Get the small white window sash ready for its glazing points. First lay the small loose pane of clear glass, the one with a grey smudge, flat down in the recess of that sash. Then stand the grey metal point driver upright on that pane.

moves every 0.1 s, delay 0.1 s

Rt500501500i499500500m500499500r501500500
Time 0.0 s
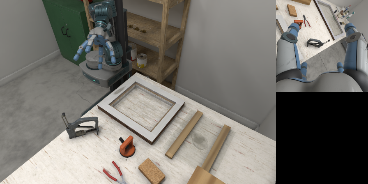C544 R449630440486550414401501517161t500407658i593500658m500593658r407500658e438621557

R501503495501498500500t500502501i497500501m500497501r503500501
R504508488502494501500t500507503i489500504m500489504r511500504
R507515478504490502500t500504500i496500500m500496500r504500500
R510520469506486502500t500503499i497500499m500497499r503500499
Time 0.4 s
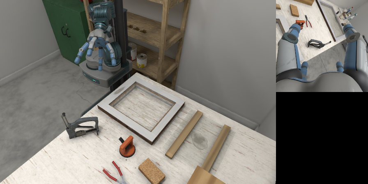C544 R450633436490551415401500511158t500411659i587500660m500587660r413500660e437621555

R511523464507483502500t500503499i501500499m500501499r499500499
R511524464506482502500t500507502i488500503m500488503r512500503
R512525465506482502500t500504499i497500499m500497499r503500499
R512525465507482502500t500508499i493500498m500493498r507500498
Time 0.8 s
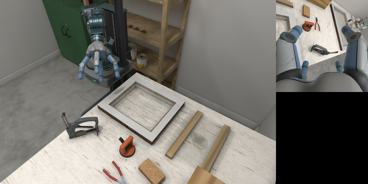C544 R455643421507560420401496488146t500417659i582500660m500582660r418500660e430618543

R512524463507482502500t500507498i496500497m500496497r504500497
R512524463506482502500t500510500i492500499m500492499r508500499
R513524464506482502500t500510500i489500500m500489500r511500500
R513524463506482502500t500504500i493500501m500493501r507500501
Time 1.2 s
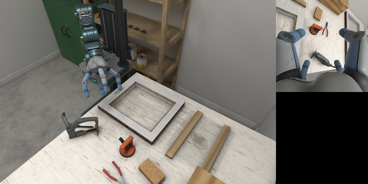C544 R461654406524568431407494463129t500427658i575500658m500575658r425500658e427610523

R512524462506482502500t500511500i483500501m500483501r517500501
R512524462506482502500t500505500i495500500m500495500r505500500
R513525462506482502500t500510500i491500499m500491499r509500499
R513525462506482501500t500504500
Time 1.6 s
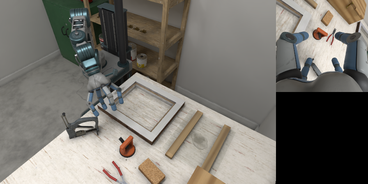C544 R466664390537576446420496440108t500436658i563500658m500563658r437500658e426606498

R513526465504485500500t500511499i484500498m500484498r516500498
R512527470501488498500t500504500i495500500m500495500r505500500
R513529477498491495500t500502500i497500500m500497500r503500500
R512530483494496492500t500501500m500502500r498500500
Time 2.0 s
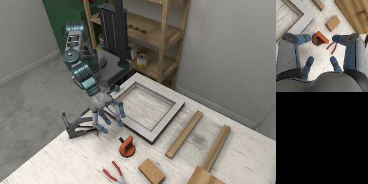C544 R472676377547578459435500424089t500445658i553500657m500553657r447500657e426612473

R510527488493499491500t500501500i501500500m500501500r499500500
R508521493494500493500
R505513496495500495500
hold
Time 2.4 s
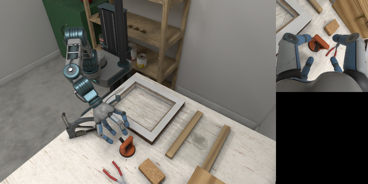C544 R476686372556570454436500423090t500445658i554500657m500554657r446500657e425616466

R500501500
hold
hold
hold
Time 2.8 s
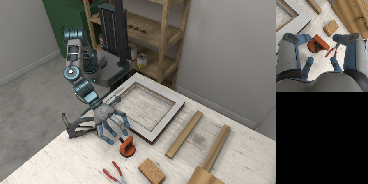C544 R477687372557568453436500423090t500445658i554500657m500554657r446500657e425616465

R502502498500500499500
R505506496499500498500
R508510494498500497500
R511512492497500496500
R511512491496500496500
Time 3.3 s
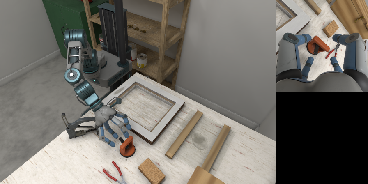C544 R479689370558566452436501423090t500445658i554500657m500554657r446500657e425618463

R511512491496500496500
R509510493497500497500
R506508495498500498500
hold
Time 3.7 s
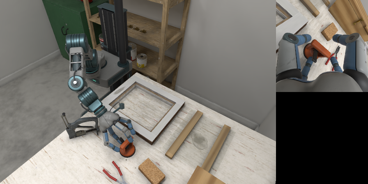C544 R483694367562560449437500423090t500445658i554500657m500554657r446500657e427621458

hold
hold
R500500500t500505500i495500500m500495500r505500500
hold
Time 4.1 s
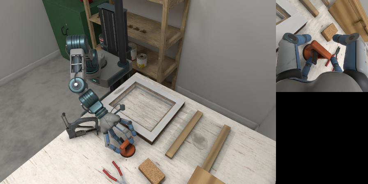C544 R484695366562559449437500423090t500446658i554500657m500554657r446500657e427622458

Rt500505500i495500500m500495500r505500500
Rt500505500i495500500m500495500r505500500
Rt500505500i495500500m500495500r505500500
Rt500501500i495500500m500495500r505500500
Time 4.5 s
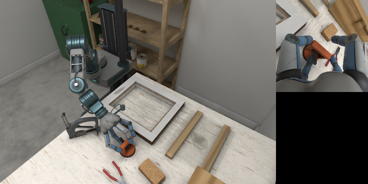C544 R484695366562559449437500423078t500452658i548500658m500549658r452500657e427622458

Ri495500500m500500499r505500500
Ri495500500m500501500r505500500
Ri495500500r500500499
Ri495500500r499500500
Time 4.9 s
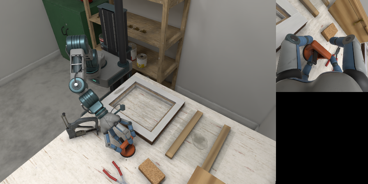C544 R484695366562559449437500423079t500451658i542500658m500549657r456500658e427622458

Ri495500500
Ri495500500
Ri495500500
Ri495500500
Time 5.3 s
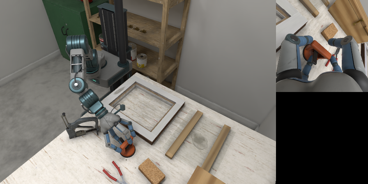C544 R484695366562559449437500423079t500451658i537500657m500549658r454500658e427622458

Ri495500500
Ri495500500
Ri495500500
Ri495500500
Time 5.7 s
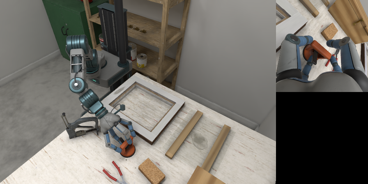C544 R484695366562559449437500423079t500451658i531500657m500549658r454500658e427622458

Ri495500500
Ri495500500
Ri495500500
Ri495500500
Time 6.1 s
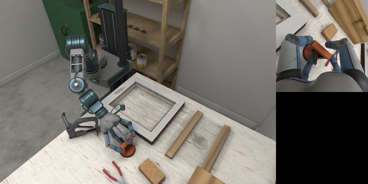C544 R484695366562559449437500423079t500451658i525500657m500549658r454500658e427622458

Ri495500500
Ri495500500
Ri495500500
Ri495500500
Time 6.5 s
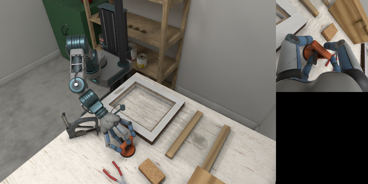C544 R484695366562559449437500423079t500451658i519500658m500549658r454500658e427622458

Rt500504499i496500498m500495499r506500499
Rt500509498i489500494m500487497r513500497
Rt500514496i483500490m500480495r520500494
Ri483500490
R499499501
R498493501i485500492
R498485502
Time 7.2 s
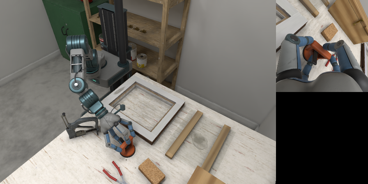C544 R484695366562559449437500423075t500454657i516500656m500547657r456500657e427622458

R497475503
R495469504
R495472504
R497480503
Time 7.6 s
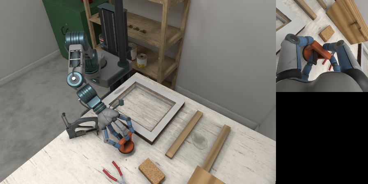C544 R483686367562559449436500423075t500454657i516500656m500547657r456500657e426619462

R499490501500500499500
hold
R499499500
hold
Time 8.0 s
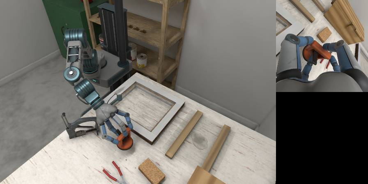C544 R482681368562559449436500423075t500454657i516500656m500547657r456500657e425617464

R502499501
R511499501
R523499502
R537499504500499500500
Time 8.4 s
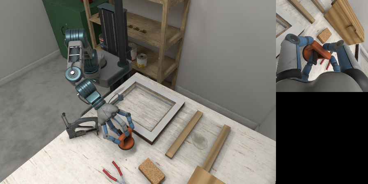C544 R485681368563559449437500423072t500455657i513500655m500546657r460500656e426617464

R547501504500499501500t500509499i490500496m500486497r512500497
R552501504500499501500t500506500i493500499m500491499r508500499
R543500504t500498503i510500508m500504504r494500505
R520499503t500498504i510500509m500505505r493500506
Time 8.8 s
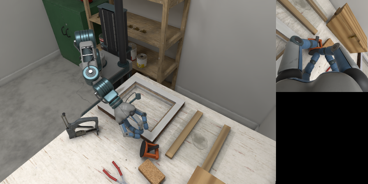C544 R505681369563560450438500422038t500469654i499500649m500526653r478500652e436618463

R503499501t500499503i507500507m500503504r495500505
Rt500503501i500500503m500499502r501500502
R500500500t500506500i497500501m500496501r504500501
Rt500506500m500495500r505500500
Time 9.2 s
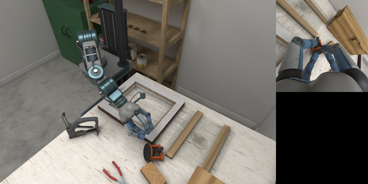C544 R507681370563559450438500422044t500467658i508500657m500530657r471500658e439619463

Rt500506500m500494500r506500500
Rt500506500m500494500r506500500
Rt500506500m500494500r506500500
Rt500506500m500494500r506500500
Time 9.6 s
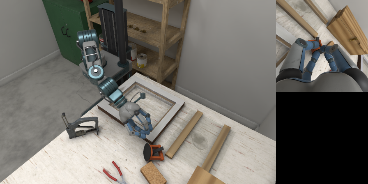C544 R507681370563559450438500422028t500476658i506500658m500523658r478500658e439619463

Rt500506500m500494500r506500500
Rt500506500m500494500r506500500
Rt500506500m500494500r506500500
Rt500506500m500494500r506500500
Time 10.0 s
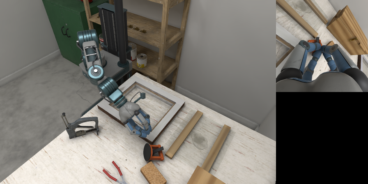C544 R507681370563559450438500422015t500483658i506500658m500517658r485500658e439619463

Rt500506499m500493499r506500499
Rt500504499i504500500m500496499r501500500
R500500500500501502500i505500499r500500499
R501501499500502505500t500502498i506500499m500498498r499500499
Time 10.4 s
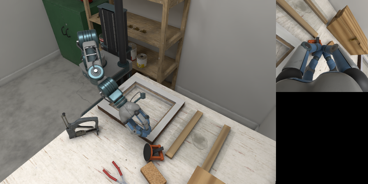C544 R507681370563560450437500422010t500486659i507500658m500514659r489500658e439619463

R504501499499502509500t500498499i507500500m500501499r496500500
R505502499498503513500t500500499i504500500m500500499r498500500
R505502499499505515500t500494500i508500500m500506499r492500500
R505502499499505515500t500498500i503500500m500502500r497500500
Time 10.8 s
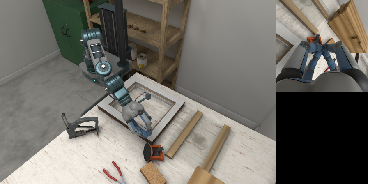C544 R509682369551567447435489424010t500485657i514500657m500514658r486500658e444618465

R505503498499505515500t500491500i509500500m500509500r491500500
R505503498498505515500t500498500i502500500m500503500r498500500
R505502499498505514500t500490500i510500500m500510500r490500500
R504503499499504512500t500498500i503500500m500502500r497500500
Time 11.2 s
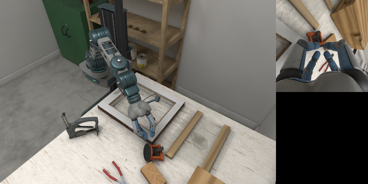C544 R510683368532575443434474429023t500479658i521500657m500521658r479500658e454619467

R503504498499504512500t500490500i510500500m500510500r489500500
R504505497499504513500t500498500i502500500m500503500r497500500
R505507496499504513500t500492500i508500500m500509500r492500500
R503511493498505513500t500498500i503500500m500502500r498500500
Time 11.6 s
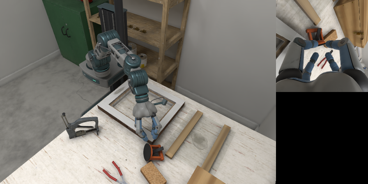C544 R512685367515579441437462433038t500471658i528500657m500528658r471500658e464623467

R501511493498504511500t500495500i506500500m500506500r494500500
R501509495499502507500t500497500i504500500
R500505497
R499502499499501501500
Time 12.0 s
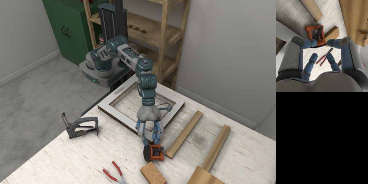C544 R512689365503580440439453436049t500466658i534500658m500534658r466500658e474630465

hold
hold
R500503498
R500506495
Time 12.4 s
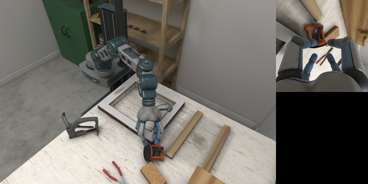C544 R512689364502579439439452436050t500465658i535500658m500535658r465500658e475631465

R500509493
R500511491
R500512490
R500512491
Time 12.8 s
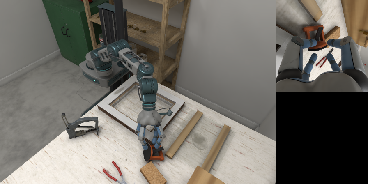C544 R512694361502579439439452436050t500465658i535500658m500535658r465500658e476634463

R500510493500500500500
R500507495
hold
R500500499
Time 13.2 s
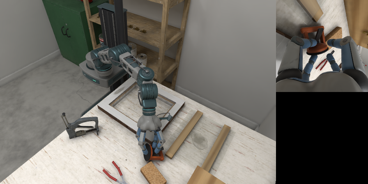C544 R512698358502580439439453436050t500465658i535500658m500535658r465500658e477639460

hold
Rt500505500i495500500m500494500r506500500
hold
Rt500502500i495500500m500494500r506500500
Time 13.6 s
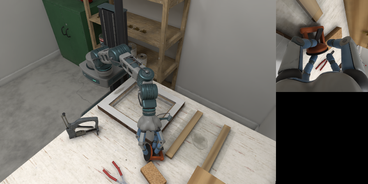C544 R512698358502579439439452436046t500468658i533500658m500532658r467500658e477639459

Rt500498500i495500500m500494500r506500500
Ri495500500m500494500r506500500
Ri495500500m500494500r506500500
Ri495500500m500494500r506500500
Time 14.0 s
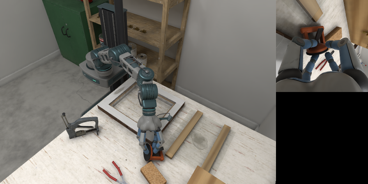C544 R512697358502579439439452436040t500468658i527500658m500526658r473500658e477639460

Ri495500500m500494500r500500499
Ri495500500m500494500
Ri495500500m500494500
Ri499500500m500494500r499500500
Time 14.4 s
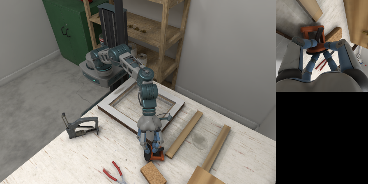C544 R512697358502579439439452436032t500467658i522500658m500518658r476500657e477639460

Rm500494500
Rt500503499i495500498m500496498r503500499
Rt500509497i485500494m500488493r512500495
Rt500516494i476500487m500478486r522500489
Rt500518492i470500482m500472481r526500485
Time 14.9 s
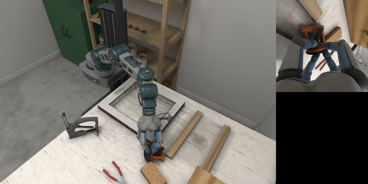C544 R512697358502579439439452436027t500469657i521500658m500515658r476500657e477639460

Ri471500482m500473481r522500487
R500498500m500474482
R499495501
R497490501i473500483
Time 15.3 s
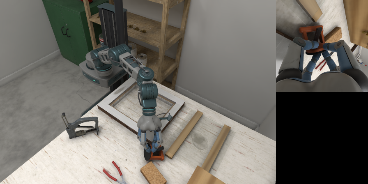C544 R512697358502579439439453436020t500473656i517500657m500512656r482500655e477639459

R495485501i476500485r519500489
R493480501i482500489m500480486r516500491
R492479502t500510496i485500491m500481487r516500491
R493481501t500509496i485500491m500479486r517500490
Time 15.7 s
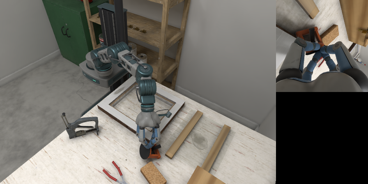C544 R510690359502579439439452436009t500480653i506500651m500507654r487500652e476636460

R495486501i484500490m500478485r517500490
R497492501t500509496i483500489m500476484r517500490
Ri482500488m500475483r516500490
Rt500492507i506500506m500499502r493500506
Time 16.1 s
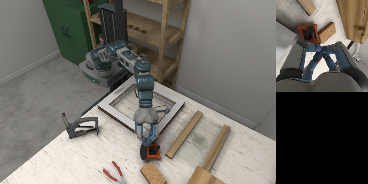C544 R508685359502579439439452436005t500486651i507500652m500509656r491500651e474634461

hold
Rt500495505i503500504m500496500r495500505
Rt500502502i498500502m500494499r500500503
Rt500504500i495500500r503500501
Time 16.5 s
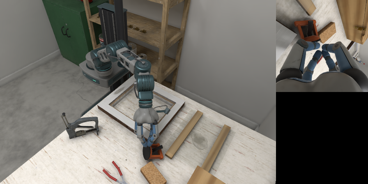C544 R508685359502579439439452436013t500479657i512500657m500511659r485500656e474634461

Rt500505500i494500500r504500500
Rt500505500i494500499m500495498r506500500
Rt500505500
Rt500496500i509500498m500509498r493500499
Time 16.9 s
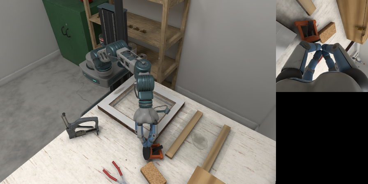C544 R508686359502579439439452436007t500485658i511500660m500511660r488500659e474634461

Rt500483500i521500498m500525500r480500499
Rt500483500i519500498m500520499r480500499
Rt500488500i514500499m500514499
hold
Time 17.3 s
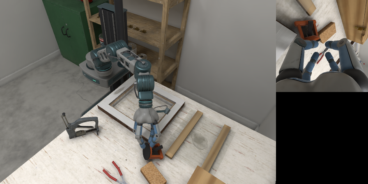C544 R508686359502579439439452436041t500470658i528500658m500530659r471500658e474634461

Ri503500500
hold
R500502502500501499500
R501504504501501497500
R502507507501501495500
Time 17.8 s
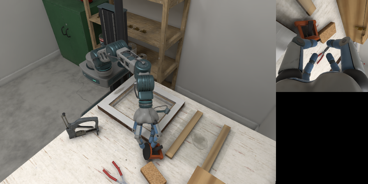C544 R508686359502579439439453437046t500468658i532500657m500532658r468500658e474634462

R502508508501502493500
R502509508501502492500
R502509505501502493500
R501510500502502494500
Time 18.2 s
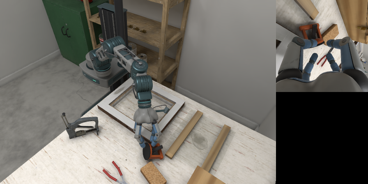C544 R509689362506580440434458438046t500468658i532500657m500532658r468500658e470629463

R501510496501501494500
R499509494499502492500
R498507495498502491500
R498506495498502490500
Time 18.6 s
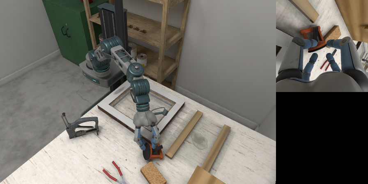C544 R510694361513579440427467440046t500468658i532500657m500532658r468500658e467629462

R497507495498502490500
R496507495498502490500
R497506496498501489500
R495504499499502488500
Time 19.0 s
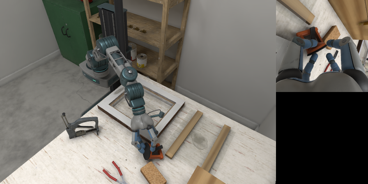C544 R509696359521575437422475443046t500468658i532500657m500532658r468500658e462627461

R492503501501503487500
R491502503502502486500
R491502502503502486500
R491502502504502486500t500502499
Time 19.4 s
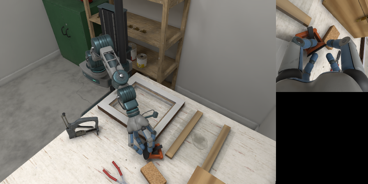C544 R507698359534569436416491446048t500466658i532500657m500532658r468500657e455625461

R491503502505503487500t500503499
R490502501505504487500
R489502499506506488500t500504499
R489502498506507488500
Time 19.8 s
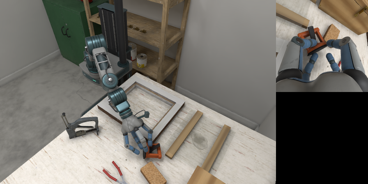C544 R503698360544565438414512451048t500466658i532500657m500532658r468500657e448624459

R489503498506507488500t500504499r499500500
R489503498507507488500
R489503498507507489500r499500500
R489503499507508490500t500503499
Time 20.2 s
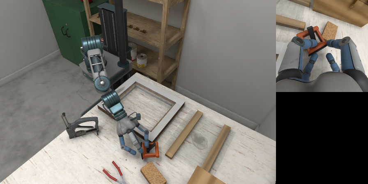C544 R499699360550562439413532462046t500468657i532500657m500532658r468500657e444624458

R489503500506510491500
R490502500506511492500
R490502500506511492500
R490502501506511492500
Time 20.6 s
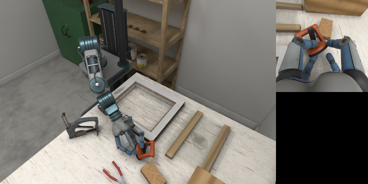C544 R495700359550560438415547478044t500470657i532500657m500532658r467500657e441624458

R491501501505510493500t500499500
R495500501503506496500t500498501r501500500
hold
hold
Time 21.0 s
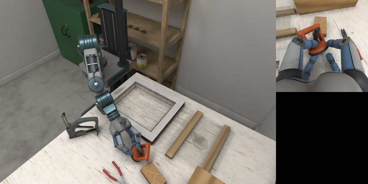C544 R491700360547560435418557493044t500469657i532500657m500532658r467500657e441623459

Rt500499500
hold
R498500501500501500500
R496501504501503500500
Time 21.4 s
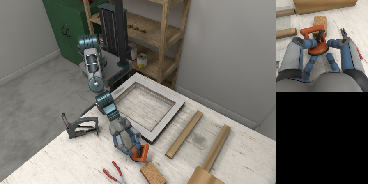C544 R491700360547560435418557493046t500468657i532500657m500532658r467500658e441622459

R495502506502504500500
R495502507502505501500
R494502506502505501500
R495502507502504500500
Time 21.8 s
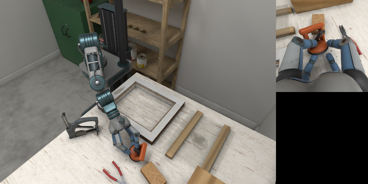C544 R489701362543562434417556499046t500468657i532500657m500532658r467500658e441621461

R494500508502504501500
R493496509501504501500
R493494511501503501500
R492493511501503502500
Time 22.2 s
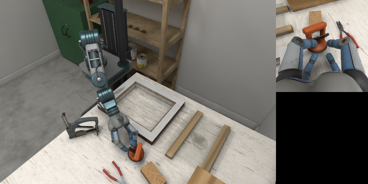C544 R486701365539564433417556505046t500468657i532500657m500532658r467500658e442618464

R492493510500503502500
R493494511500503501500t500499500i501500500m500501500r499500500
R494493508499499502500t500497500i503500500m500502500r498500500
R497492503496491504500t500499500i501500500m500501500r499500500
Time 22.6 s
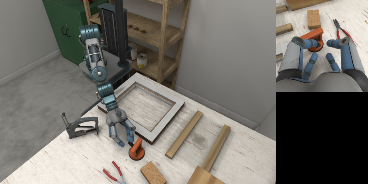C544 R483698370534564432417554509046t500468657i532500657m500533658r468500658e442615470

R498491499494486505500t500496500i504500500m500504500r496500500
R497491498493485505500t500499500i501500500m500501500r499500500
R499491499493484504500t500495500i506500500m500506499r494500500
R500492499494484504500t500499500i501500500m500501499r499500500
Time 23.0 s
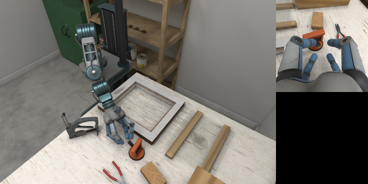C544 R482694370541562433413548491052t500464657i535500658m500535658r465500658e437614470

R498492498494485505500t500494500i506500500m500506500r494500500
R498492498493485505500t500499500i501500500m500501500r499500500
R499493499493484504500t500494500i507500500m500507500r493500500
R500494498494484504500t500499500i501500500m500501500r499500500
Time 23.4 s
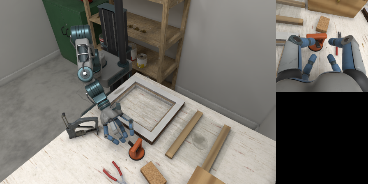C544 R482691370552559438414539466061t500460657i540500658m500539657r460500658e431615468

R500494497494484504500t500494500i507500500m500507500r493500500
R501495497493485504500t500499500i501500500m500501500r499500500
R500496497493485504500t500494500i506500500m500506500r494500500
R501497497493485505500t500499500i501500500m500501500r499500500
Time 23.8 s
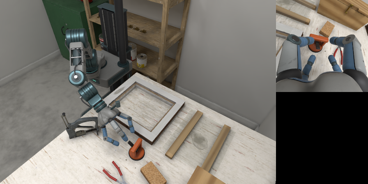C544 R482688369561557445423529444070t500455657i544500658m500544658r456500658e426618463

R501498496494485505500t500495500i506500500m500506500r495500500
R503499496494484504500t500499500i501500500m500501500r499500500
R502499495493484504500t500495500i505500500m500505500r495500500
R502499495493485504500t500499500i501500500m500501500r499500500
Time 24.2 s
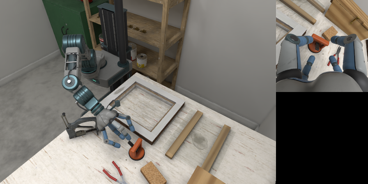C544 R483687368569557455436517425078t500452657i548500658m500548658r452500658e422622457

R503499496494485504500t500495500i505500500m500505500r494500500
R502500496494485505500t500499500i501500500m500501500r498500500
R501500495494487504500t500496500i505500500m500505500r495500500
R501500497495490502500
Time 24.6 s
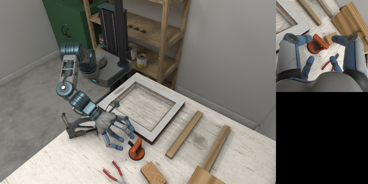C544 R484687366573558466454505411084t500448657i551500658m500551657r448500658e420630450

R501500499497494501500m500503500
hold
hold
R501500500
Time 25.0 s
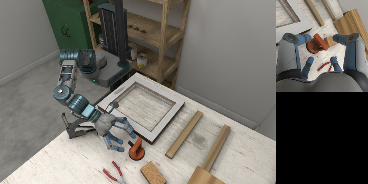C544 R485687365575559470463500407090t500446657i554500658m500554657r446500658e419634447

R504502501500505500500
R508503502500509500500
R510503504500511500500
R509505503500511500500
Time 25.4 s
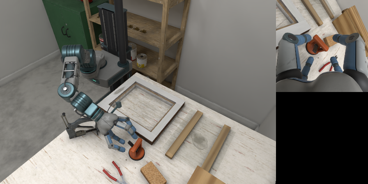C544 R487688365573559464455500410090t500446657i555500658m500554657r446500658e421630450

R510508500500507501500
R512509495
R513511492
R512510492
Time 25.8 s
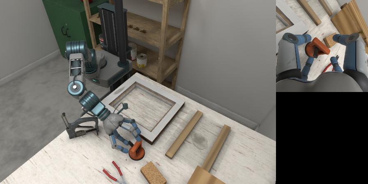C544 R492692364569559458448500414090t500445657i555500658m500554657r446500658e426627453

R510508495
R507506496
hold
hold
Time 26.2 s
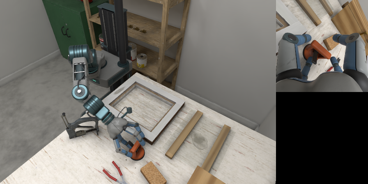C544 R495695362569559458448500414090t500445657i555500658m500554657r446500658e429631450

hold
R500500500t500505500i495500500m500495500r505500500
hold
Rt500505500i495500500m500495500r505500500
Rt500505500i495500500m500495500r506500500
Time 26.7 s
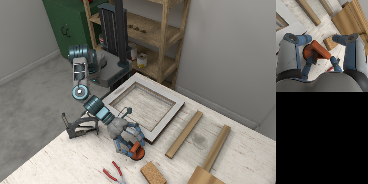C544 R495695362569559458448500414083t500449657i552500658m500551658r448500658e429631450

Rt500505500i495500500m500495500r506500500
Rt500501500i494500500m500495500r506500500
Rt500499500i494500500m500500499r506500500
R500500500i494500500r501500500
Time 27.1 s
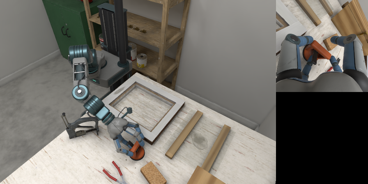C544 R496695362569559458448500414077t500452658i547500658m500548658r454500658e429631450

Ri494500500
Ri494500500
Ri494500500m500500501
Ri494500500
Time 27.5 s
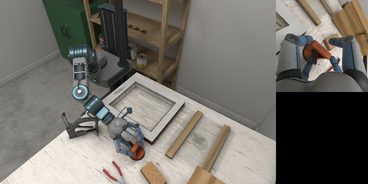C544 R495695362569559458448500414079t500451658i539500658m500549657r455500658e429631450

Ri494500500
Ri494500500r501500499
Ri494500500
Ri494500500
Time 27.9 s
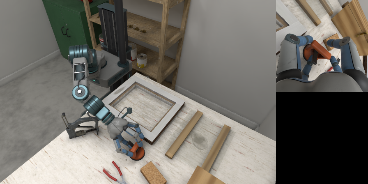C544 R495695362569559458448500414079t500451658i533500658m500549658r455500658e429631450

Ri494500500
Ri494500500
Ri494500500
Ri494500500
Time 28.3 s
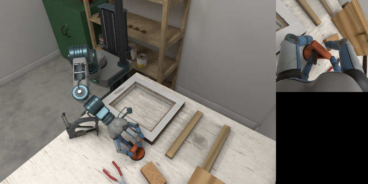C544 R496695362569559458448500414080t500451658i525500658m500549658r455500657e429631450

Ri494500500
Ri494500500
Ri494500500
Rt500504499i495500497m500494499r505500499
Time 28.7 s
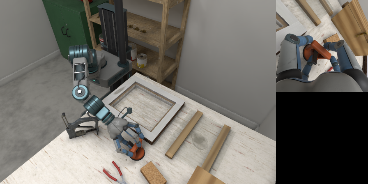C544 R496695362569559458448500414080t500451658i519500658m500549658r454500657e429631450

Rt500509498i489500493m500486497r513500497
Rt500513497i482500489m500480495r520500495
R499497501m500480495r520500494
R498491502i485500492
R496481502
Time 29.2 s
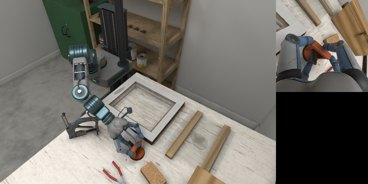C544 R495695362569559458448500415075t500453657i515500656m500547657r456500657e429631450

R495473503
R494473503i486500493
R495478503
R497486501
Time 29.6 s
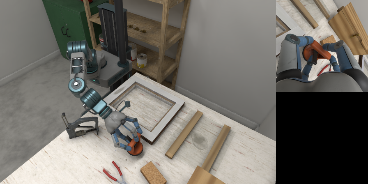C544 R494686363569559458448500414075t500453657i515500656m500547657r456500657e428627453

hold
hold
hold
R510499502
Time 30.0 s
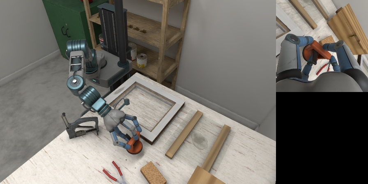C544 R493682363569559458448500415075t500453657i515500656m500547657r456500657e427626454

R523499504500501500500i487500494
R538499506
R547499508
R550499508500501500500
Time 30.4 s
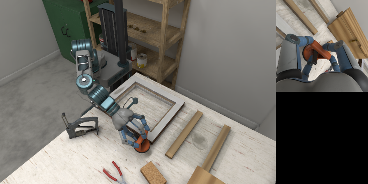C544 R505682365569559458448500415075t500453657i516500656m500547657r456500657e433626454

R550499508
R550498508
R550498508500501500500
R551499508
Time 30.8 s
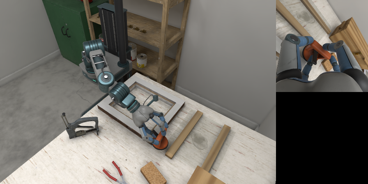C544 R527682368568559458447500415075t500453657i516500656m500547657r456500657e446628455

R551499508499502499500
R550499508t500512497i488500494
R550498509
R550498508500501500500
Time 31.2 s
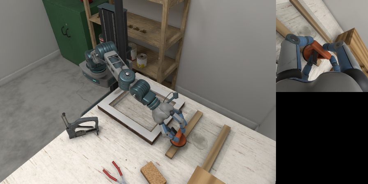C544 R549682371568559456445500416075t500453657i516500656m500547657r456500657e461632456

R550499507
R547501507
R541504506
R528506504499501499500i489500494r520500494
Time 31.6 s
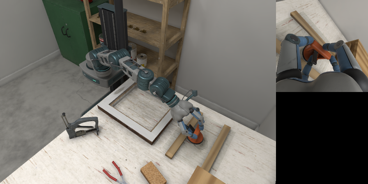C544 R570682374567560456445501417075t500453657i516500656m500547657r456500657e477644456

R516507502
R506503500
hold
Ri490500495m499480494
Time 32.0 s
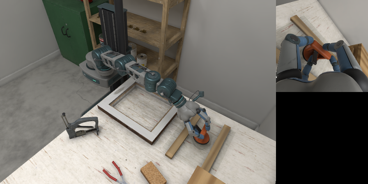C544 R576685375567559455444501417075t500453657i516500656m500547657r456500657e484653457

R499499500500500500500
hold
hold
R500501501
R500504501
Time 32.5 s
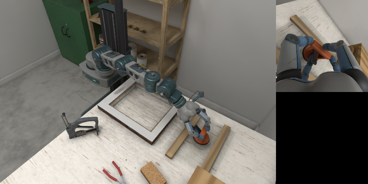C544 R576685375567559455444501417075t500453657i516500656m500547657r456500657e484653457

R499508500
R498510499
R499508499
R501506501t500509498i492500497m499485496r515500496
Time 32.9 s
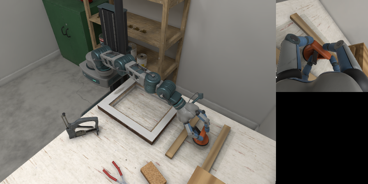C544 R575688374567559455444501417075t500453657i516500656m500547657r456500657e483652457

Rt500503499i497500499m500495499r505500499
R499501501t500499500i501500500m500501500r499500500
Rt500497500i503500500m500503500r497500500
Rt500495500i505500500m500505500r495500500
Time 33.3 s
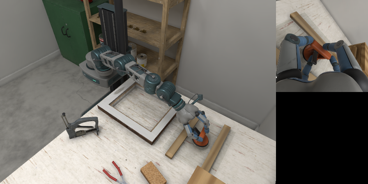C544 R576690375567559455444500417077t500452657i516500657m500548657r455500657e483652457

Rt500487500i527500500m500512500r487500500
Rt500491500i544500498m500509500r492500500
Rt500498500i535500499m500502500
Rt500504500i517500500m500497500
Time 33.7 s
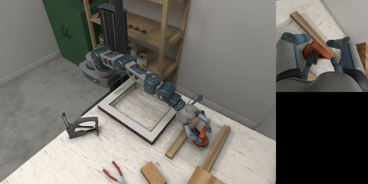C544 R576690375567559455444500417097t500442657i539500657m500557658r446500657e483652457

Ri502500501
R498498501i498500501
R489488507499500499500
R479476514
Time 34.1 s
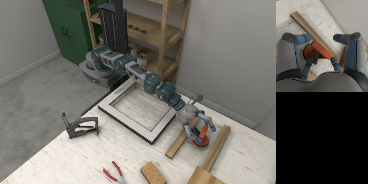C544 R575690375567559455444500417091t500445657i556500657m500555658r445500657e483652457

R479470514498500498500
R490473508498500497500
R503479501498500496500
R508483495498501496500
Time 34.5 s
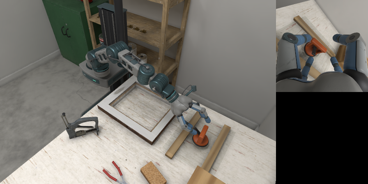C544 R569679379569555453444500417090t500445657i555500657m500555658r445500657e474635462

R511490492498501497500
R512499492498500498500
R508506495
R503510498
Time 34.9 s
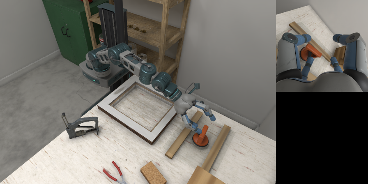C544 R573675377571551451444500417090t500445657i555500657m500555658r445500657e477639460

R498512500501500501500
R496513502502500503500
R496515503503500504500
R497516502503500504500r496500501
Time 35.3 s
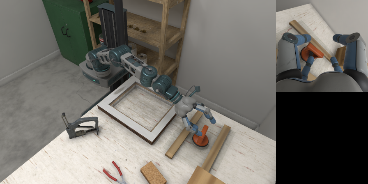C544 R573679377570552452444500417090t500445657i555500657m500555658r448500657e478640460

R498515501502500504500
R499514501502500503500r495500501
R500510500502500502500
R502504499
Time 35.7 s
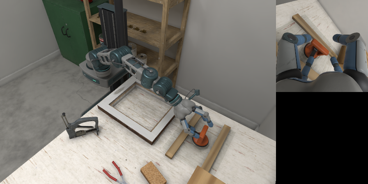C544 R572686377567558454444500417090t500445657i555500657m500555658r448500657e479642459

R507499495r495500500
R512497492r495500500
R510498494r496500500
hold
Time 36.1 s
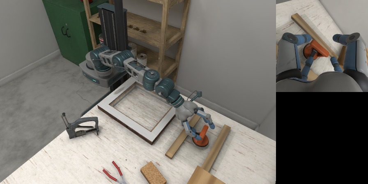C544 R574686375567559455444501417090t500445657i555500657m500555658r444500657e482649457

hold
Rr499500500
hold
R500503500
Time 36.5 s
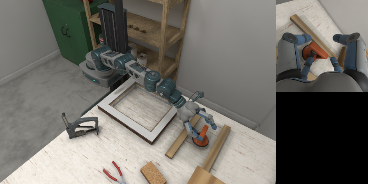C544 R575686375567559455444500417090t500445657i555500657m500555658r443500658e483652457

R500506499t500502500i498500500m500498500r503500500
R500507499t500503500i495500500m500495499r504500500
R501507499t500507499i489500499m500489498r508500499
R500505499t500500501i499500500m500500501r498500500
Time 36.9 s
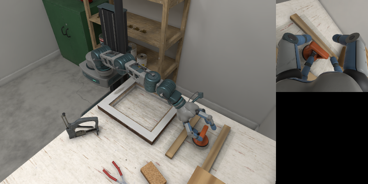C544 R575687375567559455444500417089t500446657i554500657m500554658r448500657e483652457

R500503499t500498501i503500500m500503501r494500501
Rm500505501r491500502
Rt500505500i496500501m500495500r501500502
Rt500505500i495500500m500495500r503500501
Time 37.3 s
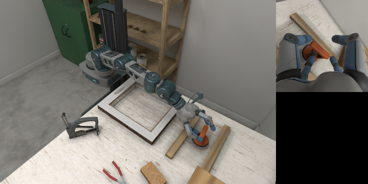C544 R575688375567559455444500417085t500448658i551500657m500552658r453500656e483652457

Rt500505500m500495500r504500501
Ri495500500m500495500r505500500
Rt500500499i495500500m500499500r505500500
Ri495500500r505500500
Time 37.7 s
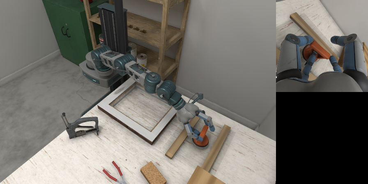C544 R575689375567559455444500417078t500452658i547500657m500548658r457500658e483652457

Ri495500500r505500500
Ri495500500r505500500
Rt500500501i495500500r505500500
Ri495500500r505500500
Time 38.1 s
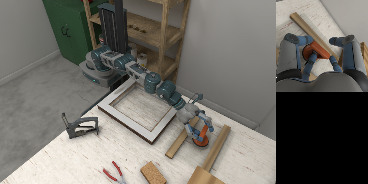C544 R575689374567559455444500417079t500451657i541500657m500548658r463500658e483652457

Ri495500500r505500500
Ri495500500r505500500
Ri495500500r505500500
Ri495500500r505500500
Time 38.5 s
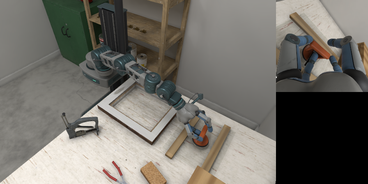C544 R575689374567559455444500417079t500450658i535500657m500548658r468500658e483652457

Ri495500500r505500500
Ri495500500r505500500
Ri495500500r501500500
Ri495500500
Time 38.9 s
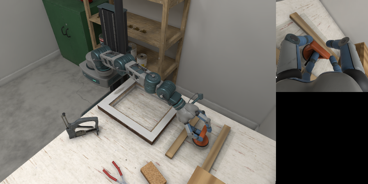C544 R575689374567559455444500417079t500450658i529500657m500548658r473500658e483652457

Ri495500500r499500499
Ri495500500
Ri495500500
Ri495500500
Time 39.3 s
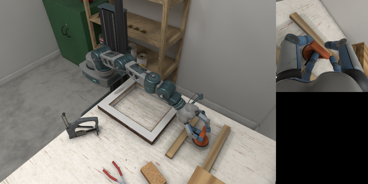C544 R575689374567559455444500417079t500450658i523500657m500548658r472500658e483652457

Ri495500500
Ri495500500
Ri495500500
Ri495500500
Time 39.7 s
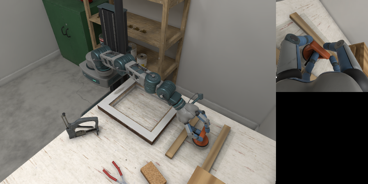C544 R575689374567559455444500417079t500450658i517500657m500548658r472500657e483652457

Ri495500500
Ri495500500
Ri495500500
Rt500505499i495500497m500493499r505500498
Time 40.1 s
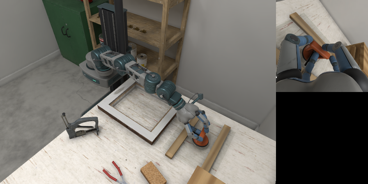C544 R575689374567559455444500417079t500450658i512500658m500548658r472500657e483652457

Rt500515496i482500488m500478494r519500491
Rt500523493i471500479m500465488r531500484
Rt500525492i470500477m500462485r534500481
R500498501i472500479m500462485r533500481
R499495501
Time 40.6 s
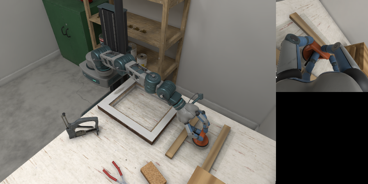C544 R576689374567559454444500417074t500453657i508500655m500546657r475500656e483652457

R499489501i473500480
R498483503r533500480
R495476506
R492473509i475500481
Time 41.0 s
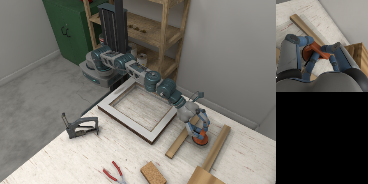C544 R575686375567559455444500417074t500453657i507500655m500546657r474500657e483651457

R491476507
R494482506
R497490504i475500482
hold
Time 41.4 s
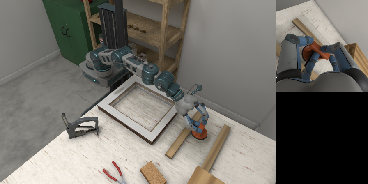C544 R573677378567559455444500417074t500453657i507500655m500546657r474500657e480643459

Ri476500483m499462484
hold
hold
hold
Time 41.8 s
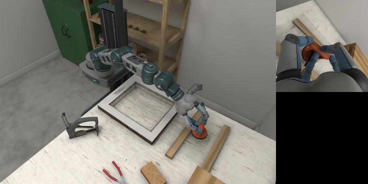C544 R572677378567559455444500417073t500453657i507500655m500546657r474500657e480642460

R499496501i477500484m499462484
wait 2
R499497501i477500485m499462484
Rm499462484r534500480
Ri478500485m499462484
R496497503500501500500m498462484
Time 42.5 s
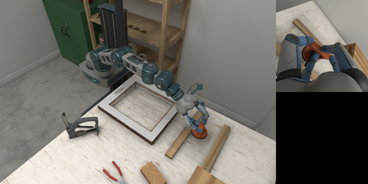C544 R573676378567559455444500417073t500453657i507500655m500546657r475500657e480642460

R491497508500504500500m498462484
R483497515500506500500m498462484
R476497523500509500500m498462484e479464524
R471497526500511501500i478501486m498462484r534501479e478465528
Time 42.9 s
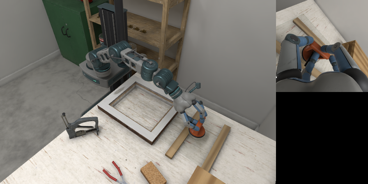C544 R570676380565559452441501420073t500453657i507500655m500546657r475500657e477634464

R469498527500511501500m498461484
R470498527500513501500i479501486m498461484
R469499528501515501500i479501486m498461484
R469498528501517501500i479501486m498461484r534501479
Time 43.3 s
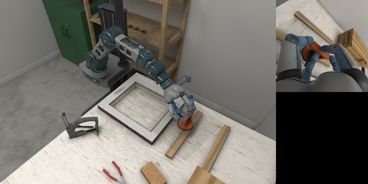C544 R556676391555559441427500432073t500453657i507500655m500546657r475500656e468620476

R470498527501518501500i479501486m498461483r534501479
R475499524501517501500i479501487m498461484r534501479
R482499518500514501500i479501487m498461484r534501479
R486499514500512501500i480501487m498461484r534501479
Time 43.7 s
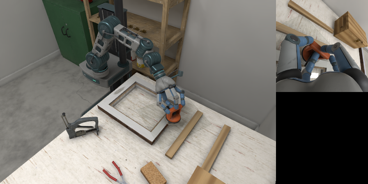C544 R545676401541559431414500449073t500453657i507500655m500546657r475500656e464614488

R487499512501511500500i480501487m498461484r534501479
R488499513501511500500i480501487m498461483r534501479
R487498513500511501500i480501487m497461483r534501479
R487499514500512501500t500525492i480501487m497461483r534501479
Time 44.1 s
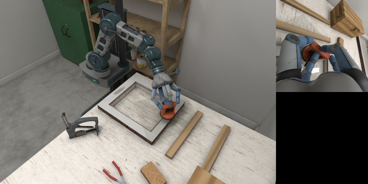C544 R537677407527560425406500466073t500453657i507500655m500546657r475500656e466612493

R486499513500513500500i480501488m497461484r534501479
R486499513501513500500i480501488m497461483r534501479
R486499514501513501500i481501488m497461483r534501479
R486499514500513501500i481501488m497461483r534501479
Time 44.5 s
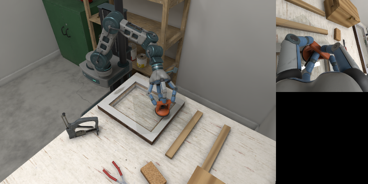C544 R532677412515560421402499481073t500453657i507500655m500546657r475500656e469612497

R486499514500514501500i481501488m497461483r534501479
R486500514500514501500i481501488m497461483r534501479
R485500514500514500500i481501488m497461483r534501479
R485500514500514500500i481501489m497461483r534501479
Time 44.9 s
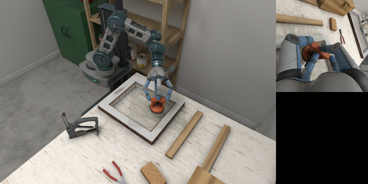C544 R526677418499560420400499501073t500453657i507500655m500546657r475500656e475613501

R485499514501514501500i482501489m497461483r534501479
R486499514501514501500i482501489m497461483r534501479
R485499514500515501500i482501489m497461483r534501478
R485500513500515501500i482501489m497461483r534501478
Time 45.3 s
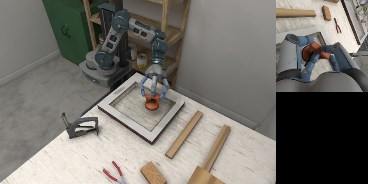C544 R518677424480561423403498523073t500453657i507500655m500546657r475500656e480614503

R486499513500514501500i482501489m497461483r534501478
R486499513500514500500i482501489m497461483r534501478e515503506
R485499514500514500500i482501490m497461483r534501479e515502507
R486499513500512501500i483501490m497461483r534501479e514503507
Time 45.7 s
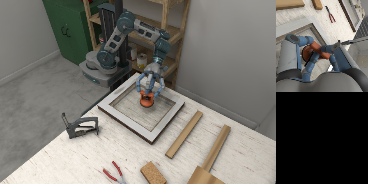C544 R512678429466561428409497541073t500453657i507500656m500546657r475500656e487616505

R489499509500510501500i483501490m497461483r535501478e512503506
R493499506500507500500i483501490m497461483r535501478e509502505
Ri483501490m497461483r535501478
Ri483501490m497461483r535501478
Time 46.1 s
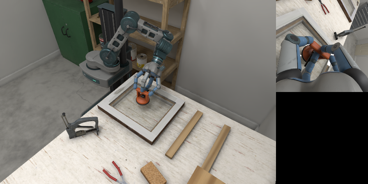C544 R507678434454561435418497556073t500453657i507500656m500546657r475500656e492617507

Ri483501490m497461483r535501478
Ri483501490m497461483r535501478
Ri483501489m497461482r535501478
Ri483501490m497461483r535501478
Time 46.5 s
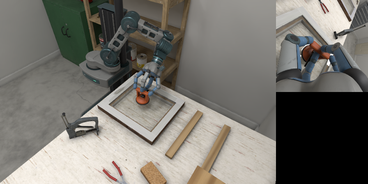C544 R506678434453561436418497557073t500453657i507500656m500546657r475500656e492617508

R499499501i483501490m496461482r535501478
Ri483501490m496461482r534501478
Ri483501490m496461482r535501478
Ri483501490m496461482r535501478
Ri483501490m496461482r535501478
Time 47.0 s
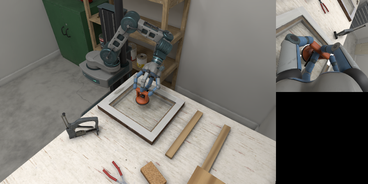C544 R506678434453561436418497557073t500453657i507500656m500546657r475500656e492617508

Ri483501490m496461482r535501478
R500501501499500501500i483501490m496461482r535501478
R501505502498500502500i483501490m496461482r535501478
R501507502i483501490m496460482r535501478e506501504
R500507501i483501490m496460482r535501478e504500504
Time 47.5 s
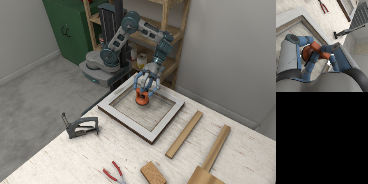C544 R506680434452559435418497557073t500453657i507500656m500546657r475500656e493618508

R499505501i483501490m496460482r535501478e503500503
R500504500i483501490m496460482r535501478e502500502
R500502499i483501490m496460482r535501478e502500501
R500500497i483501490m496460482r535501478e502500500
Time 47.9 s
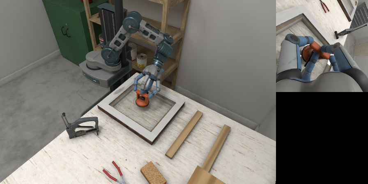C544 R507683434452559435418497557073t500453657i507500656m500546657r475500656e495618509

R500499496499500500500i483501490m496460482r535501478
R501499496i483501490m496460482r535501478
R500501499498500500500i483501490m496461482r535501478
R501503501i483501490m496461482r535501477
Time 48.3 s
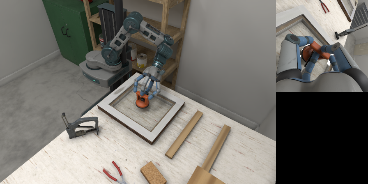C544 R506684432452558434418497557073t500454657i507500656m500546657r475500656e496618508

R501504503497500499500i483501490m496461482r535501477
R501504503497500499500i483501490m496461482r534501478
R501504503497500500500i483501490m496460482r534501479
R501504503498500500500i483501490m496461482r534501479
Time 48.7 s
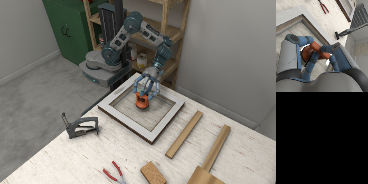C544 R506686433452556432418499557073t500454657i507500656m500546657r475500656e496618509

R501503503i483501490m496461482r534501479
R501502502i483501490m496460482r534501478
R500502501i483501491m496460482r534501479
R500501501i483501490m496461482r534501478
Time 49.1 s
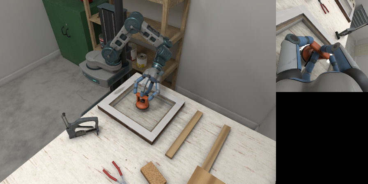C544 R507687434452555431418500557073t500453657i507500656m500546657r475500656e497619510

R500501501500500500500i483501490m496460482r535501478
Ri483501490m496460482r535501478
Ri483501490m496460482r535501478
Ri483501490m496460482r535501478
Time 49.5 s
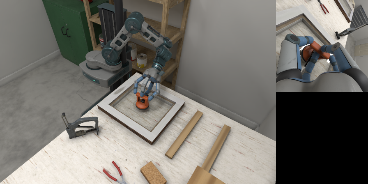C544 R507687434452554431418500557073t500453657i508500656m500546657r475500656e497619510

R500502500t500519494i486501492m497471488r526501486
R500501500t500508498i495500497m499487496r512501495
R500499500t500499500i501500500m500501500r499500500
R500498500t500497500i503500500m500503500r497500500
R499497500t500499500i501500500m500501500r499500500
R499496500t500498500i503500500m500501500r499500499
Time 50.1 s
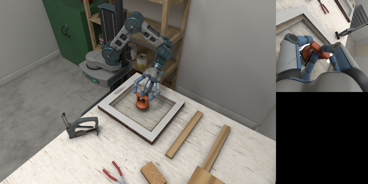C544 R507687434452554431418500557079t500451657i510500656m500549657r472500657e497619510

R499495500t500495500i508500500m500504500r494500499
R500495500t500491500i525500501m500507500r479500499
R500496501t500497500i530500501m500502500r480500499
R500497501t500496500i534500501m500504500r481500500
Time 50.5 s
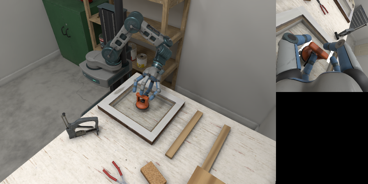C544 R507685434452554431418500557090t500444657i524500656m500553657r459500657e496619510

R500497500i524500501m500502500r491500501
R500497500t500500501i515500500m500501500r495500501
Rt500502501i507500500
R502500505505500497500t500503500
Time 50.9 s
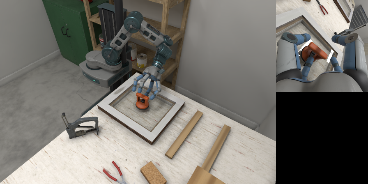C544 R507684434452554431418500557093t500443657i551500657m500555657r446500657e496618510

R506501509511500493500
R508501511513499491500
R508501511513499491500t500499500i501500500m500501500
R506506509511499493500
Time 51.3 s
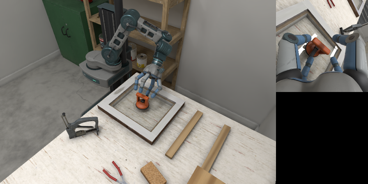C544 R509685438459568440417500556090t500446657i554500657m500554657r445500657e492615510

R504512506507500496500t500499500m500500501
R502516503502500499500m500499500
R501517501498500501500t500504500i496500500m500496500r504500500
R499512499494500503500t500503500i495500500m500495499r505500500
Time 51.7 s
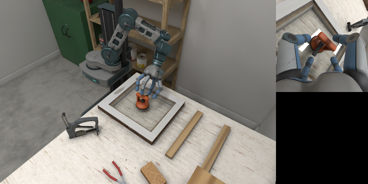C544 R511690440462574445417500556091t500445657i554500657m500554658r445500657e489614509

R498507498492500505500t500503500i497500500m500497500r503500500
R498503498494500504500t500505500i495500500m500495500r505500500
R499501499496500503500i495500500m500495500r505500500
R499499499499500501500t500505500i495500500m500495500r505500500
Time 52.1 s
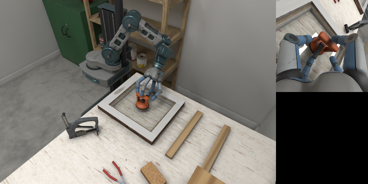C544 R510693439458567439417500557080t500450657i549500657m500549657r450500657e494617510

R500497500501499499500t500505500i495500500m500495500r499500500
R499496499504500497500t500505500i495500500m500495500r499500500
R499495499505500496500t500505500i495500500m500495500
R500495499505500497500t500505500i495500500m500495500r501500500
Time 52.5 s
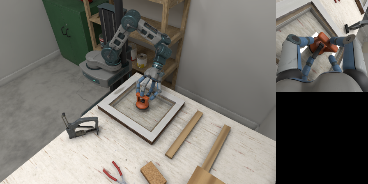C544 R510692439459569440417500556068t500456657i543500657m500544657r449500658e493616510

R499495499504500497500t500505500i495500500m500495500r501500500
R499495499503500498500t500505500i495500500m500495500
R498496498503500498500t500505500i495500500m500495500r501500499
Rt500502499i497500499m500497499r507500499
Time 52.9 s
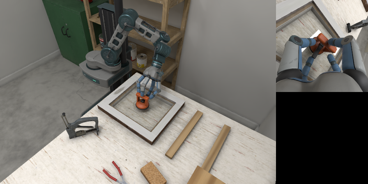C544 R510691439462574444417500556056t500462657i538500657m500538657r446500658e489614509

Rt500504498i492500497m500492497r514500497
Rt500508497i486500495m500486495r522500496
R499499500t500506498i489500496m500489496r518500497
Rt500505498i490500496m500491497r516500497
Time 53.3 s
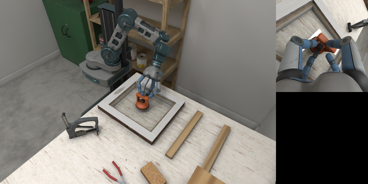C544 R510690439463575445417500556039t500469655i530500655m500527654r455500656e488614508

Ri492500497
Rt500507499i487500496m500492498r513500497
hold
Rt500505499i487500496r510500497
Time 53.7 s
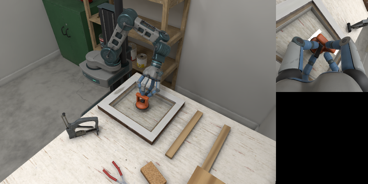C544 R510690438463575445417500556025t500475653i527500654m500519651r465500655e488614508

Rt500499501i493500499m500502502r502500500
Rt500494503i499500501m500509505r495500502
Rm500509504
hold
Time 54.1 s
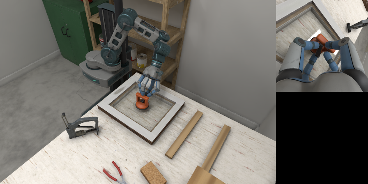C544 R510690439463574445417500556025t500475654i526500655m500519653r467500655e488614509

Rt500499500r498500500
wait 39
Rt500499500i499500500m500501500
R500501500501500499500t500496501i504500501m500505501r499500501
R500501500502500499500t500488502i512500502m500514502r495500502
R499500499502500499500t500487502i515500502m500516502
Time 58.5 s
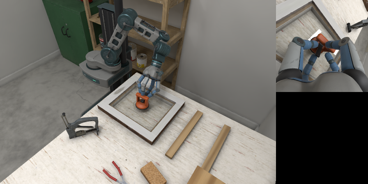C544 R510690439463574445417500556036t500471656i527500655m500526655r463500656e488614509

R500498499502500499500t500488501i516500502m500514502r494500501
R500497500502500499500t500492500i511500501m500510501r494500500
R499498500502500499500t500492500i509500500m500509500r492500500
R499498499t500494500i506500500m500507500r493500500
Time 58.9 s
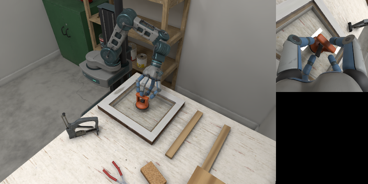C544 R510689439464577447417500556068t500456658i544500658m500543658r456500658e487613508

R498498498501500499500t500492500i508500500m500509500r491500500
R498499497501500499500
R496499494501500499500
R495499492
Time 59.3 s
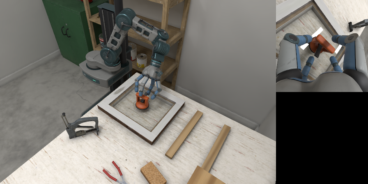C544 R509689438465578448417500556086t500447658i552500658m500552658r447500658e485613507

R494500491
R494500492
R495500494
R497500497
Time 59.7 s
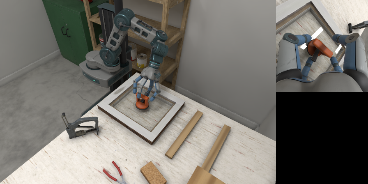C544 R507689435465579449417500556089t500446658i554500658m500554658r446500657e484613505

hold
hold
R500499500
hold
R500499499500501500500
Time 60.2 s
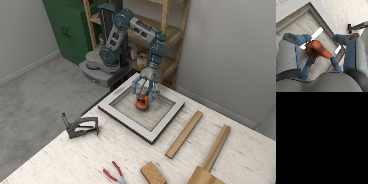C544 R506689433465579449417500556089t500446658i554500658m500554658r446500657e483613505

Rt500505500i495500500m500495500r505500500
hold
Rt500505500i495500500m500495500r505500500
Rt500505500i495500500m500495500r505500500
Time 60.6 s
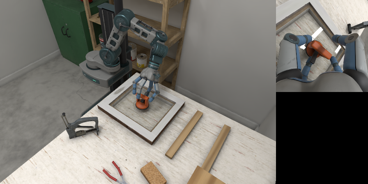C544 R506688433465579449417500556083t500449658i551500658m500551658r448500658e484613505

Rt500505500i494500500m500495500r500500499
Rt500505500i494500500m500499500r499500500
Rt500500499i494500500
Ri494500499
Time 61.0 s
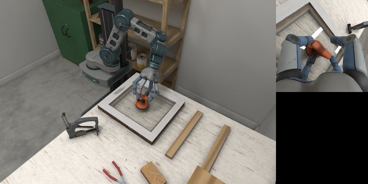C544 R506688433465579449417500556077t500453658i545500658m500549658r449500657e484613505

Rt500499500i494500500
Ri494500500
Ri495500500
Ri495500500
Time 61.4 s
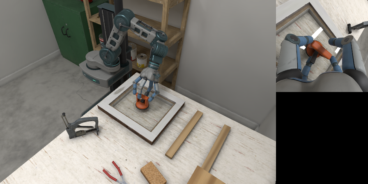C544 R506688433465579449417500557079t500452658i538500658m500550658r448500658e484613505

Ri495500500
Ri495500500
Ri495500500
Ri495500500
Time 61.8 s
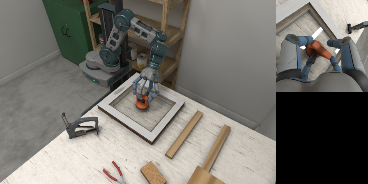C544 R506688433465579449417500557079t500452658i532500658m500550658r448500658e484613505

Ri495500500
Ri495500500
Ri495500500
Ri495500500
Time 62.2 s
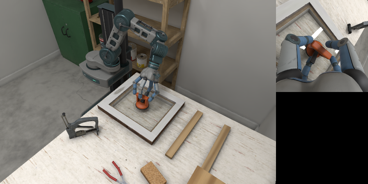C544 R506688433465579449417500556079t500452658i527500658m500550658r448500658e484613505

Ri495500500
Ri495500500
Ri495500500
Ri495500500
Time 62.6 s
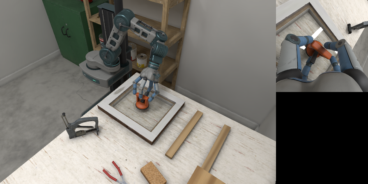C544 R506688433465579449417500556079t500452658i521500658m500550658r448500658e484613505

Rt500504499i496500498m500494499r505500499
Rt500509498i489500494m500487497r512500498
Rt500513497i483500490m500480495r520500496
Rt500513497i482500490m500480495r520500496
R500499501m500480495r515500497
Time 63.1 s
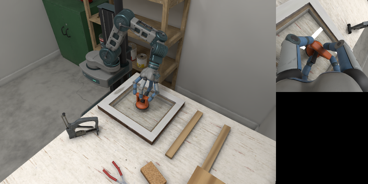C544 R506688433465579449418500557075t500454657i518500657m500548657r453500657e484613505

R500495502r512500497
R501489503m501480495
R503482504m501480495
R503478505
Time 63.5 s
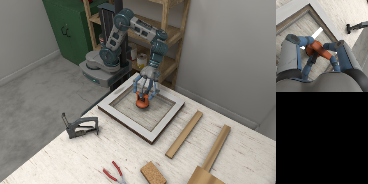C544 R507685434465579449417500556075t500454657i518500657m500548657r454500657e483613505

R503480505m501480495
R502486503500500500500m502480495
R501493502m502480495
Ri484500491m502480495
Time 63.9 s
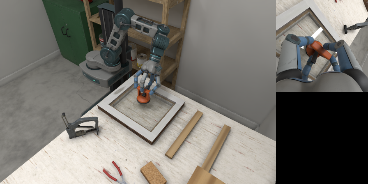C544 R508678436465579449417500556075t500454657i518500657m500548657r454500657e484612507

Rm502480495
Rm502480495
R499500499m503480495
R497500494500496500500m503480495
R495500486500492500500i484500492m503480495
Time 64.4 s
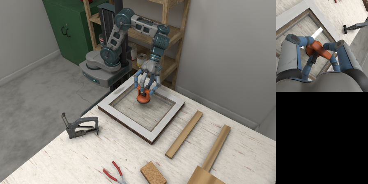C544 R508678435466579449417500556075t500454657i518500657m500548657r454500657e484613507

R491500478500487500500m503480495
R489502472500483499500m504480495
R489502471500481499500m504480495
R489501470500481499500m504480495
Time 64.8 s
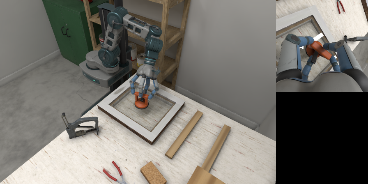C544 R504679425477579443407500538075t500454657i518500657m500548657r454500657e475610505

R489501470500481499500m504480495
R488501469500481499500m504480495
R487501469500481499500m504480495
R488502469500480499500m504479494
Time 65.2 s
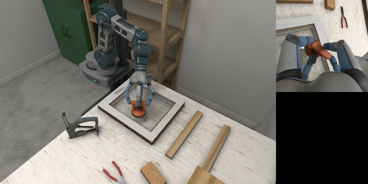C544 R501680413491579439401500514075t500454657i518500657m500548657r454500657e462608501

R488501469500480499500i483500491m504479495r511500498
R488501469500481500500m505480495
R488501469500481500500m505480495
R489502468500481499500m505480495
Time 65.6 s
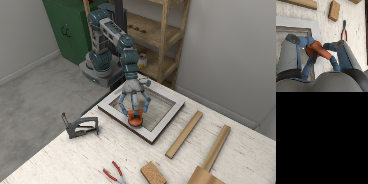C544 R495681398510579440402500482075t500454657i518500657m500548657r454500657e451607495

R488501468500481499500m505480495
R488501468500481499500m505480495
R488501468500480499500m505480495
R488501467500480499500m505480495
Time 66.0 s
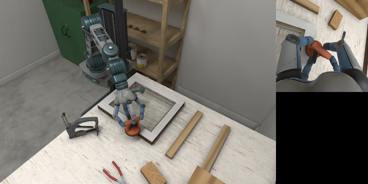C544 R491682385527579445410500456075t500454657i518500657m500548657r454500657e443609484

R488502468500481499500m505480495r511500498
R489503470500483499500m505479495
R490504474500485499500m506479495r510500498
R491507478499487499500m506479495
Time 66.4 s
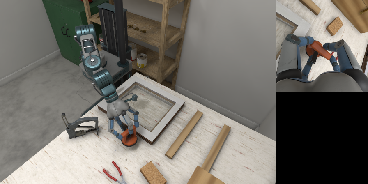C544 R487683374539579454423501436074t500454657i518500657m500548657r454500657e437615469

R493511483499490499500m506480495
R495514488500493499500m506479495
R497516493500496499500m506479495
R499518498i482500491m506479495
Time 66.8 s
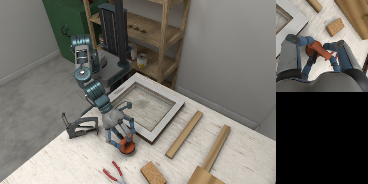C544 R484689366547579461434502425074t500454657i518500657m500548657r454500657e433622458

R500515500499499500500m506479495
R500511501t500509498i487500494m503484497r507500499
R500505500t500503500i495500498m502495499r502500500
R500501501t500499500i501500500m500501500r499500500
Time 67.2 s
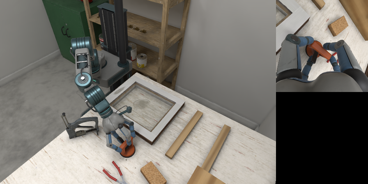C544 R485695365548578461435501424075t500454657i518500657m500548657r454500657e432624456

Rt500497500i503500500m500503500r497500500
Rt500495500i505500500m500505500r495500500
Rt500488500i525500499m500512500r488500500
Rt500492500i536500499m500509500r493500500
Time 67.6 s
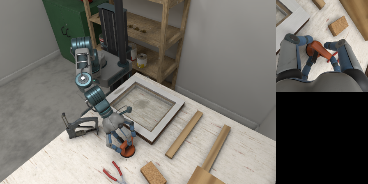C544 R484695366548579461435501424083t500449657i523500657m500552657r450500657e433624456

Rt500498500i529500499m500502500r498500500
Ri515500500m500497500r501500500
Rm500496500
hold
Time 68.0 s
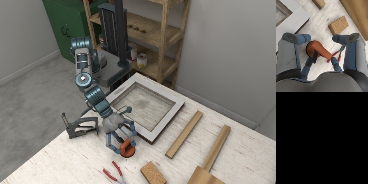C544 R484695366548579461435501424093t500445657i554500657m500556658r445500657e432624456

hold
R496494502
R493486506
R489476509
R487469511500501502500t500501500i499500500m500499500r501500500
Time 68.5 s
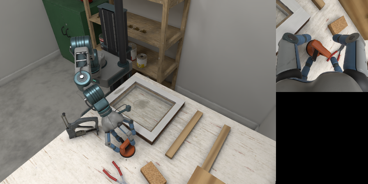C544 R483692367548579461435501424091t500445657i554500658m500555657r445500657e431622458

R484465513499501505500t500504499i493500499m500494499r506500499
R481462515497502508500t500505500i495500500m500495500r505500500
R471466521496503510500t500505500i496500500m500495500r505500500
R463472527496503510500i495500500m500495500r505500500
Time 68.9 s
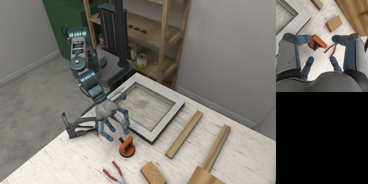C544 R476678372542580458434495425084t500448657i550500657m500551657r449500657e429615467

R459478530496502510500t500504500m500496500r504500500
R458483530497503511500t500505500i495500500m500495500r504500500e494487544
R458490531497503512500t500505500i496500500m500495500r504500500
R457497532496503512500t500505500i495500500m500495500r504500500
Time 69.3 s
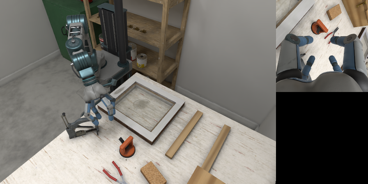C544 R459668384528582451433481429074t500453657i546500657m500546657r453500657e425608486

R454504532496503512500t500504500m500496500r504500500
R455510531497503511500t500504500i496500500m500496500r504500500
R464515522498503510500t500500501i500500501m500500501r500500501
R474518511498502508500t500504499i494500499m500494499r505500499
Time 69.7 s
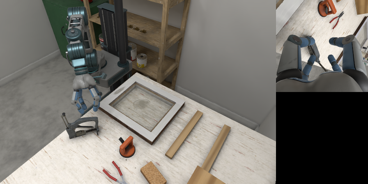C544 R440669398513582445434465433063t500459657i541500657m500541657r458500657e422606505

R487519500t500501500i499500500m500499500r502500500
R496516494t500504499i494500499m500494499r505500499
R500509495t500499500i501500500m500501500r500500501
R501502498500501500500
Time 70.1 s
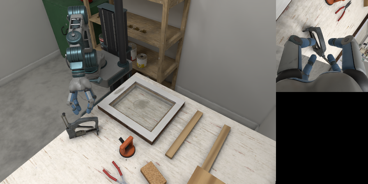C544 R433676399506582443436460435058t500461657i538500657m500538657r461500657e421606506

hold
R499500500
hold
hold
R500503498
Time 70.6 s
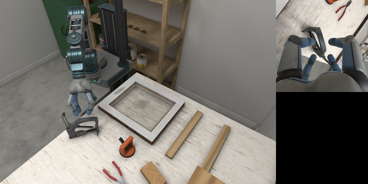C544 R433677399506582443435460435060t500460657i539500657m500539657r460500658e422606505

R501507495
R501511492
R501514490
R501516490
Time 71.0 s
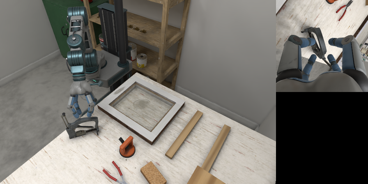C544 R433679397506582443435460435060t500460657i539500657m500539657r460500658e422606503

R501515490t500503500i498500500m500498500r503500499
R500510493t500502499i496500499m500496499r506500498
R498506496t500503500i496500500m500496500r505500500
R497503497t500499500i500500501m500500501r500500501
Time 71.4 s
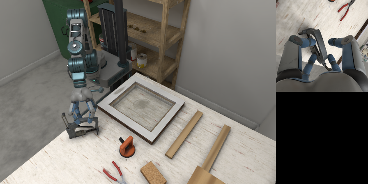C544 R434686393506582443435460435057t500462657i537500657m500538657r463500657e423606497

R497503497t500503500i496500499m500496499r503500499
R498503497t500503500i497500500m500497500r504500500
R498504497i496500500m500496500
R498504497t500503501i497500501m500497501r503500501
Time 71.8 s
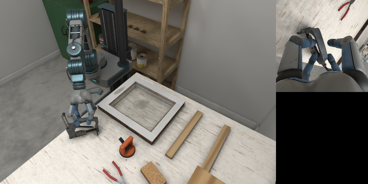C544 R433687391506582443435460435051t500465657i534500657m500534657r466500657e422606495

R498503497t500503501i496500501m500496501r504500501
R497503497t500504500i496500500m500496500r504500500
R497503497t500505500i495500500m500495500r504500500
Rt500505500r503500500
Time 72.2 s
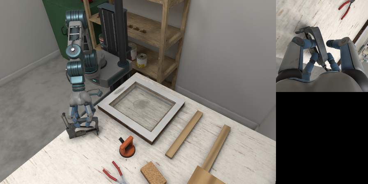C544 R432689390506582443435460435043t500468658i530500658m500530658r471500658e422606493

Rt500503499i495500498m500495498r505500498
Rt500504500i496500500m500496500r504500500
Rt500504500i496500500m500496500r504500500
Ri497500501m500497501r503500501
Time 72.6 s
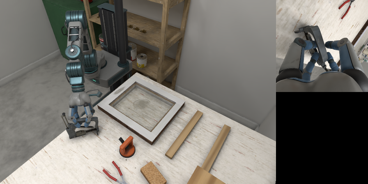C544 R431689389506582443435460435033t500473657i525500657m500525657r475500657e422606492

Rt500504500i496500500m500496500r504500500
Rt500505500i495500500m500495500r505500500
Ri495500500m500501500r505500500
Rt500505500i495500500m500501500r505500500
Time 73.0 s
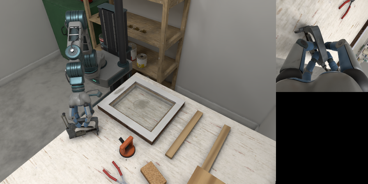C544 R431689389506582443435460435026t500477657i521500657m500522658r478500657e422606492

Rt500505500i495500500r506500500
R500500500t500506500i495500500r506500500
Rt500501499i495500500r506500499
Ri495500500r507500499
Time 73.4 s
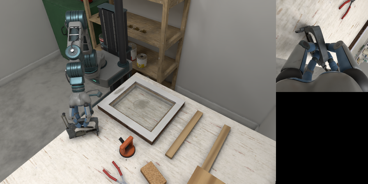C544 R431689389506582443435460435022t500483658i515500657m500524658r483500658e422606492

Ri500500499r507500499
Rt500503499i497500498m500496498r504500498
Rt500507498i491500495m500490496r510500494
Rt500510496i486500493m500484493r515500491
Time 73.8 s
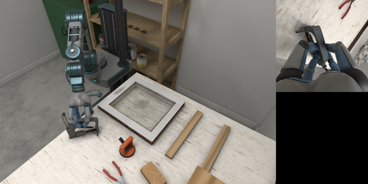C544 R431689389506582443435460435022t500483657i513500657m500524658r486500659e422606492

Rt500509495i485500492m500484492r516500490
R500498500i488500493m500486494
R500495500t500506497m500494497r513500493
R500492500i489500494m500496498
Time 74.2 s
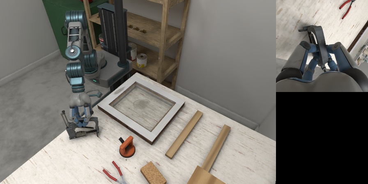C544 R431690389506582443435460435009t500488655i509500655m500515654r489500656e422607492

R500485501
R500479501
R500471501i490499494r512499493
R500469501i489499494m499495498r512499493
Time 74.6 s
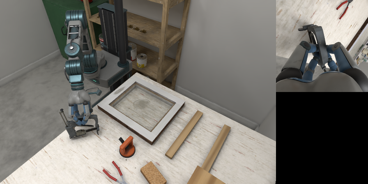C544 R431685389506582443435460435009t500488655i508500655m500516654r489500656e422606494

R500474501t500506497i489499494m499495498r512499493
R499482500i489499494m499496498r512499493
R500490500i489499494m499495498r512499493
R500495501500500501500i489498494m499495498r512498493
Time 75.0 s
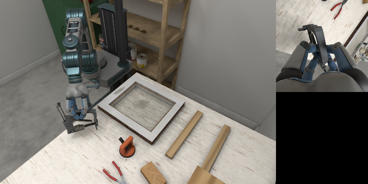C544 R431674389506582443435460435009t500488655i508500655m500516655r489500656e422606497

Ri489498494m499496499r512498494
Ri489498493m499495498r512498493
R501499501i489498494m499495498r512498494
R507499505500499501500i489498494m499495498r512498494
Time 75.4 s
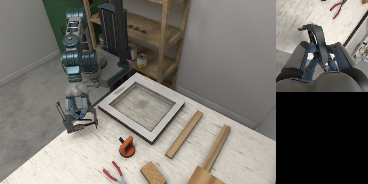C544 R431674389506582443435460435009t500488655i508500655m500516655r489500656e422606497

R517498510i490498494m499495498r512498494
R528498516501498502500i489498494m498496498r512498493
R535498520502497502500t500507497i489498494m498496498r512498493
R538498522502497502500i489498494m498496498r512498493
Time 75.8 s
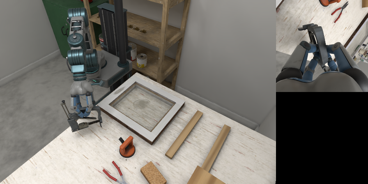C544 R438674393506583444437460434009t500488655i508500655m500516655r489500657e424606500

R538498522502498502500t500507496i489498493m498496498r512497493
R538499522502498502500i489497493m498496498r512497493
R539499522502498502500i489497493m498496498r512497493
R539498522502498502500i490497494m498496498r512497493
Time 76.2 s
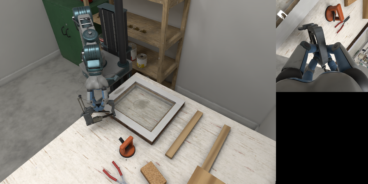C544 R455674402506584447441460430009t500488655i508500655m500516655r489500656e429606504

R539498522502497502500i490497494m498496498r512497493
R538498522502497502500i490497494m498496498r512497493
R537499522502498502500i490497494m498496498r512497493
R538499522502498502500i490497494m498496498r512497493
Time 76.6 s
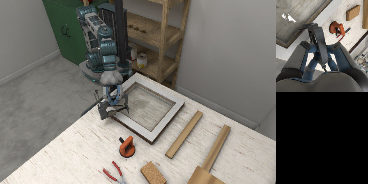C544 R470674410506586449444461427009t500488655i508500655m500516655r490500656e434606506

R539498522503497502500i490497494m498496498r512497493
R538498522502497502500t499507496i490497494m498496498r512497493
R538499522502497502500t500505497m500491495
R538499522502498502500
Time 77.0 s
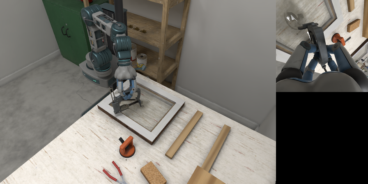C544 R486674419506588452447462424009t500488655i508500655m500516655r490500656e442606507

R537499521502498502500
R534501519502498502500r513500493
R527505517501498501500
R517512511
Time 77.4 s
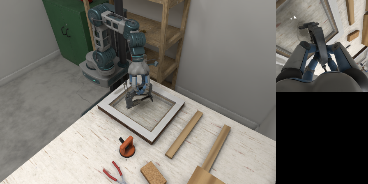C544 R504675429505590456451464421008t500488655i508500655m500515654r490500656e451606506

R507519505500499500500
R501518501
R499513500
R499507501
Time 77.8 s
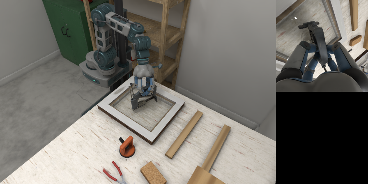C544 R509682431505590456453464420008t500488655i508500655m500515654r490500656e454606505

R499504501
hold
Rr512500493
hold
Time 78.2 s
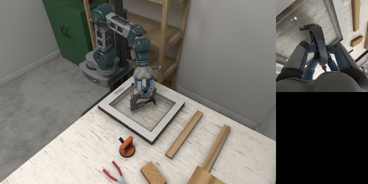C544 R509685432506590456453463420008t500488655i508500655m500515654r491500656e454606505

hold
Rt500503499i495500497m500496498r506500497
Rt500499500i499500500m500501500r500500501
Rt500498500i502500500m500502500r498500500
Rt500496500i504500500m500504500r496500500
Rt500491500i514500500m500511501r486500499
Rt500491501i514500501m500515502r483500500
Rt500492502i512500502m500515503r488500501
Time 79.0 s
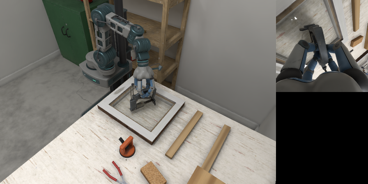C544 R509685432506590456453464420015t500484655i511500655m500518654r487500657e454606505

R500500500i507500502m500509502r495500501
R501499501t500494501i507500501m500503501r496500501
R502497502m500497500
R502496504t500494500i507500500m500499500r495500500
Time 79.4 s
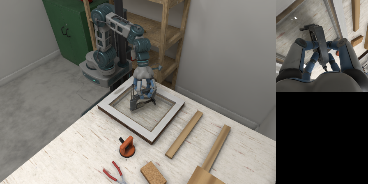C544 R509684432506590456453464420041t500474657i526500657m500533657r473500657e454606505

R502495504t500496500r496500500
R502495503t500494500i506500500m500504500r494500500
R502495503
R502495504t500494500i506500500m500506500r494500500
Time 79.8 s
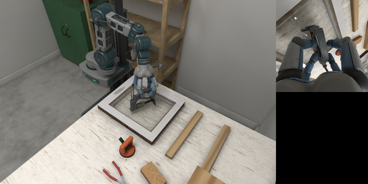C544 R510682433506590456453464420046t500467657i532500657m500533657r468500658e454606506

R502495504
R502490506
R500480510
R498472514t500498500i502500500m500502500r498500500
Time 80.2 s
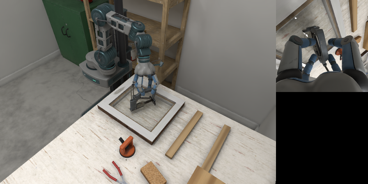C544 R511680435506590456453464420058t500462657i538500657m500538657r462500658e454606507

R498467515
R498463515t500494500i506500500m500506500r494500500
R498458515
R498461514t500494500i507500500m500506500r493500500
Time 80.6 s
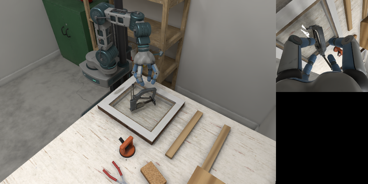C544 R511666441506590456453464420063t500459657i540500658m500541657r460500658e452606512

R499469511i504500500m500504500
R499481507
hold
R499499500
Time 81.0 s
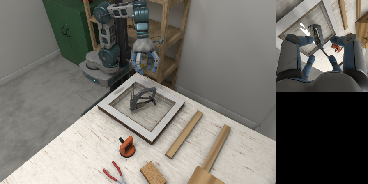C544 R510652446507590456453464419074t500453657i546500658m500546657r453500658e457606515

hold
R500500500
hold
hold
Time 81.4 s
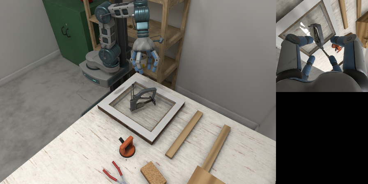C544 R510652446506590456453464420075t500453657i547500658m500547657r453500658e458606515

hold
hold
hold
hold
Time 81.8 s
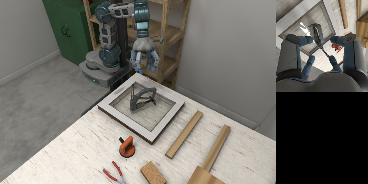C544 R510652446506590456453464420075t500453657i547500658m500547657r453500658e458606515

hold
hold
hold
hold
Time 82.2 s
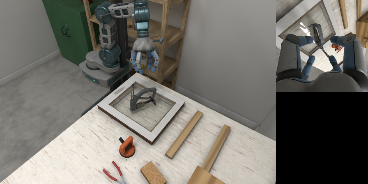C544 R510652446506590456453464420075t500453657i547500658m500547657r453500658e458606515

done
